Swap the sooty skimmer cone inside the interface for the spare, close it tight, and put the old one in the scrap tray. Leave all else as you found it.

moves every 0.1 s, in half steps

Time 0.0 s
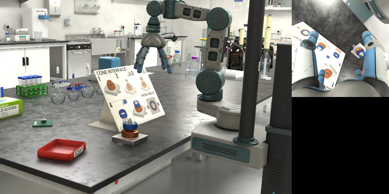C511 R510552689500600500439500421160t500407658i593500658m500593658r407500658e578496670

Rt500501500i499500500m500499500r501500500
R500492502t500512500i488500500m500488500r512500500e505500513
R500478500e507498522
R500466492t500511499i489500499m500489499r511500499
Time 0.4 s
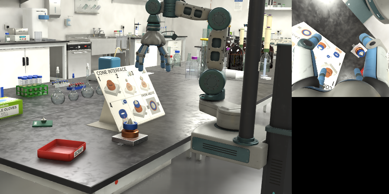C511 R510549689500600500439500421146t500418658i583500658m500583658r417500658e579496672

R492460480t500510499i490500499m500490499r510500499
R478466458t500511500i489500500m500489500r511500500
R467480435t500513500i488500500m500488500r512500500
R461492418t500513500i488500500m500488500r512500500
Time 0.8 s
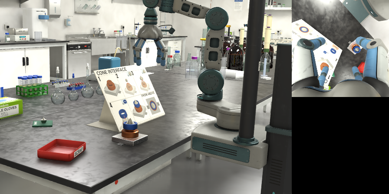C511 R505543679500600500439500421120t500432657i571500658m500570658r429500658e575496671

R458498409t500505500i489500500m500489500r511500500
R456500409t500505500i495500500m500495500r505500500
R456500409t500501500i499500500m500499500r501500500
R458500411t500506500i495500500m500495500r505500500
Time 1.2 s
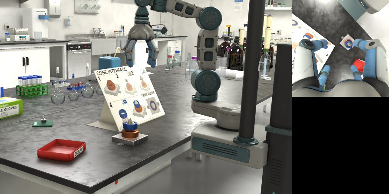C511 R496543659500600500439501421107t500437657i564500658m500564658r436500658e566496667

R464500421t500501500i498500500m500498500r502500500
R469500434t500503500i495500500m500495500r505500500
R475500445t500499500i501500500m500501500r499500500
R481500457i501500500m500501500r499500500
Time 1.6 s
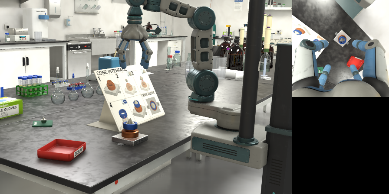C511 R489543646500600500439501421102t500440657i561500658m500561658r439500658e558496662

R486500470i501500500m500501500r499500500
R491500484
hold
hold
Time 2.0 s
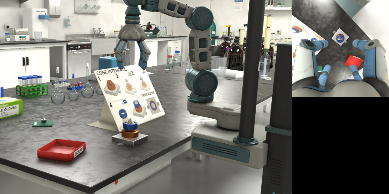C511 R488543643500600500439500421103t500439657i561500658m500561658r439500658e555496660

hold
hold
R498502500500506500500
R496508501500518500500
R491514502500532500500
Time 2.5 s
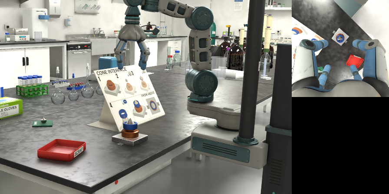C511 R487544643500600500435500424103t500439657i561500658m500561658r439500658e555496660

R487520503500544500500
R485526505500556500500e497500485
R485534505500566500500e499500477
R485538503500576500500e499500475
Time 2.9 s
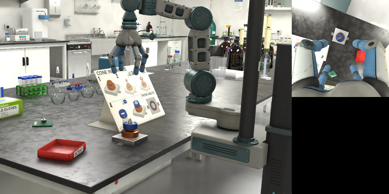C511 R484550644500600500411500455103t500439657i561500658m500561658r439500658e554496657

R487542503500584500500e500498473
R489544504500590502500e502498470
R493546503500596500500e503500468
R500546502500598500500e503500466
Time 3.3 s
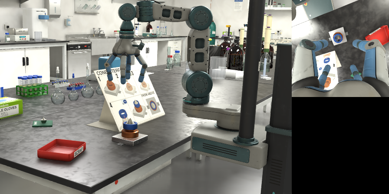C511 R482559644500600500402500519103t500439657i561500658m500561658r439500658e554496651

R504548501500596500500e506500462
R509546498500594500500e509500461
R511544496502590500500e510500463
R513542495502584500500e512500466
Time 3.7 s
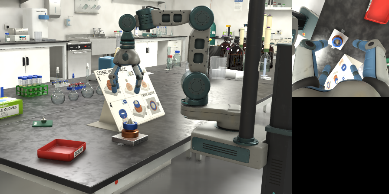C511 R483568644501600499431501572103t500439657i561500658m500561658r439500658e555496643

R515536495500574500500e511500468
R517530496500564500500e513502470
R515526495500552500500e511502476
R511520496502540500500e508500481
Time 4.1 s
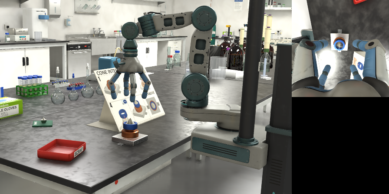C511 R487576643500600500481500598103t500439657i561500658m500561658r439500658e557496637

R509512498500526500500e505500487
R504506499500512500500
hold
hold
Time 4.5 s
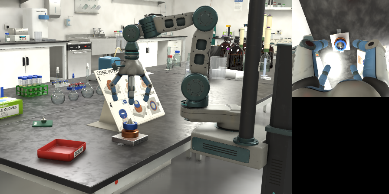C511 R488578643500600500493500600103t500439657i561500658m500561658r439500658e557496635

R500514500500518500500t500505500i495500500m500495500r505500500
R502532502500540500500t500512500i488500500m500488500r512500500
R500556502500562500500t500512500i488500500m500488500r512500500
R500572502500578500500t500512500i488500500m500488500r512500500
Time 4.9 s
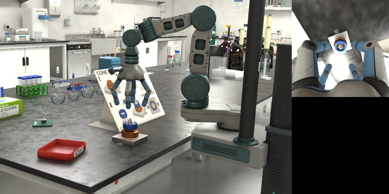C511 R488584643500600500519500598085t500449657i553500658m500553658r447500658e555496634

R500578500500588500500t500502499i496500499m500496499r504500499
R502574500502590502500t500506499i491500498m500491498r509500498
R502562500502590502500t500501500i498500500m500498500r502500500
R500550500500586502500t500505500i494500499m500494499r506500499
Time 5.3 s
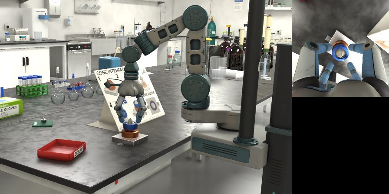C511 R488600643500600500575500566070t500455657i544500657m500544657r456500657e547496631

R500536500500570500500t500500501i499500501m500499501r501500501
R500522500500550500500t500504499i494500499m500494499r506500499
R500510500502528502500t500499501i502500501m500502501r498500501
hold
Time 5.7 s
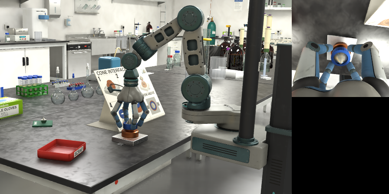C511 R488605643500600500595500532065t500458657i541500657m500541657r459500657e544497630

Rt500498501
hold
Rt500506500i495500500m500495500r505500500
hold
Rt500506500i495500500m500495500r505500500
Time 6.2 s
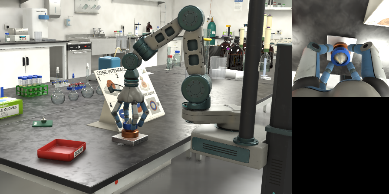C511 R488605643500600500595500532062t500460658i541500658m500541658r459500658e544497629

Rt500506500i495500500m500495500r505500500
Rt500506500i495500500m500495500r505500500
Rt500506500i495500500m500498500r505500500
Rt500506498i493500498m500493498r507500498
Rt500515494i479500492m500478492r521500492
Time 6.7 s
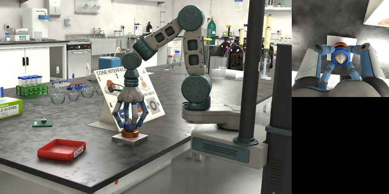C511 R488605643499600500595500532054t500465658i537500658m500538658r463500658e544497629

Rt500523489i466500484m500465484r534500484
Rt500526488i463500481m500461481r537500481
R502498500500496500500t500525488
R502498500500474500500
R502498500500446500500
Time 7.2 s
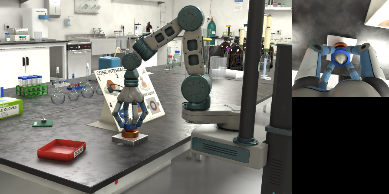C511 R488606643500600500592500539052t500466657i536500657m500537657r465500657e544497630

R502498500500416500500
R502498502500396500500
R502498502500388500500
R500498502500388500500
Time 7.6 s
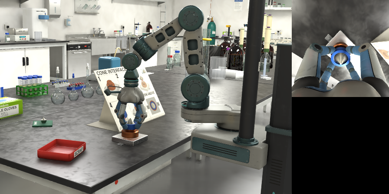C511 R488606643500600500546500589052t500466657i536500657m500537657r465500657e544496633

R500498502500388500500
R500498502498388500500
R500498502498388500500
R500498502500388500500
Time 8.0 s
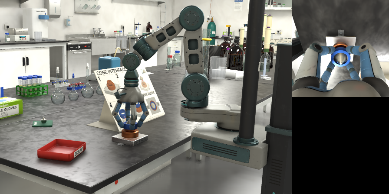C511 R488606643500600500467500594052t500466657i535500657m500537657r465500657e545496638

R498498502500388500500
R498496502500388500500
R498496502498390500500
R498496502498390500500
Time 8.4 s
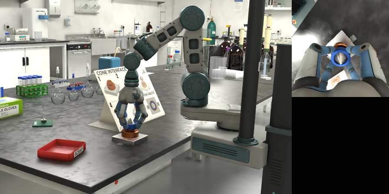C511 R488605643500600500409500541052t500466657i535500657m500537657r465500657e545496642

R496496501500388500500
R496496499500388502500
R496496499500388500500
R496496499500388500500
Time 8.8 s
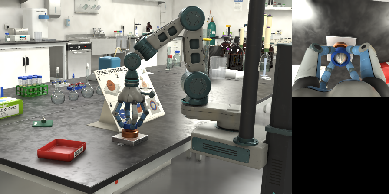C511 R488605643500600500404500472052t500466657i535500657m500537657r465500657e545496647

R496496499500388500500
R498496498500388500500
R498496498500388500500
R498496498500388500500
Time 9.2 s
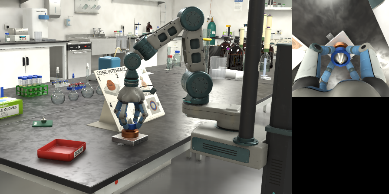C511 R488605644500600500464500407052t500466657i535500657m500537657r465500657e545497651

R498496498500388500500
R498496498500388500500
R500496498500388500500
R500496498500396502500
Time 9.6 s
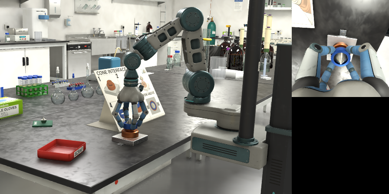C511 R488605644500600500544500410052t500466657i535500657m500537657r465500657e545497654

R500496498500434502500
R500496498500476500500
hold
hold
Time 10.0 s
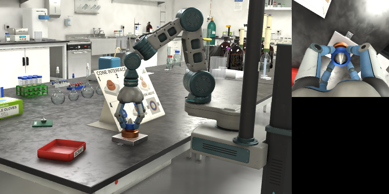C511 R488605644500600500568500427052t500466657i536500657m500537657r465500657e545497655

Rt500518493i472501488m500470487r528501488
Rt500506498i490500497m500490497r510500497
Rt500499500i501500500m500501500r499500500
R500496498500506500500t500497500i503500500m500503500r497500500
R500498498500524500500t500496500i505500500m500505500r495500500
R502498498500544500500t500492500i507500500m500507500r493500500
R502500500500572500500t500492500i507500500m500505500
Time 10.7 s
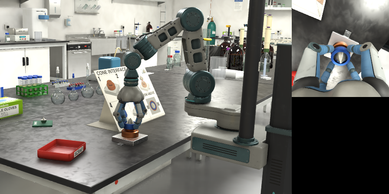C511 R488605643500600500555500416063t500460657i541500657m500542658r459500657e545497654

R500500500500594500500t500495500i503500500m500502500r497500500
R500500500500604500500t500499500
R500500500500606500500t500501500
R500500500500608500500
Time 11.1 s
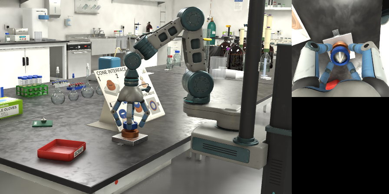C511 R488605643500600500485500401070t500455657i545500657m500544658r456500657e546497652

R500500500500608500500
R500500500500606500500
R500500500500606500500
R500500500500606500500
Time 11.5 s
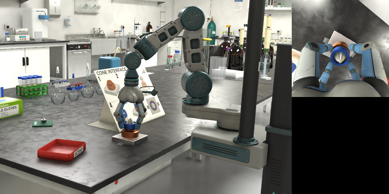C511 R488605643500600500420500441069t500456657i545500657m500544658r456500657e546497649

R500498500500606500500
R500498502498606500500
R500500500498606500500
R500500500500606500500
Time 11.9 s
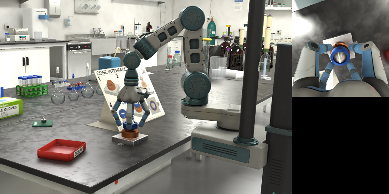C511 R488605643500600500400500505069t500456657i545500657m500544658r456500657e546496645

R500500500500606500500
R500500500500606500500
R500500502500606500500
R500500500500606500500
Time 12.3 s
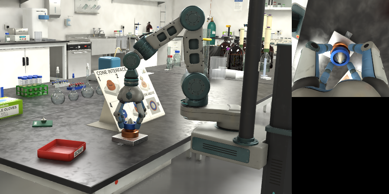C511 R488605643500600500433500574069t500456657i545500657m500544658r456500657e546496641

R500500500500606500500
R500500500500606500500
R500500500500606500500
R500498500500606500500
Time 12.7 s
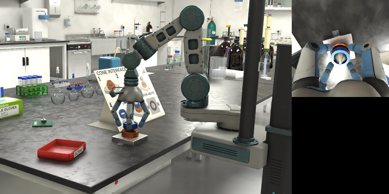C511 R488605643500600500504500600069t500456657i545500657m500544658r456500657e545496636

R500498500500606500500
R500500500500606500500
R502502500500598500500
R500500500500562500500
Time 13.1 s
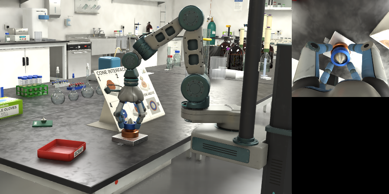C511 R488605643500600500573500568069t500456657i545500657m500544658r456500657e545496632

R500500500500524500500
hold
hold
Rt500505500i495500500m500495500r505500500
R500498500500498500500
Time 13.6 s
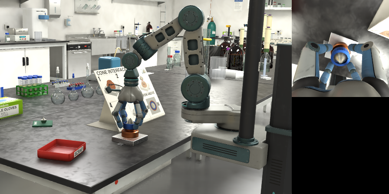C511 R488605643500600500585500553068t500457657i544500657m500544658r457500657e544496631

Rt500505500i495500500m500495500r505500500
R500500500500494500500t500505500i495500500m500495500r505500500
R500500500500478500500t500505500i495500500m500495500r505500500
R500500500500456500500t500505500i495500500m500499500r505500500
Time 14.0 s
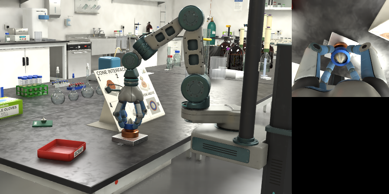C511 R488605643500600500581500559057t500463657i538500658m500539658r462500658e545496632

R500500502500428500500t500504499i493500498m500491498r507500498
R500500502500406500500t500513495i478500492m500476491r522500492
R500500502500396500500t500522490i466500484m500463483r535500483
R500500502500394500500t500524489i463500482m500461481r538500481
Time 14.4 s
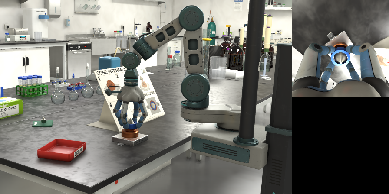C511 R488605643500600500540500592054t500465657i536500657m500537658r463500658e545496635

R500500502500394500500i464500482m500462481
R500498502500394502500
R500498502500394502500
R498498502500394500500
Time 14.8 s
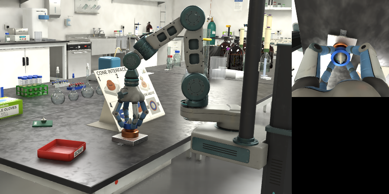C511 R488605643500600500455500589052t500465657i536500657m500537658r464500657e546496639

R498498502500394500500
R498498502498394500500
R498498502498392500500
R498498502500392500500
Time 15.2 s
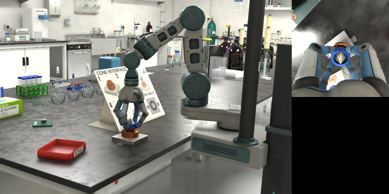C511 R488605643500600500405500531052t500465657i536500657m500537657r464500657e546496644

R498498500500394500500
R496498499500394500500
R496498499500394500500
R498498500500394500500
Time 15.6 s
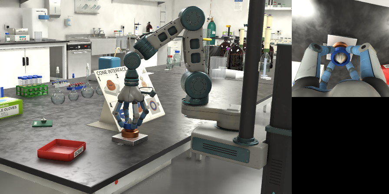C511 R488605643500600500411500455052t500465657i536500657m500537657r464500657e546496648

R498498500500394500500
R498498500500392500500
R498498500500392500500
R498498498500394500500
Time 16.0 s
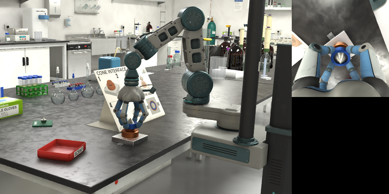C511 R488605644500600500469500405052t500465657i536500657m500537657r464500657e546497652

R498498498500394500500
R498498498500394500500
R498498498500392500500
R498498498500400500500
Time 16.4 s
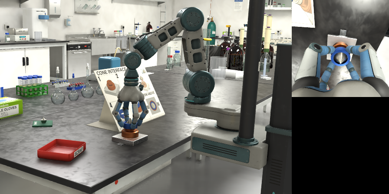C511 R488605644500600500544500410052t500465657i536500657m500537657r464500657e545497654

R500498498500436500500
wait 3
Rt500512496i481500493m500480493r520500493
Rt500499500i501500500m500499500r501500500
Rt500498500i502500500m500502500r498500500
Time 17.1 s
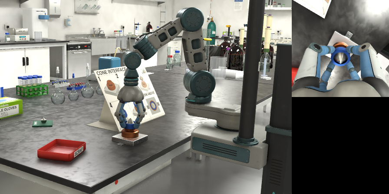C511 R488605643500600500568500426054t500464657i537500657m500537658r464500658e545497655

R500500498500506500500t500496500i504500500m500504500r496500500
R500500498500524500500t500494500i506500500m500506500r493500500
R500500500500544500500t500493500i506500500
R500500502500572500500t500495501i504500500
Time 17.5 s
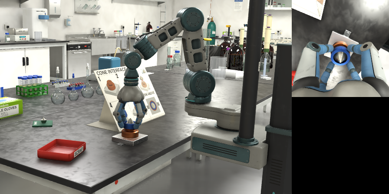C511 R488604643500600500555500416066t500458657i543500658m500543658r458500658e545497655

R500500502500594500500t500498501
R500500500500604500500
R500500500500606500500t500501500
R500500500500606500500
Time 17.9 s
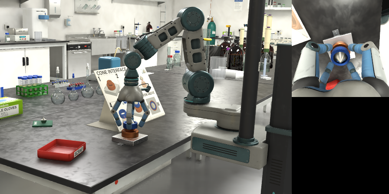C511 R488605643500600500485500401069t500456658i544500658m500544658r456500658e546497653

R500500500500606500500
R500500500500606500500
R500500500500608500500
R500500500500608498500
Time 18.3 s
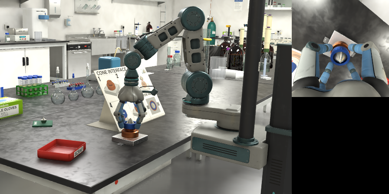C511 R488605643500600500420500441069t500456658i544500658m500544658r456500658e546497649

R502500500500606498500
R500500500500606500500
R500498500500606502500e502498474
R500498500500606500500
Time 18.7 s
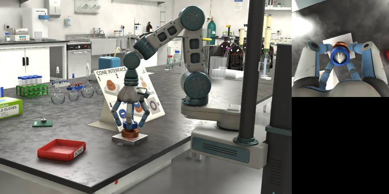C511 R488604643500600500401500515069t500456658i544500658m500544658r456500658e546496645

R500500500500606500500
R500500502500606500500
R500500500500606500500
R500500500500606500500
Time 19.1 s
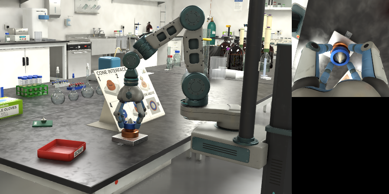C511 R488604643500600500440500580069t500456658i544500658m500544658r456500658e545496640

R500500500500606500500
R500500500500606500500
R500500500500606500500
R500500500500606500500
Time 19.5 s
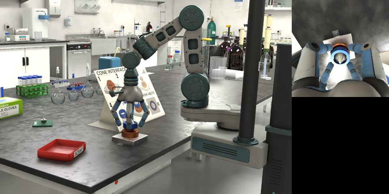C511 R488605643500600500514500599069t500456658i544500658m500544658r456500658e545496636

R502500500500606500500
R502500500500606500500
R500500500502598500500
R500500500502562500500
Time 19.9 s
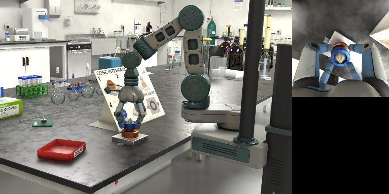C511 R488605643500600500579500562069t500456658i544500658m500544658r456500658e544496631

R500498500500524500500
hold
hold
R500500500500498500500t500506500i495500500m500494500r506500500
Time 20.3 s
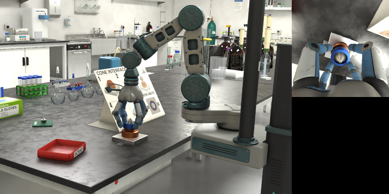C511 R488604643500600500585500553069t500456658i544500658m500544658r456500658e544496631

hold
R500500500500498500500t500506500i495500500m500494500
R500500500500494500500t500506500i495500500m500494500r506500500
R500500500500478500500t500506500i495500500m500494500r506500500
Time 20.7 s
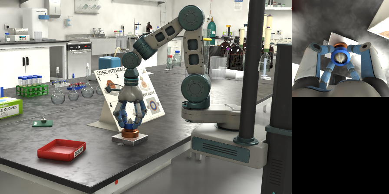C511 R488604643500600500584500555056t500463658i539500657m500538658r462500658e544496631

R500500500500456500500t500501500i495500500m500499500r502500500
R500500500500428500500t500502499i498500500m500496499r503500499
R500500502500406500500t500511496i485500495m500482494r517500494
R500500502500396500500t500521492i471500488m500468486r531500487
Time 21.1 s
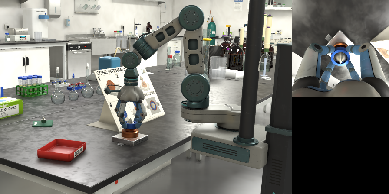C511 R488604643500600500549500587054t500464658i537500658m500537658r463500658e545496633

R500500500500394500500t500527488i463500481m500460479r539500480
R500500502500394500500
R500500502500394500500
R500498502500394500500
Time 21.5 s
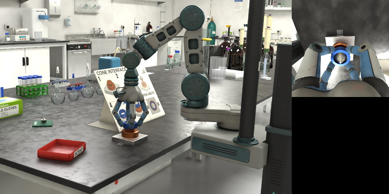C511 R488605643500600501473500596052t500466657i535500657m500536658r464500658e545496638

R498498502498394500500
R498498502498392500500
R498498502500392502500
R498498502500394502500
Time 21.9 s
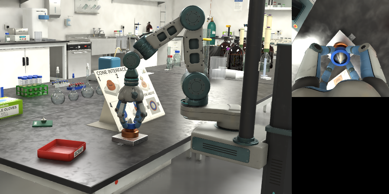C511 R488604643500600500418500557052t500465657i535500657m500536658r464500658e546496642

R498498502500394500500
R498498502500394500500
R498498500500394500500
R498498500500394500500
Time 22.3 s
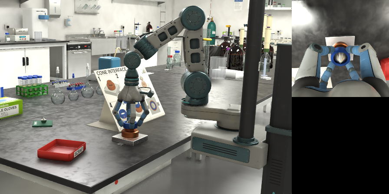C511 R488604643500600500401500483052t500466657i535500657m500536658r464500657e546496647

R498498500500394500500
R498498500500394500500
R498498500500392500500
R498498500500392500500
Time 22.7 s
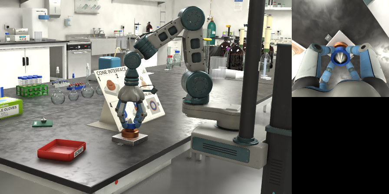C511 R488604643500600500451500413052t500466657i535500657m500536658r465500657e546496650

R498498500500394500500
R498498498500394500500
R498498498500394500500
R498498498500394500500
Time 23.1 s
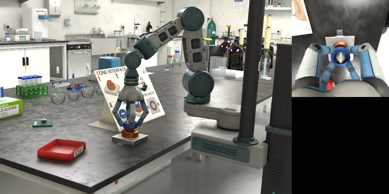C511 R488604644500600500526500403052t500466657i535500657m500536658r465500657e545497653

R498498498500400500500
R500498498500436500500
R500500498500476500500
hold
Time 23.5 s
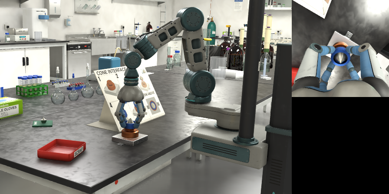C511 R488604643500600500568500426052t500466657i535500657m500536658r465500657e545497655

hold
Rt500519493i472500488m499470487r529500487
Rt500507498i490500497m500489497r510500497
R500500498500502500500t500499500i501500500m500501500r499500500
R500500498500506500500t500497500i503500500m500503500r497500500
R500500498500524500500t500495500i505500500m500505500r495500500
R500500500500546500500t500492500i507500500m500507500r492500500
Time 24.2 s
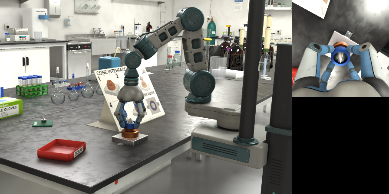C511 R488604643500600500563500422059t500462657i539500658m500539658r461500658e545497655

R500500500500572500500t500492500i507500500r494500500
R500500500500594500500t500496500i504500500m500503500
R500500500500606500500i501500500m500500499
R500500500500606500500t500501500i499500500
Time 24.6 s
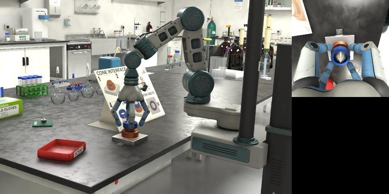C511 R488604643500600500505500400070t500455658i545500658m500544658r456500658e546497653

R500500500500606500500
R502500500500606500500
R502500500500606500500
R500500500500606500500
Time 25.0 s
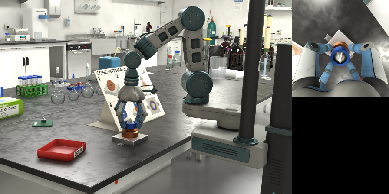C511 R488604643500600500433500426069t500456658i544500658m500544657r456500658e546496650

R500500500498606500500
R500500500498606500500
R500500502500606500500
R500500500500606500500
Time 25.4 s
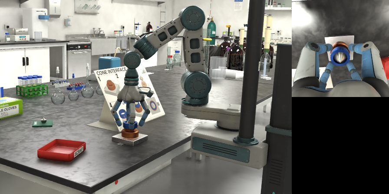C511 R488604643500600500400500495069t500456658i544500658m500544657r456500658e546496646

R500500500500606500500
R500498500500606500500
R500500500500606500500
R500500500500606500500
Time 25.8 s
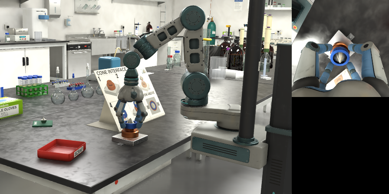C511 R488604643500600500426500567069t500456658i544500658m500544657r456500658e546496642

R500500500500606500500
R500498500500606500500
R500500500500606500500
R500500500500606500500
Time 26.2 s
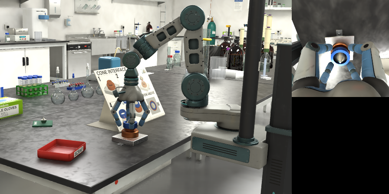C511 R488604643500600500494500600069t500456658i544500658m500544657r456500658e546496637

R500500500500606500500
R500500500500606500500
R500500500500606500500
R500500500500600500500
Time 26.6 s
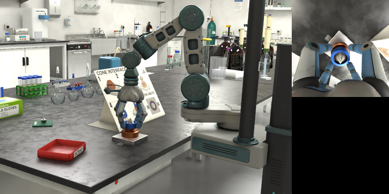C511 R488604643500600500566500575069t500456658i544500658m500544657r456500658e545496633

R502500500500564500500
hold
hold
hold
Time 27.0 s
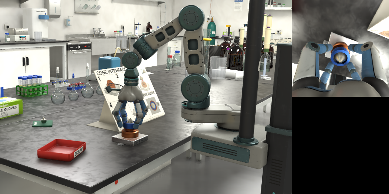C511 R488604643500600500585500553069t500456658i544500658m500544657r456500658e545496632

Rt500505500i494500500m500496500r506500500
hold
R500500500500498500500t500505500m500496500
R500500500500494500500t500505500i494500500m500496500r506500500
R500498500500478500500t500505500i494500500m500496500r506500500
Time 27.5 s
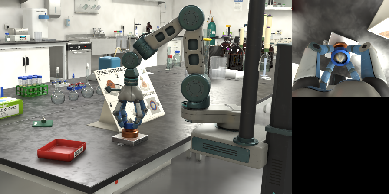C511 R488604643500600500584500554060t500461658i539500658m500540657r461500658e545496632

R500498500500458500500t500505500i499500500m500496500r501500500
R500500500500428500500t500505498i492500497m500493498r509500497
R500500500500406500500t500514495i477500491m500478492r523500491
R500500502500396500500t500522490i464500483m500466484r536500483
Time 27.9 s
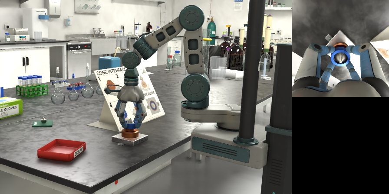C511 R488604643500600500549500587054t500465657i536500657m500538657r463500658e545496634

R500498502500394500500t500524489i462500481m500463482r538500480
R500498502500394500500i463500481
R500498502500394500500
R500498502500394500500
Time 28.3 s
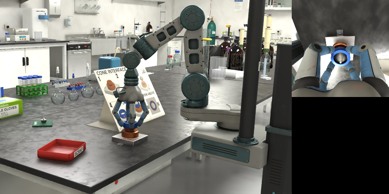C511 R488604643500600501473500596052t500466656i535500657m500537657r464500657e546496638

R498498502498392500500r537500481
R498498502498392500500
R498498502500394500500
R498498502500394500500
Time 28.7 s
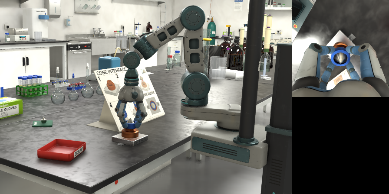C511 R488604643500600500413500549052t500465656i535500657m500537657r464500657e546496643

R498498502500394500500
R498498502500394500500
R496498499500394500500
R496498499500394500500
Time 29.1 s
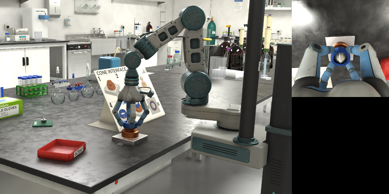C511 R488604643500600500404500473052t500465656i535500657m500537657r464500657e546496647

R496498499500394500500
R496498499500392500500
R496498499500392500500
R498496500500394500500
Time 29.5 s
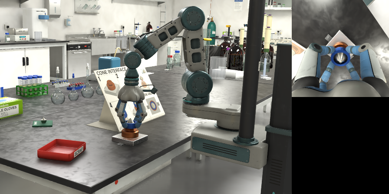C511 R488604643500600500451500413052t500465656i535500657m500537657r464500657e546496651

R498496498500394500500
R498496498500394500500
R498494498500394500500
R498496498500392502500
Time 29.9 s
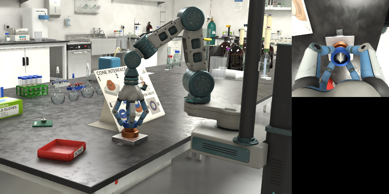C511 R488604643500600500526500403052t500466656i535500657m500537657r464500657e546497654

R500498500500400500500
R500498502500438500500
R500500500500478500500
hold
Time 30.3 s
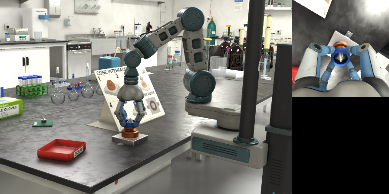C511 R488603643500600500568500426052t500466656i535500657m500537657r464500657e546497655

R502500500500500500500
Rt500522491i463501481r537501481
hold
R500496500
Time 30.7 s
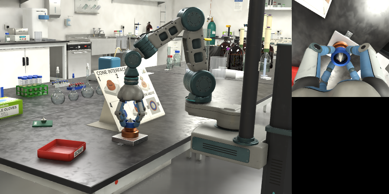C511 R488603643500600500568500427052t500466656i535500657m500537657r464500657e546497655

R500484500
R498468498
R494454490
R487448477
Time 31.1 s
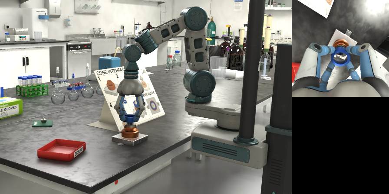C511 R487596642500600500568500426052t500466656i535500657m500537657r464500657e549496656

R472462451
R458482428i463501481m499464482r537501481
R450498409i463501481m499464482r537501481
R449510407i463501481m499464482r537501481
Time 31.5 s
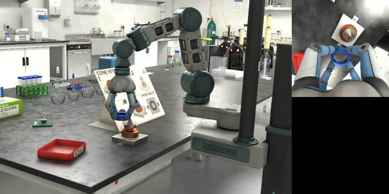C511 R478592626500600500568500426052t500466656i535500657m500537657r464500657e542497649

R456536419i463501481m499464482r537501481
R465562435i463501481m499464482r537501481
R475580456i463501481m499464482r537501481
R485586474i463502481m499464482r537502481
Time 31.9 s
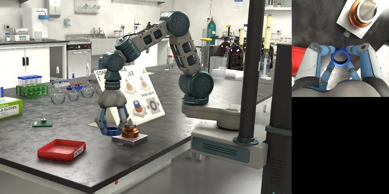C511 R471606614501600500568500426052t500466656i535500657m500537657r464500657e529502638

R494578490i463502481m499464482r537502481
R498564498i463502481m499464482r537502481
R502546500i463502481m499464482r537502481
R502530500i463502481m499464482r537502481
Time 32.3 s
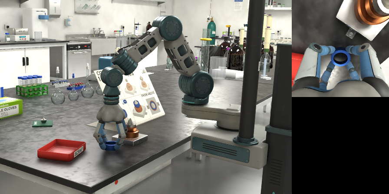C511 R471618613501600500568500426052t500466656i535500657m500537657r464500657e521506635

Ri463502481m499464482r537502481
Ri463502481m499464482r537502481
R500500500i463502481m499464482r537502481
Ri463502481m499464482r537502481
Rt500516494i471501487m499472488r529501487
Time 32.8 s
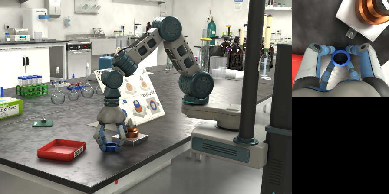C511 R471619613500600500568500426054t500465657i536500657m500537657r463500657e521507634

Rt500506498i490501497m500490497r510501497
Rt500499500i501500500m500501500r499500500
Rt500497500i503500500m500503500r497500500
R500498500t500495500i505500500m500505500r495500500
R500484500t500493500i507500500m500507500r493500500
R500462502m500505500
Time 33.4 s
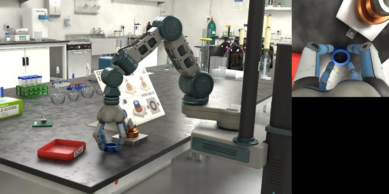C511 R471617613500600500568500426066t500458657i542500658m500543657r457500658e521506635

R503434505m500502500r497500500
R506414510t500499501i501500500
R513408523
R522414542
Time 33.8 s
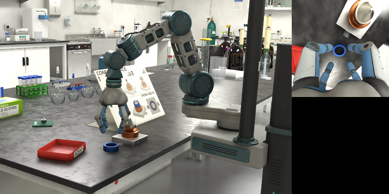C511 R473600616499600500568500426069t500456658i544500658m500544657r456500658e530501639

R533438565
R544462579
R548484588
R549498586
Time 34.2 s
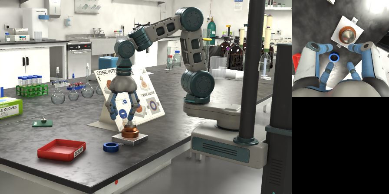C511 R482593633499600500568500426069t500456658i544500658m500544657r456500658e543497650

R541512574
R532526558
R519540535
R509548514
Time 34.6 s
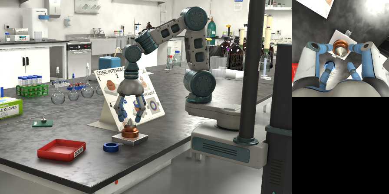C511 R488599643500600500568500426069t500456658i544500658m500544657r456500658e549497656

R502540502
R500528500
R500514502
hold
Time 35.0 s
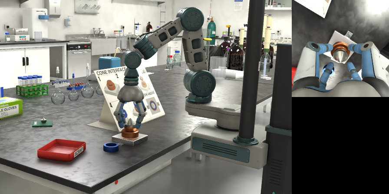C511 R488604643500600500568500426069t500456658i544500658m500544657r456500658e545497655

R500500500
hold
Rt500506500i495500500m500496500r505500500
hold
Rt500506500i495500500m500496500r505500500
Rt500506500i495500500m500496500r505500500
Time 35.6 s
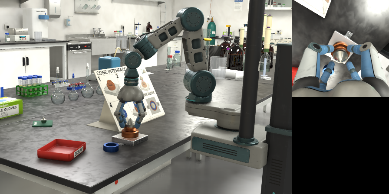C511 R488604643500600500568500426060t500462658i540500658m500541657r460500658e545497655

Rt500506500i495500500m500496500r505500500
Rt500506500i495500500m500496501r505500500
Rt500506500i495500500m500496501r505500500
Rt500506500i495500500m500496500r505500500
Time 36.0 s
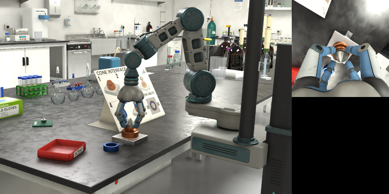C511 R488604643500600500568500426048t500469658i534500658m500537658r465500657e545497655

Rt500503500i495500500m500494500r505500500
Rt500500499i495500500m500494500r505500500
Ri500500499m500495500r505500500
Rt500505498i495500498m500497498r503500498
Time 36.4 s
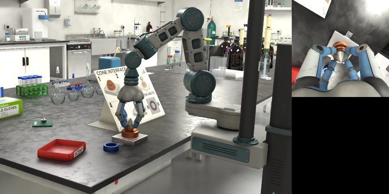C511 R488604643500600500568500426044t500470658i532500658m500533658r469500658e545497655

Rt500509498i491500497m500493497r508500497
Rt500512497i485500495m500488495r512500495
R500496500t500510497
R500484500i487500495
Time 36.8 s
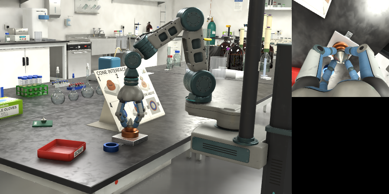C511 R488604643500600500568500426041t500472658i531500657m500532657r470500657e545497656

R500470498t500507498i491500497m500491497r508500497
R494462489
R486460472
R472474449t500508497
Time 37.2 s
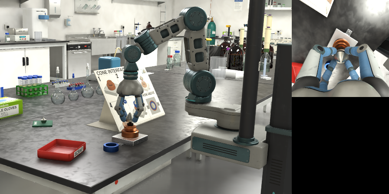C511 R487598642500600500568500426042t500472658i531500658m500532657r470500657e548497655

R460488428
R453498416
R452500412
R456504419
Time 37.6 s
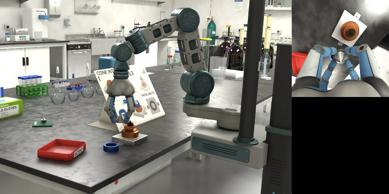C511 R477595624501600500568500426041t500472658i531500658m500532657r470500657e538498646

R462510428
R474522449
R484532470
R492532488i489500496m500490496r509500496
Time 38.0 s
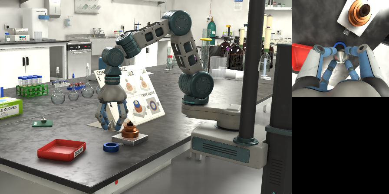C511 R471599613501600500568500426041t500472658i531500658m500532657r470500657e530501638

R497524495t500508497i488500496m500489496r511500496
R500512500i489499496m500490496r509500496
Rt500507497i491499496m500492497r508499497
hold
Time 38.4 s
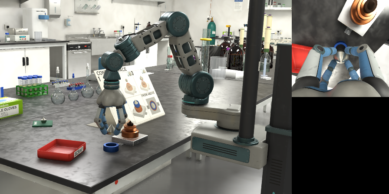C511 R471603612500600500568500426041t500472658i531500658m500532657r470500657e528502637

hold
R502516500i489499497m500490497r509499497
R500534502t500508497i488499496m500489496r510499496
R500548502t500509497i487499496m500487496r512499496
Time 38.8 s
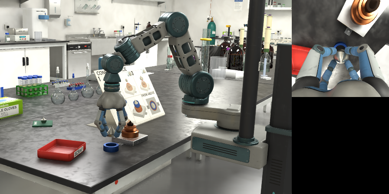C511 R471606612500600500568500426042t500472658i531500657m500532657r470500657e527503637

R500550502
R502540502
R500526500
R500512500
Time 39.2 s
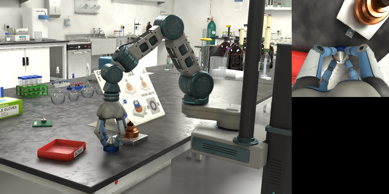C511 R471615613500600500568500426041t500472658i531500658m500532657r470500657e523505635

Rt500507498i491499497m501492497r508499497
Ri490499496m501490496r509499496
Rt500508497i488499496m501489496r510499496
Rt500506498i491500497m500491497r508500497
Rt500502499i497500499m500497499r503500499
Rt500499500i501500500m500501500r499500500
Rt500497500i503500500m500503500r497500500
R500500500t500495500i505500500m500505500r495500500
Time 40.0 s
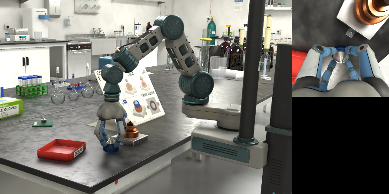C511 R471615613500600500568500426044t500471657i532500658m500534657r469500657e523505635

R500484500t500491500i507500500m500507500r493500500
R502460502t500491500m500504500r495500500
R506432510t500496500i502500500m500499500r498500500
R511418523i499500500m500498500
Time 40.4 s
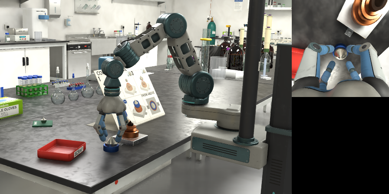C511 R471607613500600500568500426059t500461657i539500658m500539657r463500657e527503637

R525426546
R538448568t500501500
R549472586
R551490593
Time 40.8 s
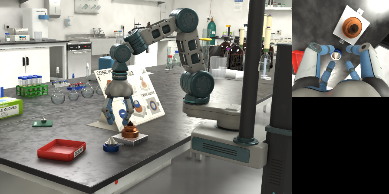C511 R478596626499600500568500426056t500463657i537500658m500537657r463500657e540498647

R548502588
R543508575
R530524550
R516538528
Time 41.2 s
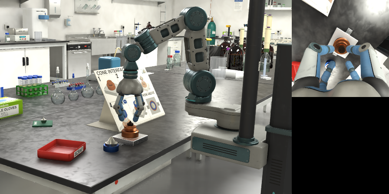C511 R487598642500600500568500426055t500463657i537500658m500537657r463500657e548497656

R506538511
R501528504
R500512500
R500504500
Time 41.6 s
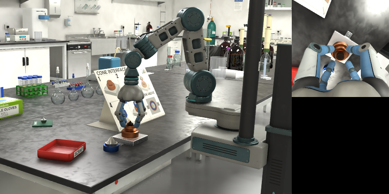C511 R488604643500600500568500426055t500463657i537500658m500537657r463500657e546497656

hold
hold
Rt500505500i495500500m500495500r504500500
hold
Rt500505500i494500500m500495500r504500500
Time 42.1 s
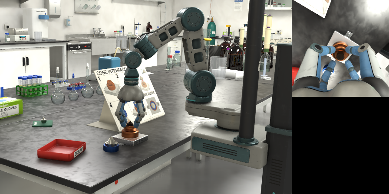C511 R488604643500600500568500426047t500467657i533500658m500534657r466500657e546497656

Rt500505500i494500500m500495500r504500500
Rt500505500i495500500m500495500r504500500
Rt500505500i494500500m500495500r504500500
Rt500505500i494500500m500495500r504500500
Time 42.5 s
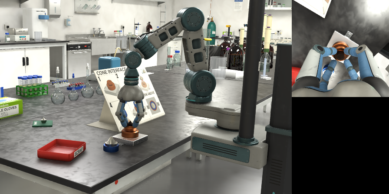C511 R488604643500600500568500426036t500473657i527500658m500528657r470500657e546497656

Rt500505500i494500500m500495500r504500500
Rt500505500i494500500m500495500r504500500
Rt500505500i494500500m500495500r504500500
Rt500501500i499500499m500495500r504500500
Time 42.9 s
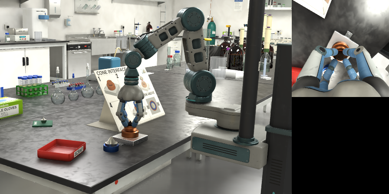C511 R488604643500600500568500426028t500477658i523500659m500524658r475500657e546497656

Rt500500499m500499500r504500500
Rt500502499i496500498m500498499r499500500
Rt500506498i491500497m500494497r503500498
Rt500508497i488500496m500491496r506500497
Ri489500496
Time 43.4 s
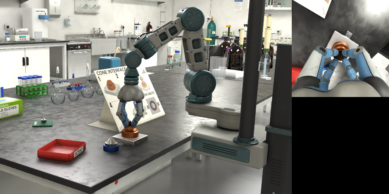C511 R488604643500600500568500426022t500479657i519500657m500520657r478500656e546497656

Ri491500497m500492497r506500498
Rt500506498i491500496m500491496r507500497
R500498498i489500496m500490496r508500497
Rt500507497i488500494m500489495r508500496
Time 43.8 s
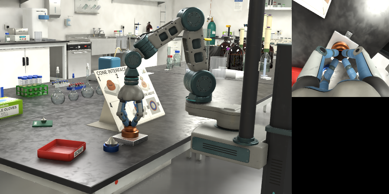C511 R488604643500600500568500426021t500480657i519500657m500520657r479500656e546497656

R500498500i489500495
R500496500
R498490500
R494478499
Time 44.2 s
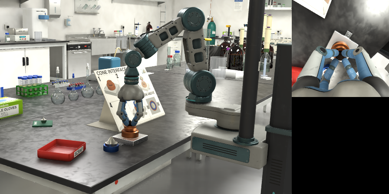C511 R488603643500600500568500426020t500480657i519500657m500520657r479500656e546497656

R478474497
R452478494
R426490490t500504498i492500496m500494497r504500498
R407498486
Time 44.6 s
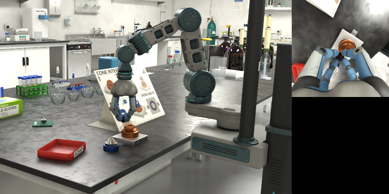C511 R479598642500600500568500426020t500480657i519500657m500520657r479500656e541498654

R403510485t500505498m500493497r505500498
R409528486i491500496m500492497r506500498
R428548491t500506498i490500496m500491496r508500497
R452564494t500507497i489500495m500489495r509500496
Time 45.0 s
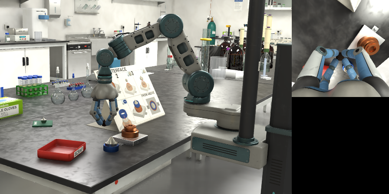C511 R460604639501600500568499426021t500480657i519500657m500520657r479500656e523505649

R472568496
R486560499
R496546499
R502532500
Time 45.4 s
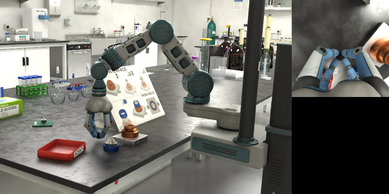C511 R456616639501600500568499426020t500480657i519500657m500520657r479500656e515511648

R502518500
Rt500504498i492500496m500493497r504500498
R500502500
hold
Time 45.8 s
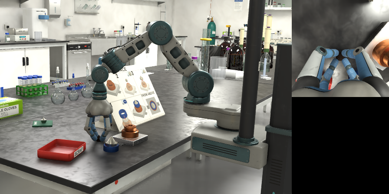C511 R456619639500600500568500426022t500479657i519500657m500520657r478500656e514512648

hold
Rt500502499i496500498m500497498r503500499
Rt500500501i500500501m500501500r500500501
Rt500498500i502500500m500502500r498500500
R500498500t500496500i504500500m500504500r496500500
R500488500t500491499i511500499m500509500r491500500
R500476500t500492500i510500500r491500501
R500458500r496500501
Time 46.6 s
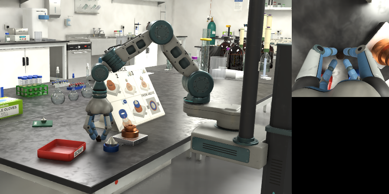C511 R456616639500600500568500426037t500472657i528500657m500528657r471500656e515511648

R500448500m500503501r499500501
R500448500
R502458500
R500470500
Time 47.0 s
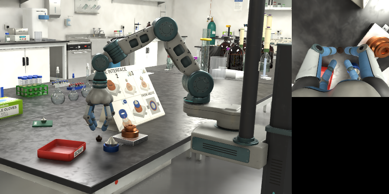C511 R457606639500600500568500426042t500470657i531500657m500531658r470500657e520507648

R500480500
R500490500
hold
hold
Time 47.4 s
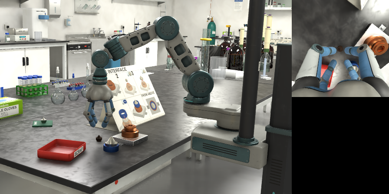C511 R456603639500600500568500426042t500470657i531500657m500531658r470500657e521507649

hold
R500496500
R500482500e501480496
R500466500e499462496
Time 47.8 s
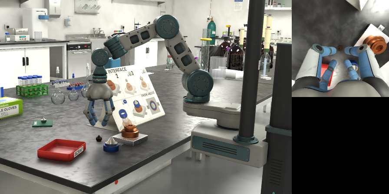C511 R456601639500600500568500426042t500470657i531500657m500531658r470500657e521505648

R500452500e500452498
R500448502e502454500
R500448502e504454501
R502458500e500456500
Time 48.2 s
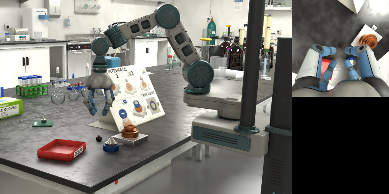C511 R456590639500600500568500426042t500470657i531500657m500531658r470500657e521495648

R500474500e496464499
R500490500
hold
hold
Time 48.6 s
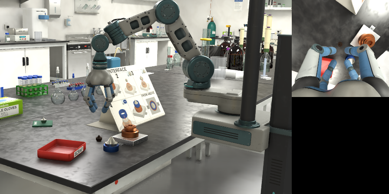C511 R457588639500600500568500426042t500470657i531500657m500531658r470500657e520491648

hold
hold
R500500500 B500500501
B500500506
B500500515
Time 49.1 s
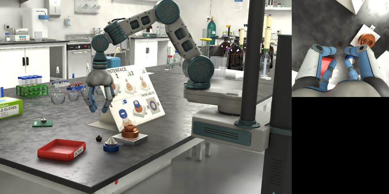C511 R456588638500600500568500427042t500470657i531500657m500531658r470500657e520491648

B500500524
B500500533
R500500498 B500500540
B500500547
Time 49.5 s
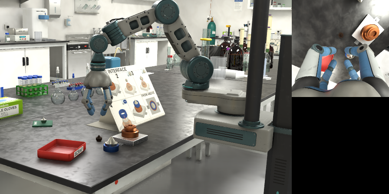C511 R456588624500600500575500433042t500470657i531500657m500531658r470500657e519491639

B500500554
R500498498 B500500560
B500500566
B500500570
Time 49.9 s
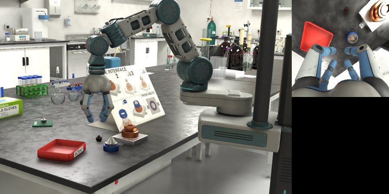C511 R459588597500600500585500448042t500470657i531500657m500531658r470500657e518491623

B500500575
R500500498 B500500578
B500500580
B500500581
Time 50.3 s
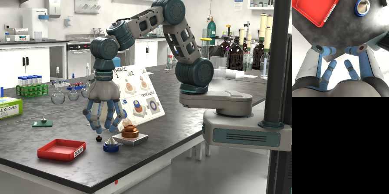C511 R470588563500600500595500469042t500470657i531500657m500531658r470500657e521491603

B500500582
B500500582
B500500581
B500500579
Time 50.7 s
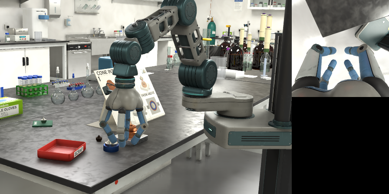C511 R489588532500600500600500494042t500470657i531500657m500531658r470500657e529491583

B500500575
B500500571
R500500502 B500500566
B500500561
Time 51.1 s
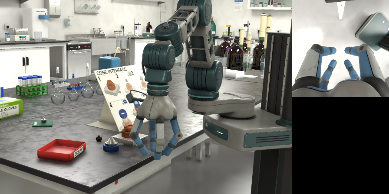C511 R513588509500600500599500516042t500470657i531500657m500531658r470500657e540491567

B500500554
B500500547
R498500502 B500500539
B500500532
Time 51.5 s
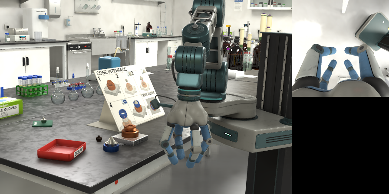C511 R530588497500600500596500529042t500470657i531500657m500531658r470500657e550491558

B500500524
B500500515
R498498502 B500500506
B504500496
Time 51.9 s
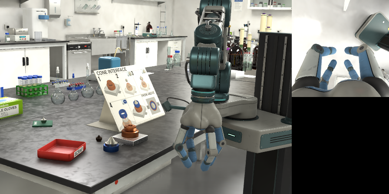C511 R538588493500600500594500535042t500470657i531500657m500531658r470500657e553491555

B512500483
R496502499 B522499469
B531499456
R494502501 B539498446
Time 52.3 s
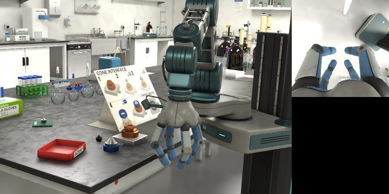C511 R519588495500600500596500527042t500470657i531500657m500531658r470500657e540491556

R496500501 B546497437
B551497431
B554496429
B555496426
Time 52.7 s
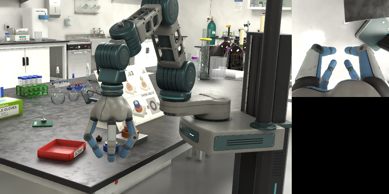C511 R473588506500600500600500507042t500470657i531500657m500531658r470500657e507491562

B554496428
B550497434
B546497440
B540498448
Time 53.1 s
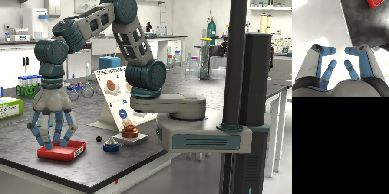C511 R431588527500600500599500485042t500470657i531500657m500531658r470500657e475491575

B531498458
R504498499 B522499471
B512499485
R505500497
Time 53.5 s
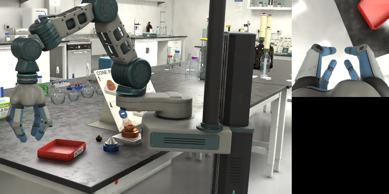C511 R413588540501600500597499476042t500470657i531500657m500531658r470500657e462491583

hold
R502498498
hold
hold
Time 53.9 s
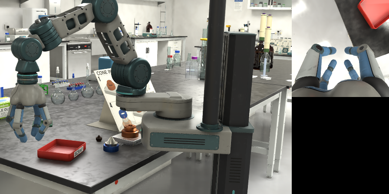C511 R414588539500600500597500476042t500470657i531500657m500531658r470500657e462491582

hold
R496502518500502500500 B500500500
R493504541500504500500
R487504571500508500500
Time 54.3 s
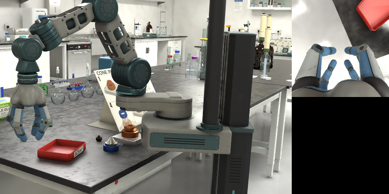C511 R413588543500600500597500475042t500470657i531500657m500531658r470500657e462490585

R484506591500508500500
R479508604500510500500
R480510610500510500500
R480510610500510500500
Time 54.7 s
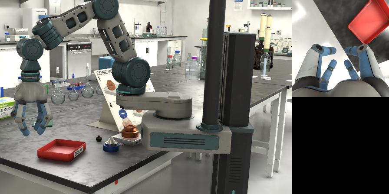C511 R409590564500600500595500468042t500470657i531500657m500531658r470500657e462488597

R480510610500510500500
R478508610500510500500
R480508610500510500500
R480508610502510500500
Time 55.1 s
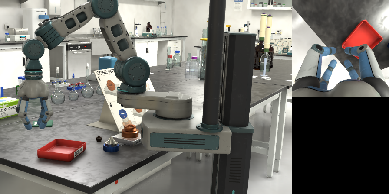C511 R405592587500600499592500461042t500470657i531500657m500531658r470500657e461487609

R478510610502510500500
R478510610500510500500
R478510612500510500500
R480508612500510500500
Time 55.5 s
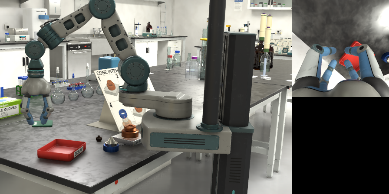C511 R401594611500600500589500455042t500470657i531500657m500531658r470500657e459488620

R480508610502510500500
R480508610502510500500
R478510610500510500500
R478510612500510500500
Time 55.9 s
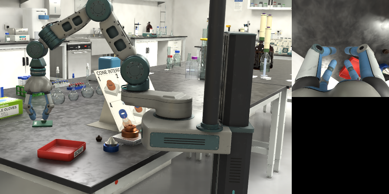C511 R396596634501600500586499448042t500470657i531500657m500531658r470500657e456491632

R478510610502510500500
R480508610502510500500
R480508610500510502500
R480510612500510502500
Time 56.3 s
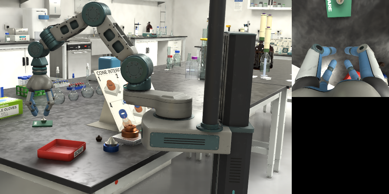C511 R392598658501600500582499442042t500470657i531500657m500531658r470500657e452496643

R478510610502510502500
R479510608502510500500
R481510608502510500500
R481510604500510500500
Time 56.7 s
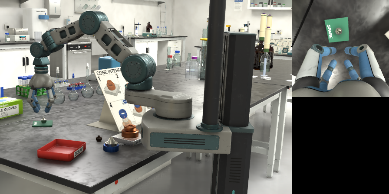C511 R388600678501600500578499437042t500470657i531500657m500531658r470500657e448505655

R482510594500510502500
R486516575502510502500
R490522557502510500500
R492522535502508500500
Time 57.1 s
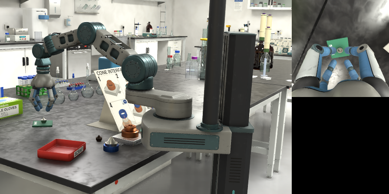C511 R385603698501600499572499431042t500470657i531500657m500531658r470500657e444516665

R494520517502506502500
R499512506
hold
hold
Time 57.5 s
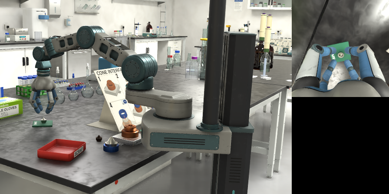C511 R384606700500600500571500429042t500470657i531500657m500531658r470500657e444519666

hold
hold
R501502486500502500500
R503506476500504500500
R502516474500506500500
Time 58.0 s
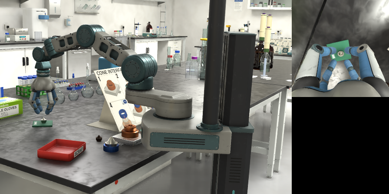C511 R384607698500600500570500428042t500470657i531500657m500531658r470500657e444517665

R502530482500506500500
R500538492500508500500
R500538498500508500500
R500528500500506500500
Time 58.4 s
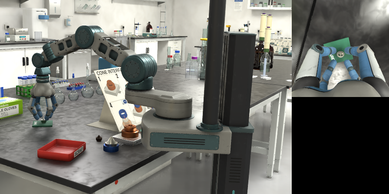C511 R385614695500600500566500425042t500470657i531500657m500531658r470500657e443519664

R500518500500504500500
R500510500
hold
hold
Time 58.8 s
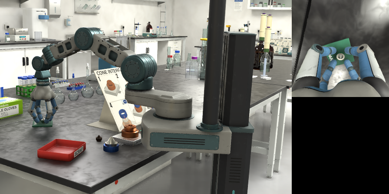C511 R385617695500600500564500423042t500470657i531500657m500531658r470500657e442520664

hold
Rt500504501i495500500m500494500r505500500
hold
Rt500504500r505500500
Rt500506500i495500500m500494500r505500500
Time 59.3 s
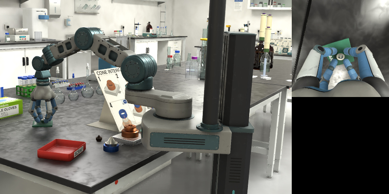C511 R385617695500600500564500423033t500474658i526500657m500526658r474500657e442520664

Rt500506500i495500500m500494500r505500500
Rt500505500i495500500m500494500r505500500
Rt500506500i495500500m500494500r505500500
Rt500501500i495500500m500499500r505500500
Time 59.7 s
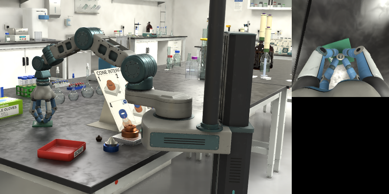C511 R385616695500600500564500423023t500479658i522500658m500521658r479500658e442520664

Rt500502499i499500499m500497499r501500499
Rt500505497i494500497m500492496r506500497
Rt500508496i490500495m500487494r510500495
Rt500509496i487500494m500485493r512500494
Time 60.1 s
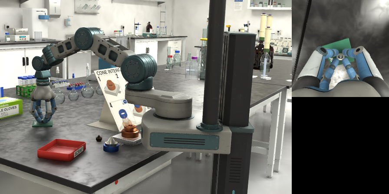C511 R385617695500600500564500423021t500480658i521500657m500520658r481500657e442520664

R500490500
R500474500
R505452495500502500500
R513430486
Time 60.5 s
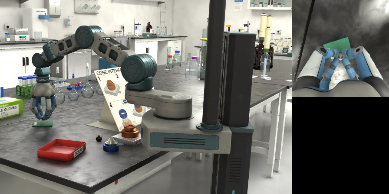C511 R385611695500600500564500423020t500480657i521500657m500520658r481500657e443517664

R528424473500502500500
R548436457
R566458443
R576478433498502498500
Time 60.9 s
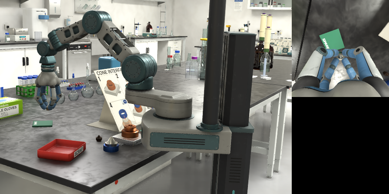C511 R394598687499600501563501423020t500480657i521500657m500519658r481500657e453501657

R581492430498504498500
R581498430
R581500428
R581500428498502498500
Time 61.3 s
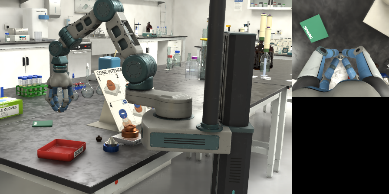C511 R411597672500600501562501421020t500480657i521500657m500519658r481500657e465489649

R581500428
R581500430498502498500
R578500431498502500500
R571500438
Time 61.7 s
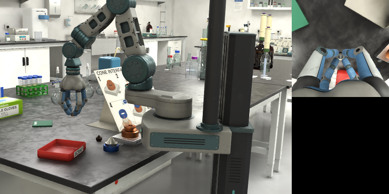C511 R428598657499600500560501420020t500480657i521500657m500519658r481500657e478483641

R561500446500502498500
R551500456
R538500467498502498500
R525500479
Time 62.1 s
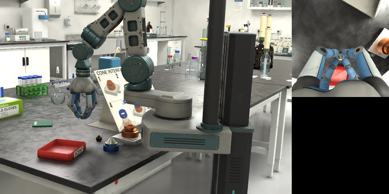C511 R439598647500600501559501420020t500480657i521500657m500519658r481500657e488481635

R515500489
hold
R500498498
hold
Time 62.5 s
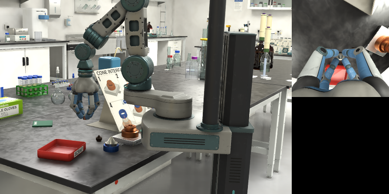C511 R441598645500600500559500419020t500480657i521500657m500519658r481500657e490480635

hold
R500500500
hold
B492500500
B479500500
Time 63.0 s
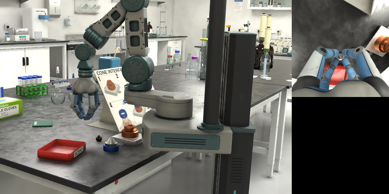C511 R443598645501600500559499419020t500480657i521500657m500519658r481500657e491480635

B465500500
B454500499
B446500499
B442500500
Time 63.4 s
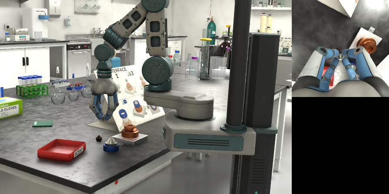C511 R464598644500600500559500419020t500480657i521500657m500519658r481500657e510480634

B442500500
B447500500
B455500500
B467500500
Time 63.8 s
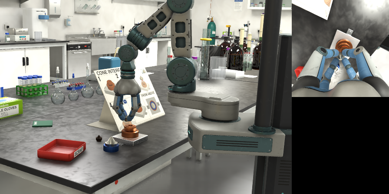C511 R486597643500600500559500419020t500480657i521500657m500519658r481500657e533480632

B481500500
hold
hold
hold
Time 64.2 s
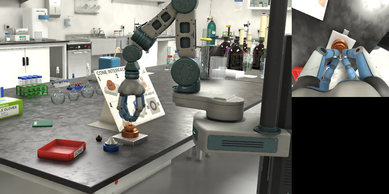C511 R489598642500600500559500419020t500480657i521500657m500519658r481500657e538480632

hold
R498510502
R495522503
R495526503
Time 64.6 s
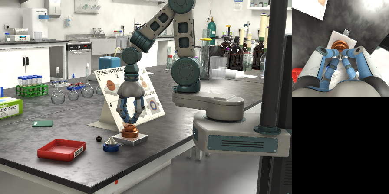C511 R488601643500600500559500419020t500480657i521500657m500519658r481500657e535481632

R500522502
R500518500e485504511
R500514500e489502512
hold
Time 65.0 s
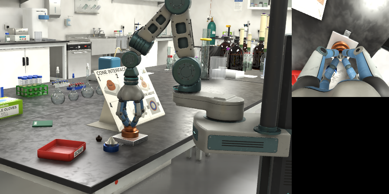C511 R488604643500600500559500419020t500480657i520500657m500519658r481500657e531481634

hold
hold
Rt500504499i494500498m501493497r505500498
Rt500499500i501500500m500499500r501500500
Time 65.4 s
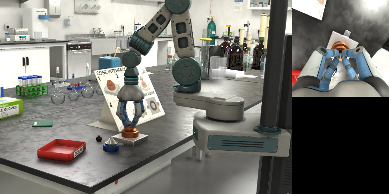C511 R488604643500600500559500419020t500480657i521500657m500520658r481500657e531481635

Rt500498500i502500500m500502500r498500500e498502508
R500502498t500496500i504500500m500504500r496500500
R500490498t500490500i510500500m500512500r489500500e516500510
R499474496t500480499i521500499m500523499r481500500e530498511
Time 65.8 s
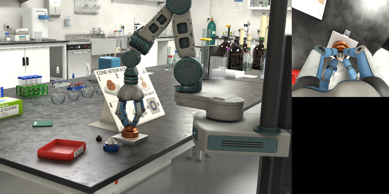C511 R488602643500600500559500419035t500473658i527500658m500527658r474500657e532481636

R492460488t500483500i515500500m500518499r484500500e534496505
R484460472t500491500m500510500e523496497
R471474447i502500500m500502500e497498485
R460490428t500501500
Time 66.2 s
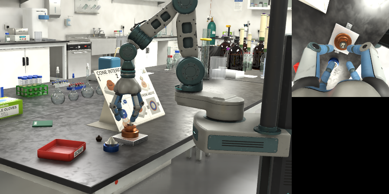C511 R483595635500600500559500419061t500460658i540500657m500540658r461500657e537481635

R455498416m500499500
R453502414
R458504421
R463510433
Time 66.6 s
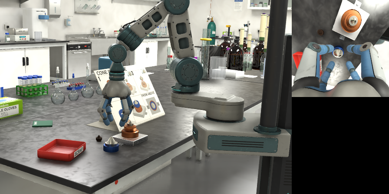C511 R474596618501600500559500419060t500460657i540500657m500540658r461500657e527482627

R474522451
R484532470
R493530486
R497520497
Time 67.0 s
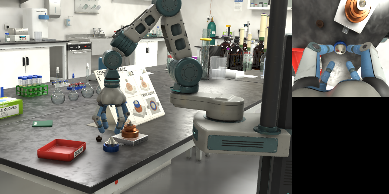C511 R471602612501600500559500419060t500460657i540500657m500540658r461500657e519484622

R500510500
hold
hold
hold
R502516500
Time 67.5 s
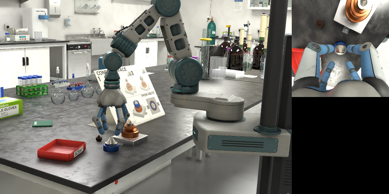C511 R471603612500600500559500419060t500460657i540500657m500540658r461500657e518484622

R502534500
R500546500
R500548500
R500540500
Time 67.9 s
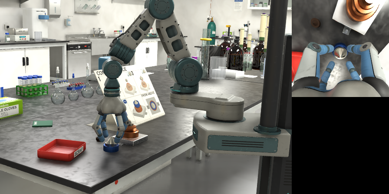C511 R471611612501600500559500419060t500460657i540500657m500540658r461500657e511487621

R500526500
R500512500
hold
hold
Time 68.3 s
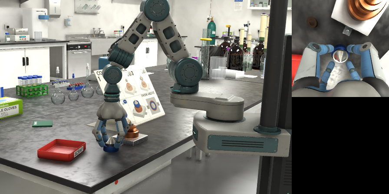C511 R471615612500600500559500419060t500460657i540500657m500540658r461500657e508489620

hold
Rt500505500i496500500m500495500r505500500
hold
Rt500505500i496500500m500495500r505500500
Rt500505500i496500500m500495500r505500500
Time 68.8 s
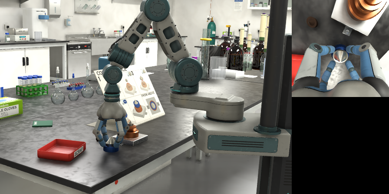C511 R471615612500600500559500419051t500465657i536500657m500535658r465500657e509489620

Rt500505500i496500500m500495500r505500500
Rt500505500i496500500m500495500r505500500
Rt500502500i496500500m500495500r505500500
Ri499500500m500499500r501500500
Rt500504498i495500498m500494497r505500498
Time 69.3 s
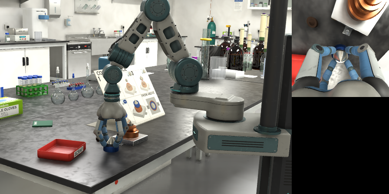C511 R471615612500600500559500419044t500469658i533500658m500532658r469500658e509489620

Rt500507497i491500496m500489495r509500496
Rt500509497i488500496m500486495r513500495
Rm500487495r512500495
R500492500t500508497i489500496
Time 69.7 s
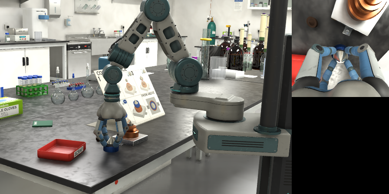C511 R471615612500600500559500419042t500470657i532500657m500531657r471500657e509489620

R500476502
R503452507r511500496
R507430514
R516426528
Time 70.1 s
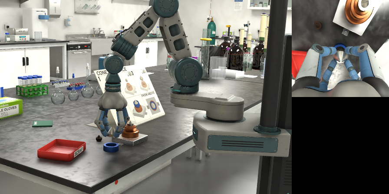C511 R472603614500600500559500419042t500470657i532500657m500531657r471500657e517485622

R526436549
R534456569
R543478583
R545492585
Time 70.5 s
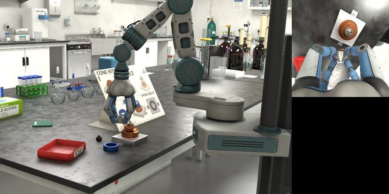C511 R480596629500600500559500419042t500470657i531500657m500531657r471500657e531481631

R542498579
R537504567
R529512553e516502530
R519516535e505504526
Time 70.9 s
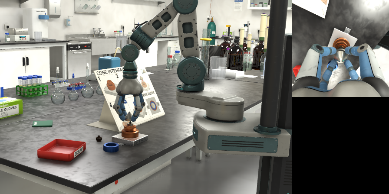C511 R487597642500600500559500419042t500470657i531500657m500531657r471500657e538481638

R509518516e492504517
R501514504
hold
hold
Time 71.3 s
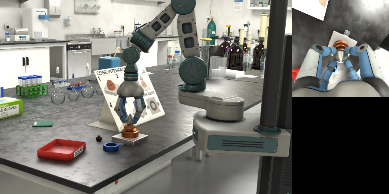C511 R488599643500600500559500419042t500470657i531500657m500531657r471500657e536481640

R500500500
hold
R500508500
R502518500e486506507
R500524500e483508511
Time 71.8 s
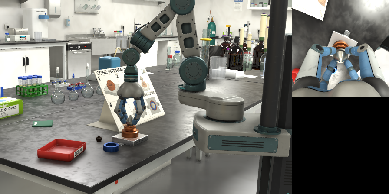C511 R488601643500600500559500419042t500470657i531500657m500531657r471500657e535482641

R500522500e484508509
R500514498e490504506
hold
hold
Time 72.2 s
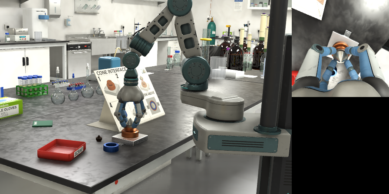C511 R488604643500600500559500419042t500470657i531500657m500531657r471500657e533483642

hold
R500500500
R502498500
R502500500
R500504500
Re501504506
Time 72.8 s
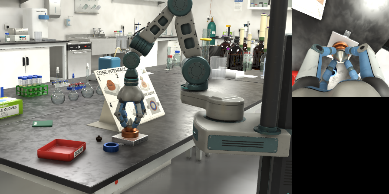C511 R488604643500600500559500419041t500470657i532500657m500531657r471500657e533483642

hold
hold
hold
R500500500
R502498502
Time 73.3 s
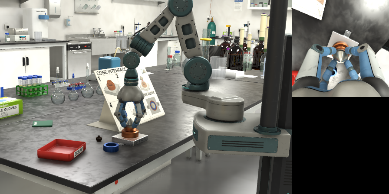C511 R488604643500600500559500419041t500470657i531500657m500531657r471500657e533483643

R500500502
R500502500
R500504500
hold
R500502500
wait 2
R500500500
R500498500
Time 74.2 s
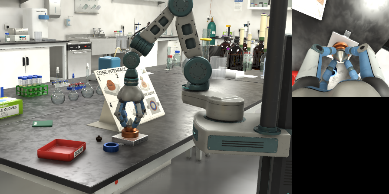C511 R488604643500600500559500419042t500470657i531500657m500531657r471500657e534483643

R500500500
R500504500
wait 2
R500500498
R500498498
R500500498
R500502500
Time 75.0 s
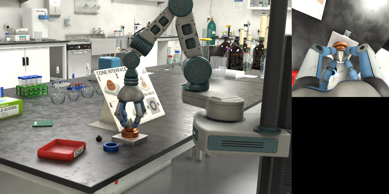C511 R488604643500600500559500419041t500470657i531500657m500531657r471500657e534483643

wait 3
R498498502
R498500502
R500504500
hold
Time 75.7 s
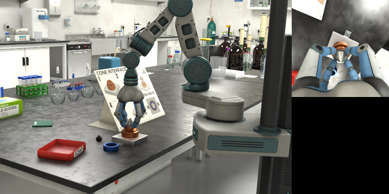C511 R488604643500600500559500419041t500470657i531500657m500531657r471500657e533483643

hold
R500500500
R500498500
R500500500
R500502500
R500504500
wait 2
R502500498
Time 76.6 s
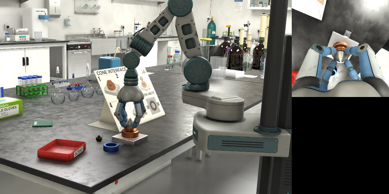C511 R488604643500600500559500419041t500470657i531500657m500531657r471500657e533483643

R502498498
hold
R500502500
R500504500
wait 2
R500500502
R500498502
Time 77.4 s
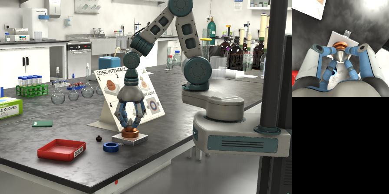C511 R488604643500600500559500420041t500470657i531500657m500531657r471500657e534483643

R500500502
R498502500
hold
R500502500
R500502500
hold
Rt500505499i491500497m501491497r509500497
Rt500502499i497500499m500497499r503500499
Rt500499500i501500500m500501500r499500500
Rt500497500i503500500m500503500r497500500
Rt500496500i504500500m500503500r496500500
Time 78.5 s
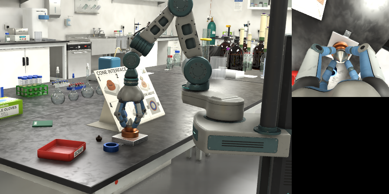C511 R488604643500600500559500419044t500469657i533500657m500532657r469500657e533483643

hold
Ri501500500m500502500r497500500
Rt500499500r498500500
Rt500499500r498500500
Rm500501500
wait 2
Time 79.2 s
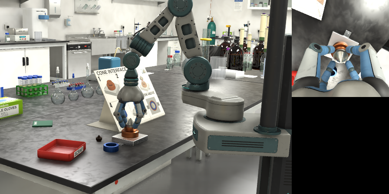C511 R488605643500600500559500419052t500464657i536500657m500536657r464500657e533483643

R500482500t500491500i509500500m500509500r491500500
R498464498
R493450486t500492500m500508500r492500500
R484448470
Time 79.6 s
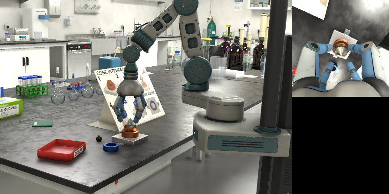C511 R487597641500600500559500419069t500455657i544500657m500544658r456500657e538482642

R469462444
R458482419
R451500405
R449510403
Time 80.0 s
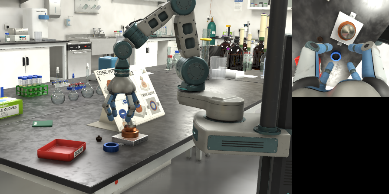C511 R478593625500600500559500419071t500455657i544500657m500545658r455500657e534482636

R457528417
R465546433
R478556458
R490556481
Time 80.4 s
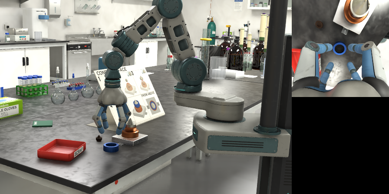C511 R471603612501600500559500419071t500455657i544500657m500545658r455500657e520485627

R497542495
R500528500
R500514500
hold
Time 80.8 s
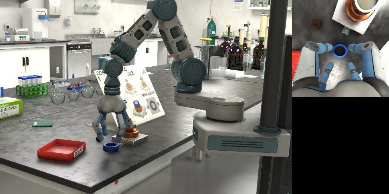C511 R471608612500600500559500419071t500455657i544500657m500545658r455500657e515488625

hold
hold
R500514502
R498530502
R498540502
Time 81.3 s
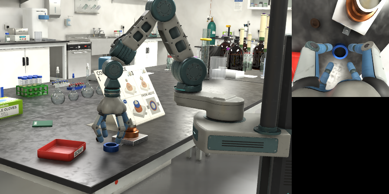C511 R471610612500600500559500419071t500455657i544500657m500545658r455500657e513489625

R498542500
R500534500
R500524500
hold
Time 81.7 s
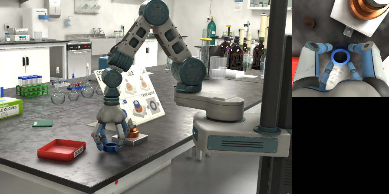C511 R471619612500600500559500419071t500455657i544500657m500545658r455500657e508492623

hold
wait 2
Rt500505500i496500500m500495500r505500500
hold
Rm500495500r505500500
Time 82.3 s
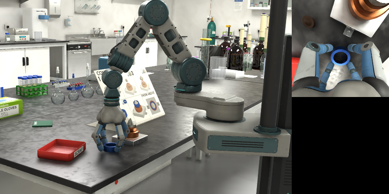C511 R471619612500600500559500419064t500458657i542500657m500542658r458500657e507493623

Rt500504500i496500500m500495500r505500500
Rt500504500m500495500r505500500
Rt500504500i496500500m500495500r505500500
Rt500499500i496500501m500499500r505500500
Rt500507498i490500498m500489497r510500497
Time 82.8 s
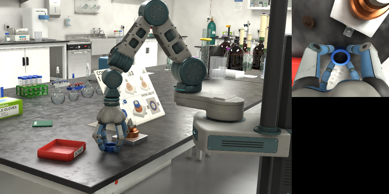C511 R471619612500600500559500419057t500461657i539500658m500538658r463500658e507493623

R500502500t500514495i479500492m500477491r521500492
Rt500521492i470500487m500468486r530500486
R500492500500498500500i471500487m500470486
R500478500500496500500
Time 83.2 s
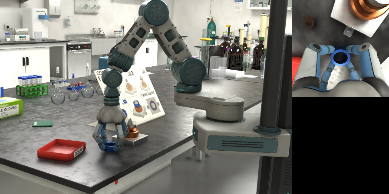C511 R471618612500600500560500420053t500464656i537500657m500536657r465500657e508492623

R502454502500492500500
R503430505500486500500
R507416514500484500500
R515412526500484500500
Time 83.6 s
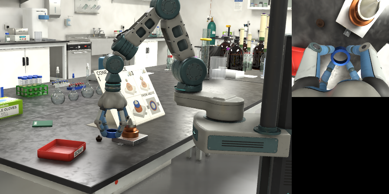C511 R472603614500600500567500426053t500464656i537500657m500536657r465500657e518486627

R521422544500484500500
R530442558500484498500
R538464572500484498500
R544486581500484498500
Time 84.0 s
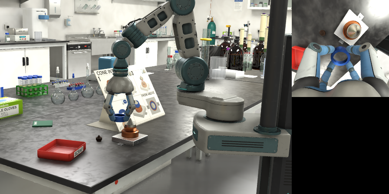C511 R479592627500600500576500435053t500464656i537500657m500536657r465500657e533482635

R543498583500484500500
R541502576500484500500
R532510558500484498500
R522524540500484498500
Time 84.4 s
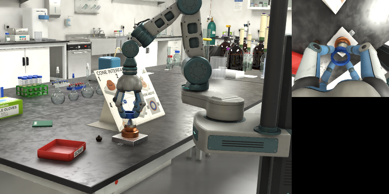C511 R487594641500600499583500444053t500464656i537500657m500536657r465500657e541481642

R511530523500486500500
R504526509502490500500
R502514500502494500500
R500506498
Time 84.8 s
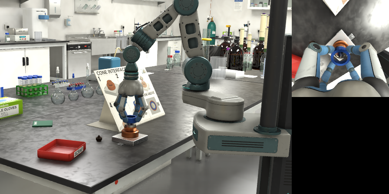C511 R488598643500600500587500450053t500464656i537500657m500536657r465500657e539482643

hold
hold
hold
R500510498
R500520498e486506507
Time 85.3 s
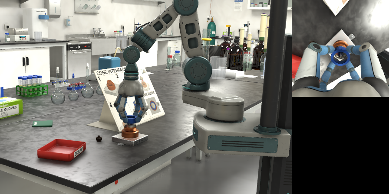C511 R488599643500600500587500450053t500464656i537500657m500536657r465500657e538482643

R500524498
R502520500
R500516500
R498512500
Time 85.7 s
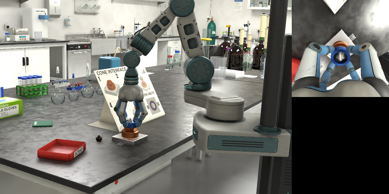C511 R488604643500600500586500450053t500464656i537500657m500536657r465500657e535484644

hold
hold
R500504500500544500500t500521492i467500484m500467484r531500485
R500504500500588500500t500522491i465500482m500465483r534500483
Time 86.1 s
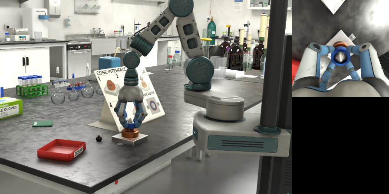C511 R488604643500600500580500440053t500464656i537500657m500535657r465500657e534484644

R500502500500608500500t500523491i464500482m500464482
R500502498500610500500
R500504498500612500500e500502502
R500504498500612500500
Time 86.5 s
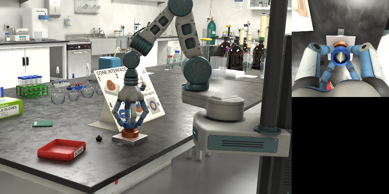C511 R488604643500600500514500401052t500464656i537500657m500535657r465500657e534483643

R500502498500610500500
R500502498500610500500e500502502
R500502498500610500500
R500502498498610500500
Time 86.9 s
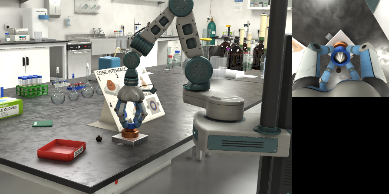C511 R488604643500600500447500415052t500464656i537500657m500535657r465500657e534483643

R501504496500610500500e498502502
R501502496500608500500
R501502496500608500500
R499504496498610500500e498502500
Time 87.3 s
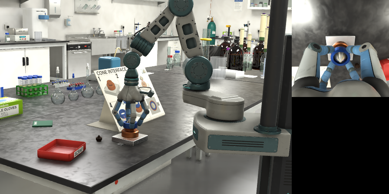C511 R488604643500600500401500489052t500464656i536500657m500535657r465500657e533483643

R499502496500610500500
R499502496500608500500i465499482m501465482r535499482e498504502
R499504496500608500500
R499502496498610502500
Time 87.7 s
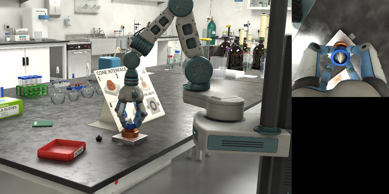C511 R488604643500600501423500564052t500464656i536500657m500535657r465500657e534483643

R499502496498610500500e498502502
R499502496500608500500
R499502496500608500500e498502502
R497502495498610500500
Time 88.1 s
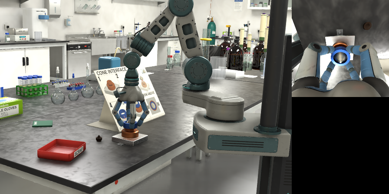C511 R488604643500600501492499600052t500464656i536500657m500535657r465500657e534483643

R497502497498610500500
R497502497500610500500e498502502
R498502498500608500500
R498502498500602502500
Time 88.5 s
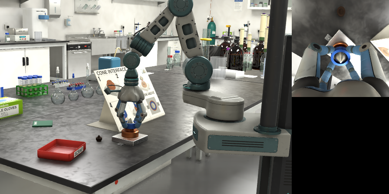C511 R488604643500600500566500575052t500464656i537500657m500535657r465500657e533483643

R498502498500566500500
R498502500500524500500
hold
hold
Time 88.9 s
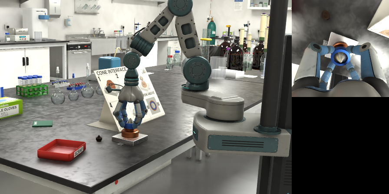C511 R488604643500600500585500552052t500464656i537500657m500535657r465500657e533483642

Rt500511496i481500493m500481493r519500493
Rt500499500i499500500m500499500r499500500
Rt500498500i502500500m500502500r498500500
R498502500500494500500t500496500i504500500m500504500r496500500
R498504500500476500500t500495500i505500500m500506500r494500500
R500502500500452500500t500495501i506500500m500506500r493500500
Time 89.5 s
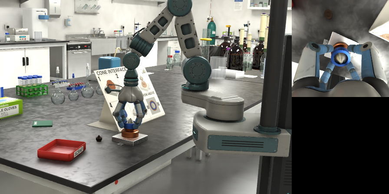C511 R488605643500600500578500562064t500459657i542500657m500541657r460500657e533483642

R500500500500424500500i503500500m500505500r495500500
R500498500500400500500m500502500
R500500500500390500500
R500500500498388500500
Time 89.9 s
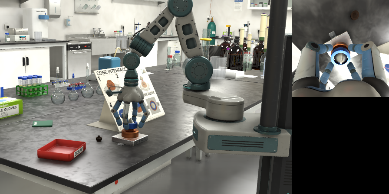C511 R488605643500600500518500598069t500456657i544500657m500544657r456500657e533484643

R500500500498386500500
R500500500500386500500
R500500500500388502500e508506508
R500498500500388500500
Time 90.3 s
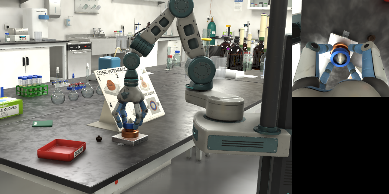C511 R488605643500600500439500579069t500456657i544500657m500544657r456500657e534484644

R500498500500386500500
R498500500500386500500
R500502500500388500500
R502500500500388500500
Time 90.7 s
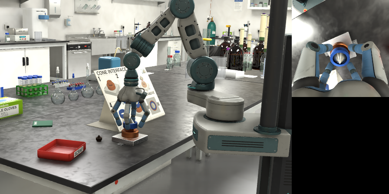C511 R488605643500600500400500509069t500456657i544500657m500544657r456500657e535485645

R500498500500388500500
R498498500500388500500
R500500500500388500500
R500500500500386500500
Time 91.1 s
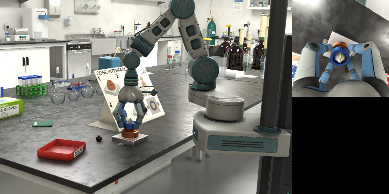C511 R488605643500600500426500432069t500456657i544500657m500544657r456500657e535485646

R500500500500386500500
R500500500500388500500e507506506
R500500500500388500500
R500500500500388500500
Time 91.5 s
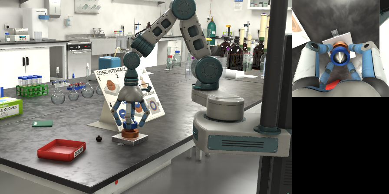C511 R488604643501600500500500400069t500456657i544500657m500544657r456500657e536486647

R498500500500388500500
R500500500500394502500
R502498502500432502500
hold
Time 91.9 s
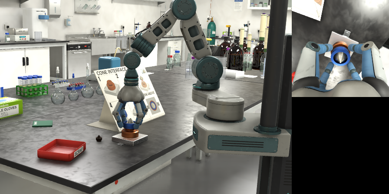C511 R488604643500600500558500418069t500456657i544500657m500544657r456500657e537486647

hold
hold
Rt500505500i496500500m500495500r504500500
hold
Rt500505500m500495500r504500500
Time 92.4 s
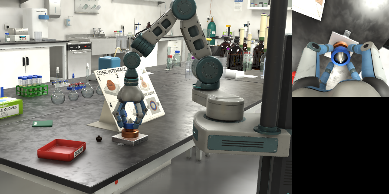C511 R488604643500600500557500418062t500460657i542500657m500541657r458500657e537486647

R500500500500506500500t500505500i496500500m500495500r504500500
R500500500500524500500t500505500i496500500m500495500r504500500
R500502498500546500500t500500499m500495500r504500500
R500502498500576500500t500499500i501500501m500501500r504500501
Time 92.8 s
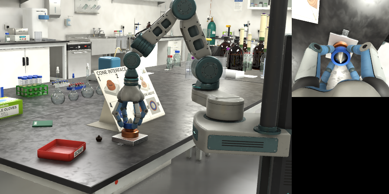C511 R488604643500600500542500409056t500463658i539500657m500538658r463500657e537486647

R500500498500600498500m500501500r504500501
R500500500500610498500t500505499i493500498m500493498r505500498
R500500500500612500500t500516495i478500492m500477492r519500492e502500500
R502500500500614500500t500524490i465500484m500465484r532500484
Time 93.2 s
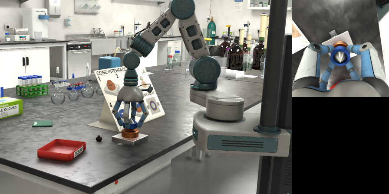C511 R488605643500600500468500405054t500462657i538500657m500536657r465500657e536486646

R502500500500614500500t500526489i463500483m500464482r535500482
R500500500500614500500i464500483
R500498498500612500500
R500498498500612500500
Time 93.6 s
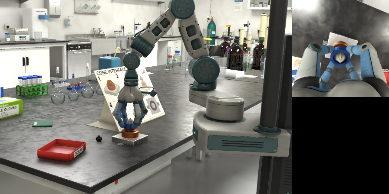C511 R488605643500600500408500460052t500463657i537500657m500535657r465500657e535485646

R500498498500612500500
R501498496500612500500
R501498496498614500500e500500500
R499498496498614500500
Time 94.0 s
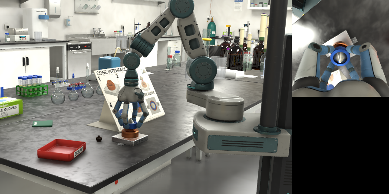C511 R488605644500600500409500541052t500463657i537500657m500535657r465500657e535485645

R499498496500612500500
R499498496500612500500
R499498496500612500500
R497498495500612500500
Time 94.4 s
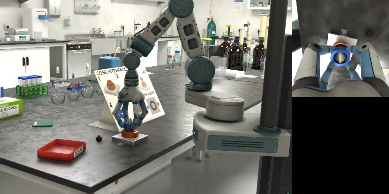C511 R488605644500600500469500595052t500463657i537500657m500535657r465500657e534484644

R497498495500612500500e498500500
R497498497500612500500
R497498497498612502500
R495498497500614502500
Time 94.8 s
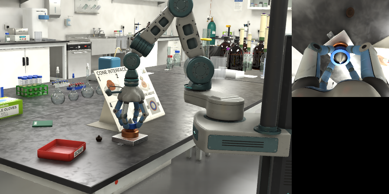C511 R488605643501600500539499592052t500463657i537500657m500535657r465500657e533484644

R495498497500606500500i465499483m500464482r535499482
R495498497500566500500
R496498499500526502500
R496498499500504502500
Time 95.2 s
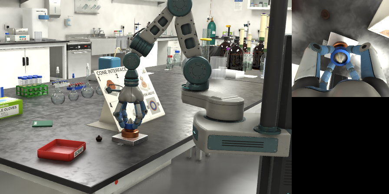C511 R488605643500600500585499552052t500463657i537500657m500535657r465500657e533483643

hold
Rt500519493i473499489m500472488r527499488
Rt500506498i490500497m500490497r510500497
Rt500499500i501500500m500501500r499500500
R496498499500496500500t500497500i503500500m500503500r497500500
R496498499500492500500t500495500i505500500m500505500r495500500
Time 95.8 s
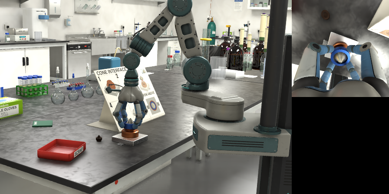C511 R488605643501600500585499553058t500461657i540500657m500538657r462500657e533483642

R496500499500476502500t500494500i506500500m500507500r493500500
R500500502500454502500t500496500i504500500m500507499r493500500
R502500502500424500500m500504500r496500500
R500500500500400500500m500501500
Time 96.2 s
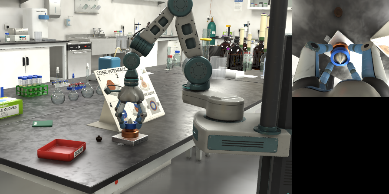C511 R488605643500600500556500583070t500456657i544500657m500545657r456500657e533483643

R498500500500388500500
R500500500500386500500
R502500500500388500500
R500500500500388500500e508506510
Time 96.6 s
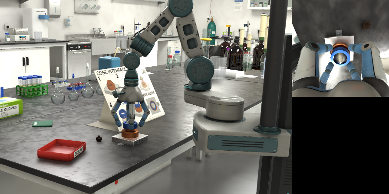C511 R488605643500600500486500599069t500456657i544500657m500544657r456500657e534484644

R500500500500388500500
R500500500500386500500
R498500498500386500500
R500500500500388500500
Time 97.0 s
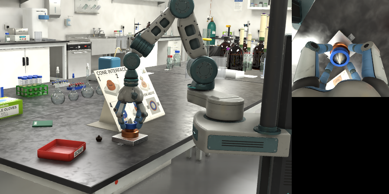C511 R488605643500600500417500556069t500456657i544500657m500544657r456500657e535485645

R500498500500388500500
R500500500500388500500
R500500500500388500500
R500500500500388500500
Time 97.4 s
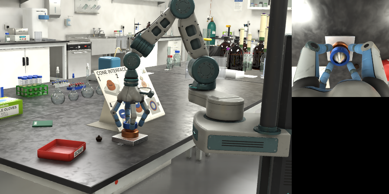C511 R488605643500600500405500468069t500456657i544500657m500544657r456500657e535485646

R500500500500386500500
R500500500500386500500
R500500500500388500500
R500500500500388500500
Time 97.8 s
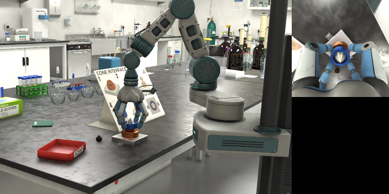C511 R488605643500600499460500408069t500456657i544500657m500544657r456500657e535486646

R500500500500388500500e507506504
R500500500500388500500
R500500500500388502500
R500500498500394502500
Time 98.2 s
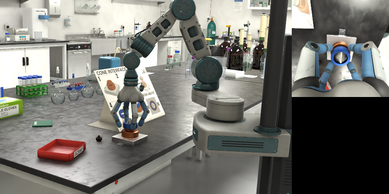C511 R488605643500600499530499405069t500456657i544500657m500544657r456500657e536487647

R500500500502432500500
hold
R500500500500496500500
hold
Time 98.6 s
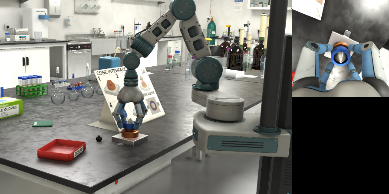C511 R488605643500600500558500419069t500456657i544500657m500544657r456500657e536487647

hold
hold
hold
R500498500500502500500t500504500i496500500m500495500r505500500
hold
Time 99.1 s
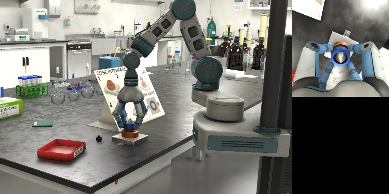C511 R488605643500600500557500418068t500457657i544500657m500544657r457500657e537487647

R500500500500502500500i496500500
R500500500500506500500t500504500i496500500m500495500r504500500
R500500500500522500500i496500500m500496500r504500500
R500500500500546500500t500504500i496500500m500496500r504500500
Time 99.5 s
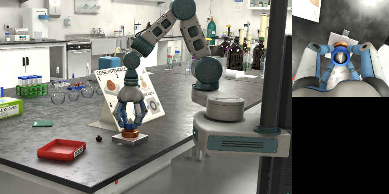C511 R488605643500600500547500412057t500462657i539500657m500538657r463500657e537487647

R500500500500576500500t500499500i501500500m500501500r504500500
R500502500500600500500t500503499i493500498m500493498r506500498
R500502498500610500500t500513495i478500492m500478492r521500492
R500500500500612500500t500523491i465500484m500466484r533500484
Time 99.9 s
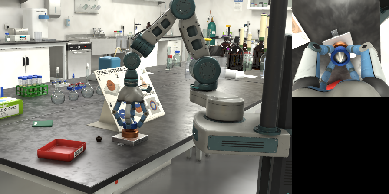C511 R488605643500600500477500403054t500463656i537500657m500536657r465500657e536486646

R500500500500612500500t500524490i463500482m500464482r536500482e500502502
R500500498500614498500
R500498498500614500500
R500498498500614500500
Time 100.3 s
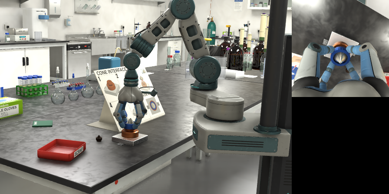C511 R488605643500600500413500451053t500464656i537500657m500535657r465500657e535486646

R500498498500612500500
R498498498498612500500
R498498498498612500500
R498498498500612500500
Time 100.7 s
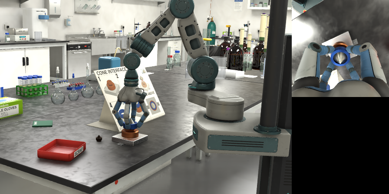C511 R488605644500600500405500531052t500464656i537500657m500535657r465500657e535485646

R498498498500614500500
R498498498500614500500e502502500
R498498498500612500500
R498498498500612500500
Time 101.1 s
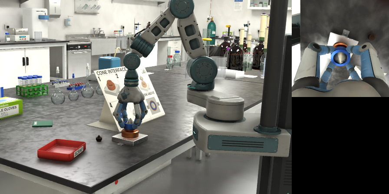C511 R488605643500600501459500591052t500464656i537500657m500535657r465500657e534485645

R497500497498614500500
R497498497500614502500
R497498497500612502500
R497498497500612500500
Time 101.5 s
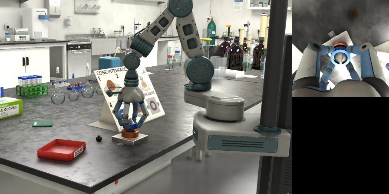C511 R488605643500600500540500592052t500464656i537500657m500535657r465500657e533484644

R497498497500612500500
R496498499500606500500
R496498499500568502500
hold
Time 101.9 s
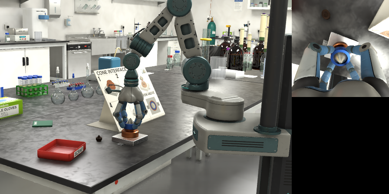C511 R488605643500600500585500553052t500464656i537500657m500535657r465500657e532483642

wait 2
Rt500512496i481500493m500481493r519500493
Rt500499500i501500500m500499500r499500500
Rt500498500i502500500m500502500r498500500
R496500499500494500500t500496500i504500500m500504500r496500500
R498500500500476500500t500496500i503500500r497500500
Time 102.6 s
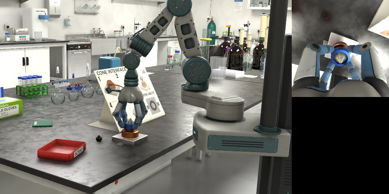C511 R488605643500600500584500554059t500461656i539500657m500539657r462500657e532483642

R500500502500452500500t500498500
R500500502500424500500m500501500
R500500500500400500500t500499500i501500500m500502500r497500500
R500500500500390502500t500498501i502500500m500503500r497500500e510506512
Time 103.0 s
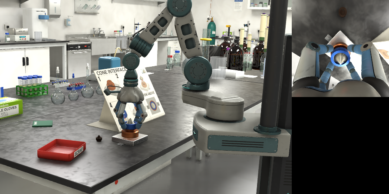C511 R488605643501600500547499588063t500459656i541500657m500541657r460500657e533484643

R502498500498386500500r497500500
R502500500498386500500t500498501r498500500
R498500500500388500500m500501500
R498500500500388502500i501500500
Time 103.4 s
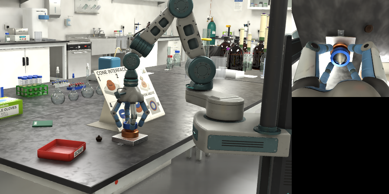C511 R488605643500600500466500594068t500457657i543500657m500543657r457500657e534485645

R502500500500388500500
R500500500500386500500
R500500500500386500500
R500500500500388500500r499500500
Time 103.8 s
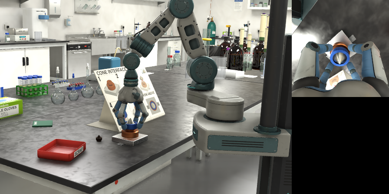C511 R488605643500600500408500538068t500457657i544500657m500543657r457500657e534485645

R500500500500388500500
R498500500500388500500
R500500500500388500500
R502500500500388500500e509506506
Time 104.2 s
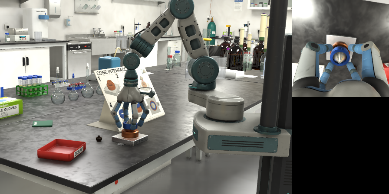C511 R488605643500600500409500458068t500457657i544500657m500543657r456500657e535485646

R500500498500386500500
R500498500500386500500
R498500500500388500500
R500500500500388500500
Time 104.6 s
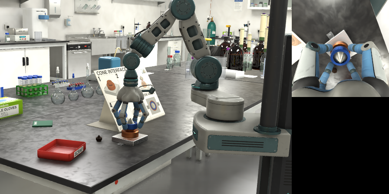C511 R488605643501600500470500405068t500457657i544500657m500543657r456500657e536486646

R502500500500388502500
R500500500500388502500
R500500500500394500500
R500500500500432500500
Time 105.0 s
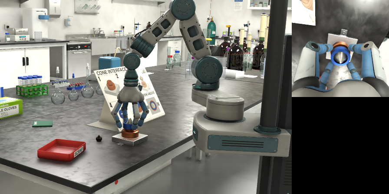C511 R488605643500600500548500412068t500457657i544500657m500543657r456500657e536487647

hold
hold
hold
Rt500505500i496500500m500496500r504500500
hold
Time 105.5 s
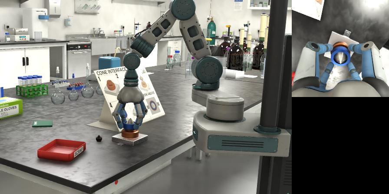C511 R488605643500600500557500418067t500457657i543500657m500543657r456500657e536487647

Rm500496500r504500500
R500500500500506500500t500505500i496500500m500496500r504500500
R500500500500522500500i496500500m500496500r504500500
R500500500500542500500t500499500m500496500r504500500
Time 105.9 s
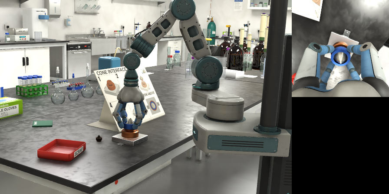C511 R488605643500600500551500414057t500463658i539500657m500538657r461500657e536487647

R500500498500570500500t500499500i501500500m500501500r504500500
R500500498500592500500r504500500
R500500500500602498500t500506498i493500498m500493498r506500498e500500500
R500500500500606498500t500516495i477500492m500477492r519500493
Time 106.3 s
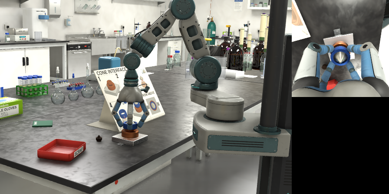C511 R488605643500600500493500400058t500461658i540500657m500538657r464500657e536486646

R502500500500606500500t500525490i464500484m500465484r532500485
R502500500500604500500t500526489i462500482m500464482r535500482
R500500498500604500500m500465483
R500498498500604500500r534500483
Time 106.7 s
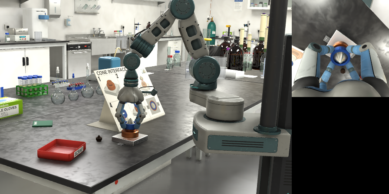C511 R488605643500600500425500433052t500463657i537500657m500535657r466500657e535486646

R500498498500604500500
R501500496498604500500e502502502
R501500496498606500500
R501498496500604500500
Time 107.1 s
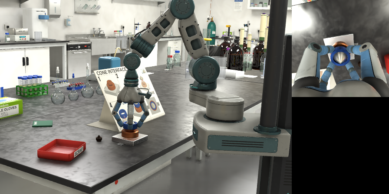C511 R488605644500600500400500504052t500463657i537500657m500535657r466500657e535486646

R499498496500604498500
R499498496500604500500
R499500496500604500500
R499498496500604500500
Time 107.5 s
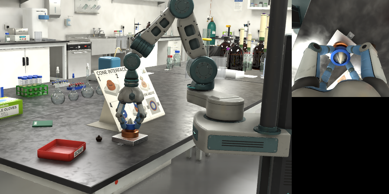C511 R488605644500600501431500573052t500463657i537500657m500535657r466500657e534485645

R497498495498604500500
R497500495498604500500
R497498495500604500500e498500500
R495498495500604500500
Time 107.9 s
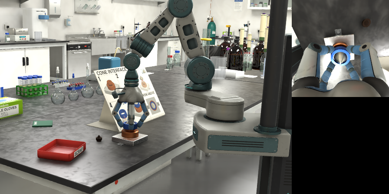C511 R488606644501600500501500600052t500463657i537500657m500535657r466500657e533484644

R495500497500604502500
R495500497500602500500
R495498497500588500500i463499483m501465483r534499483
R494498499500570502500i463499482m501465483r534499483
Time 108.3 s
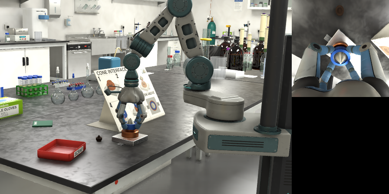C511 R488606643501600500566499575052t500463657i537500657m500535657r466500657e533484643

R494498499500552502500i463499482m501465483r534499483
R494498499500538502500i463499482m501465483r534499483
R494498501500520500500i463499482m501465483r534499483
R496498501i463498482m501465483r534498483
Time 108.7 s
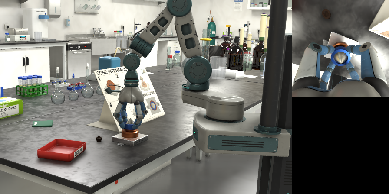C511 R488606643501600500584499554052t500464656i537500657m500535657r466500657e532483643

Rt500524490i463498482m501465482r534498483
Ri463498482m501464482r534498483
Rt500518493i471499488m501472488r526499488
Rt500506498i490500497m500490497r509500497
Rt500499500i501500500m500501500r499500500
Rt500497500i503500500m500503500r497500500
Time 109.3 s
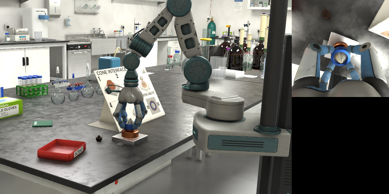C511 R488605643501600500584499554055t500463657i538500657m500537657r464500657e532483643

R498496502t500496500i504500500m500504500r497500500
R498482500500496502500
R498466500500486502500i501500500
R492450498500476500500
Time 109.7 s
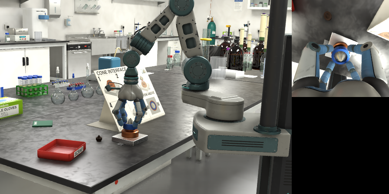C511 R488602643500600500582500557062t500459657i542500657m500541657r461500657e536482643

R479444495500468498500t500499500i501500500m500501500r497500500
R449458491500466498500t500499501m500502500
R421480487500466500500t500498501r497500500
R401498485498466500500r498500500
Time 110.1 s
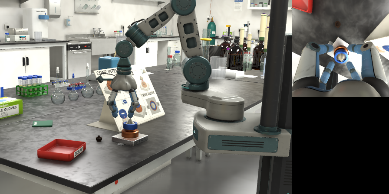C511 R478593642500600500567500575065t500458657i542500657m500542657r459500657e534483642

R397508484500464500500
R411528485500464500500e416536492
R429546487500466500500
R456554495500466502500
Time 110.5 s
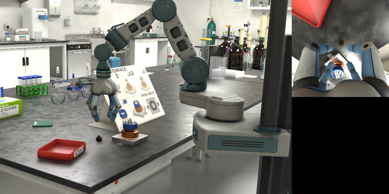C511 R459598639502600500545500589066t500457658i542500657m500543657r457500657e516490640

R476554497500466502500
R492542498502472502500
R498528500502480502500
R502514498500490502500
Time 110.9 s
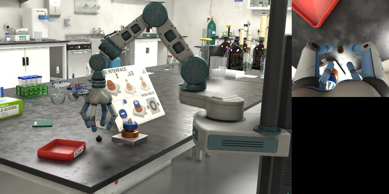C511 R456607638501600500526499597066t500457658i542500657m500543657r457500657e509494639

hold
hold
hold
R500514502t500510500i490500500m500490500r510500500
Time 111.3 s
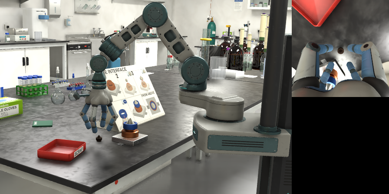C511 R456608638500600500525500597066t500457658i542500657m500543657r457500657e509494639

R501530504t500503499i496500499m500495499r504500499
R502542502t500504500i497500500m500496500r503500500
R502544500t500505500i496500500m500495500r504500500
R500536500t500504501i497500501m500496501r503500501
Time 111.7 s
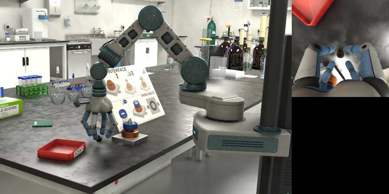C511 R456617639501600500525500597051t500465658i536500657m500535657r464500657e505498639

R500524500t500504500m500496500r504500500
R500512500i499500500
Rt500506498i493500498m500493498r507500498
Rt500502499i497500499m500497499r502500499
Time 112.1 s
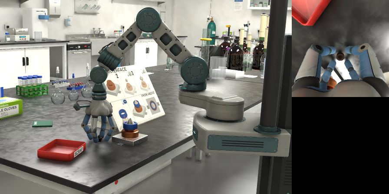C511 R456619639500600500525500597042t500469657i532500657m500531657r468500656e503499639

Rt500499500i499500500m500501500r500500501
Rt500503501i498500501m500497501r502500501
Rt500503501m500497501
Rt500504500i497500500r504500500
Rt500505500i496500500m500495500r504500500
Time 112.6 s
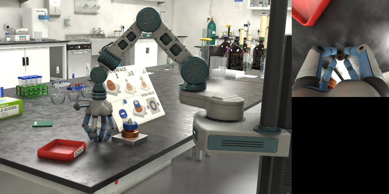C511 R456619639500600500525500597037t500472657i529500657m500528657r471500657e503499639

Rt500505500i496500500m500495500r504500500
Rt500505500i496500500m500495500r504500500
Rt500505500i496500500m500495500r504500500
Rt500505500i496500500m500495500r504500500
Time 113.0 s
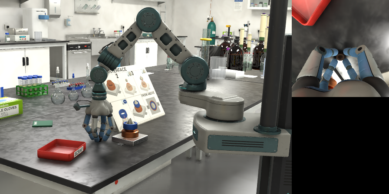C511 R456619639500600500525500597027t500477657i526500657m500523657r475500657e503499639

Rt500505500i496500500m500495500r504500500
Rt500500499i496500500m500500499r504500500
Rt500499499i496500500m500500499r504500500
Ri496500500r502500500
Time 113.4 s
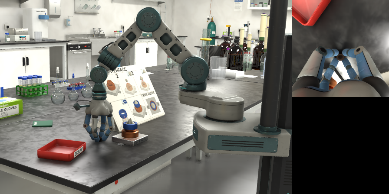C511 R456619639500600500525500597024t500479657i521500657m500522658r479500658e503499639

Rt500504499i498500499m500495499r502500499
Rt500507498i493500496m500490496r507500496
Rt500509496i489500494m500486494r512500494
Ri489500494r512500494
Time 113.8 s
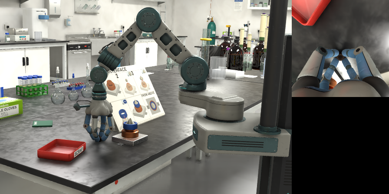C511 R456619639500600500525500597020t500481657i520500657m500520657r480500657e503499639

R500496500500498500500
R500484500500494500500i490500495m500487494
R498468498500488500500r511500495
R490448488500480500500
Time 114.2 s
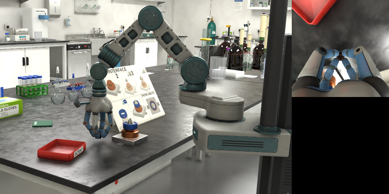C511 R456614638500600500519500598020t500481657i520500656m500520657r480500657e505498639

R481438475500474500500
R465446455500470500500
R450464436500470500500
R441482424500470500500
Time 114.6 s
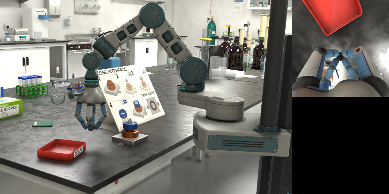C511 R448604628500600500497500600020t500481657i520500656m500520657r480500657e506495634

R437494421500470500500
R437500421500472500500e454536455
R437500421500472500500
R442500426500470500500
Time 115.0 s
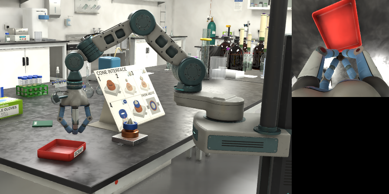C511 R434604611501600500476500597020t500481657i520500656m500520657r480500657e496502625

R449500434500470502500
R459504446500470502500
R470508461500472502500
R481514475500478500500
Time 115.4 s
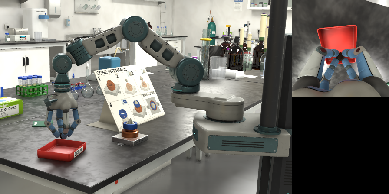C511 R426606601501600500456500590020t500481657i520500656m500520657r480500657e489508617

R490516488500484500500
R497510497500490502500
Ri491500496m500486493
hold
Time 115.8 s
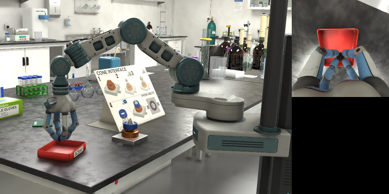C511 R426607600500600500451500587020t500481657i520500656m500520657r480500657e488510615

hold
R506512493
R509526486
R509540486
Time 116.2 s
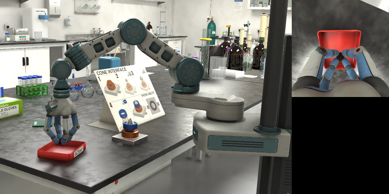C511 R427611598500600500451500587020t500481657i520500656m500520657r480500657e488510615

R504546491
R502538498
R502526500
R500512500
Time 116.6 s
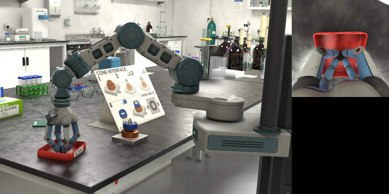C511 R427618597500600500451500587020t500481657i520500656m500520657r480500657e486514613

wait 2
Rt500506498i493500497m500489495r508500497
Rt500502499i498500499m500496498r503500499
Rt500499500i501500500m500501500r499500500
R500498500t500497500i503500500m500503500r497500500
R500484500t500495500i505500500m500505500r495500500
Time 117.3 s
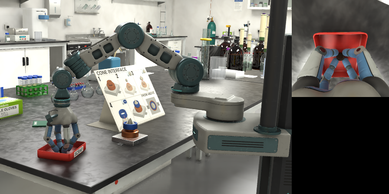C511 R427618597500600500451500587025t500478657i522500657m500522657r478500657e486514613

R500462500t500486500i514500500m500514500r486500500
R502432500t500488500i512500500m500512500r488500500
R502412500
R506406501i503500500m500503500r497500500
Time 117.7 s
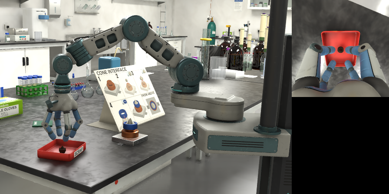C511 R427603597500600500451500587049t500466657i534500657m500534657r466500657e490507614

R512410501e532466513
R516424501
R518440504
R514462501
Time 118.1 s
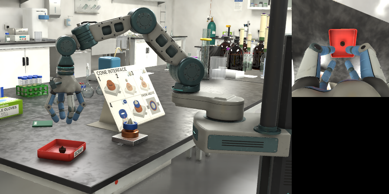C511 R431588598499600500451500587050t500466657i534500657m500534657r466500657e496500617

R510476500
R504486501
hold
hold
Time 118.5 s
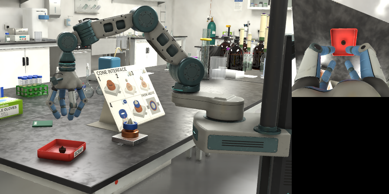C511 R432586598500600500451500587050t500466657i534500657m500534657r466500657e498499617

hold
hold
hold
hold
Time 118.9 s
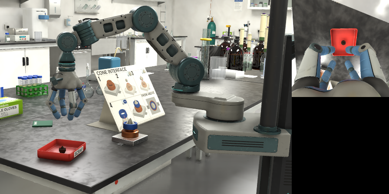C511 R432586598500600500451500587050t500466657i534500657m500534657r466500657e498499617

hold
hold
hold
hold
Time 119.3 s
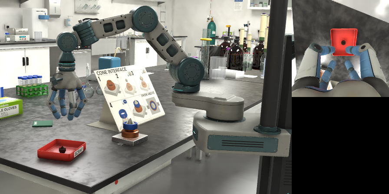C511 R432586598500600500451500587050t500466657i534500657m500534657r466500657e498499617

done
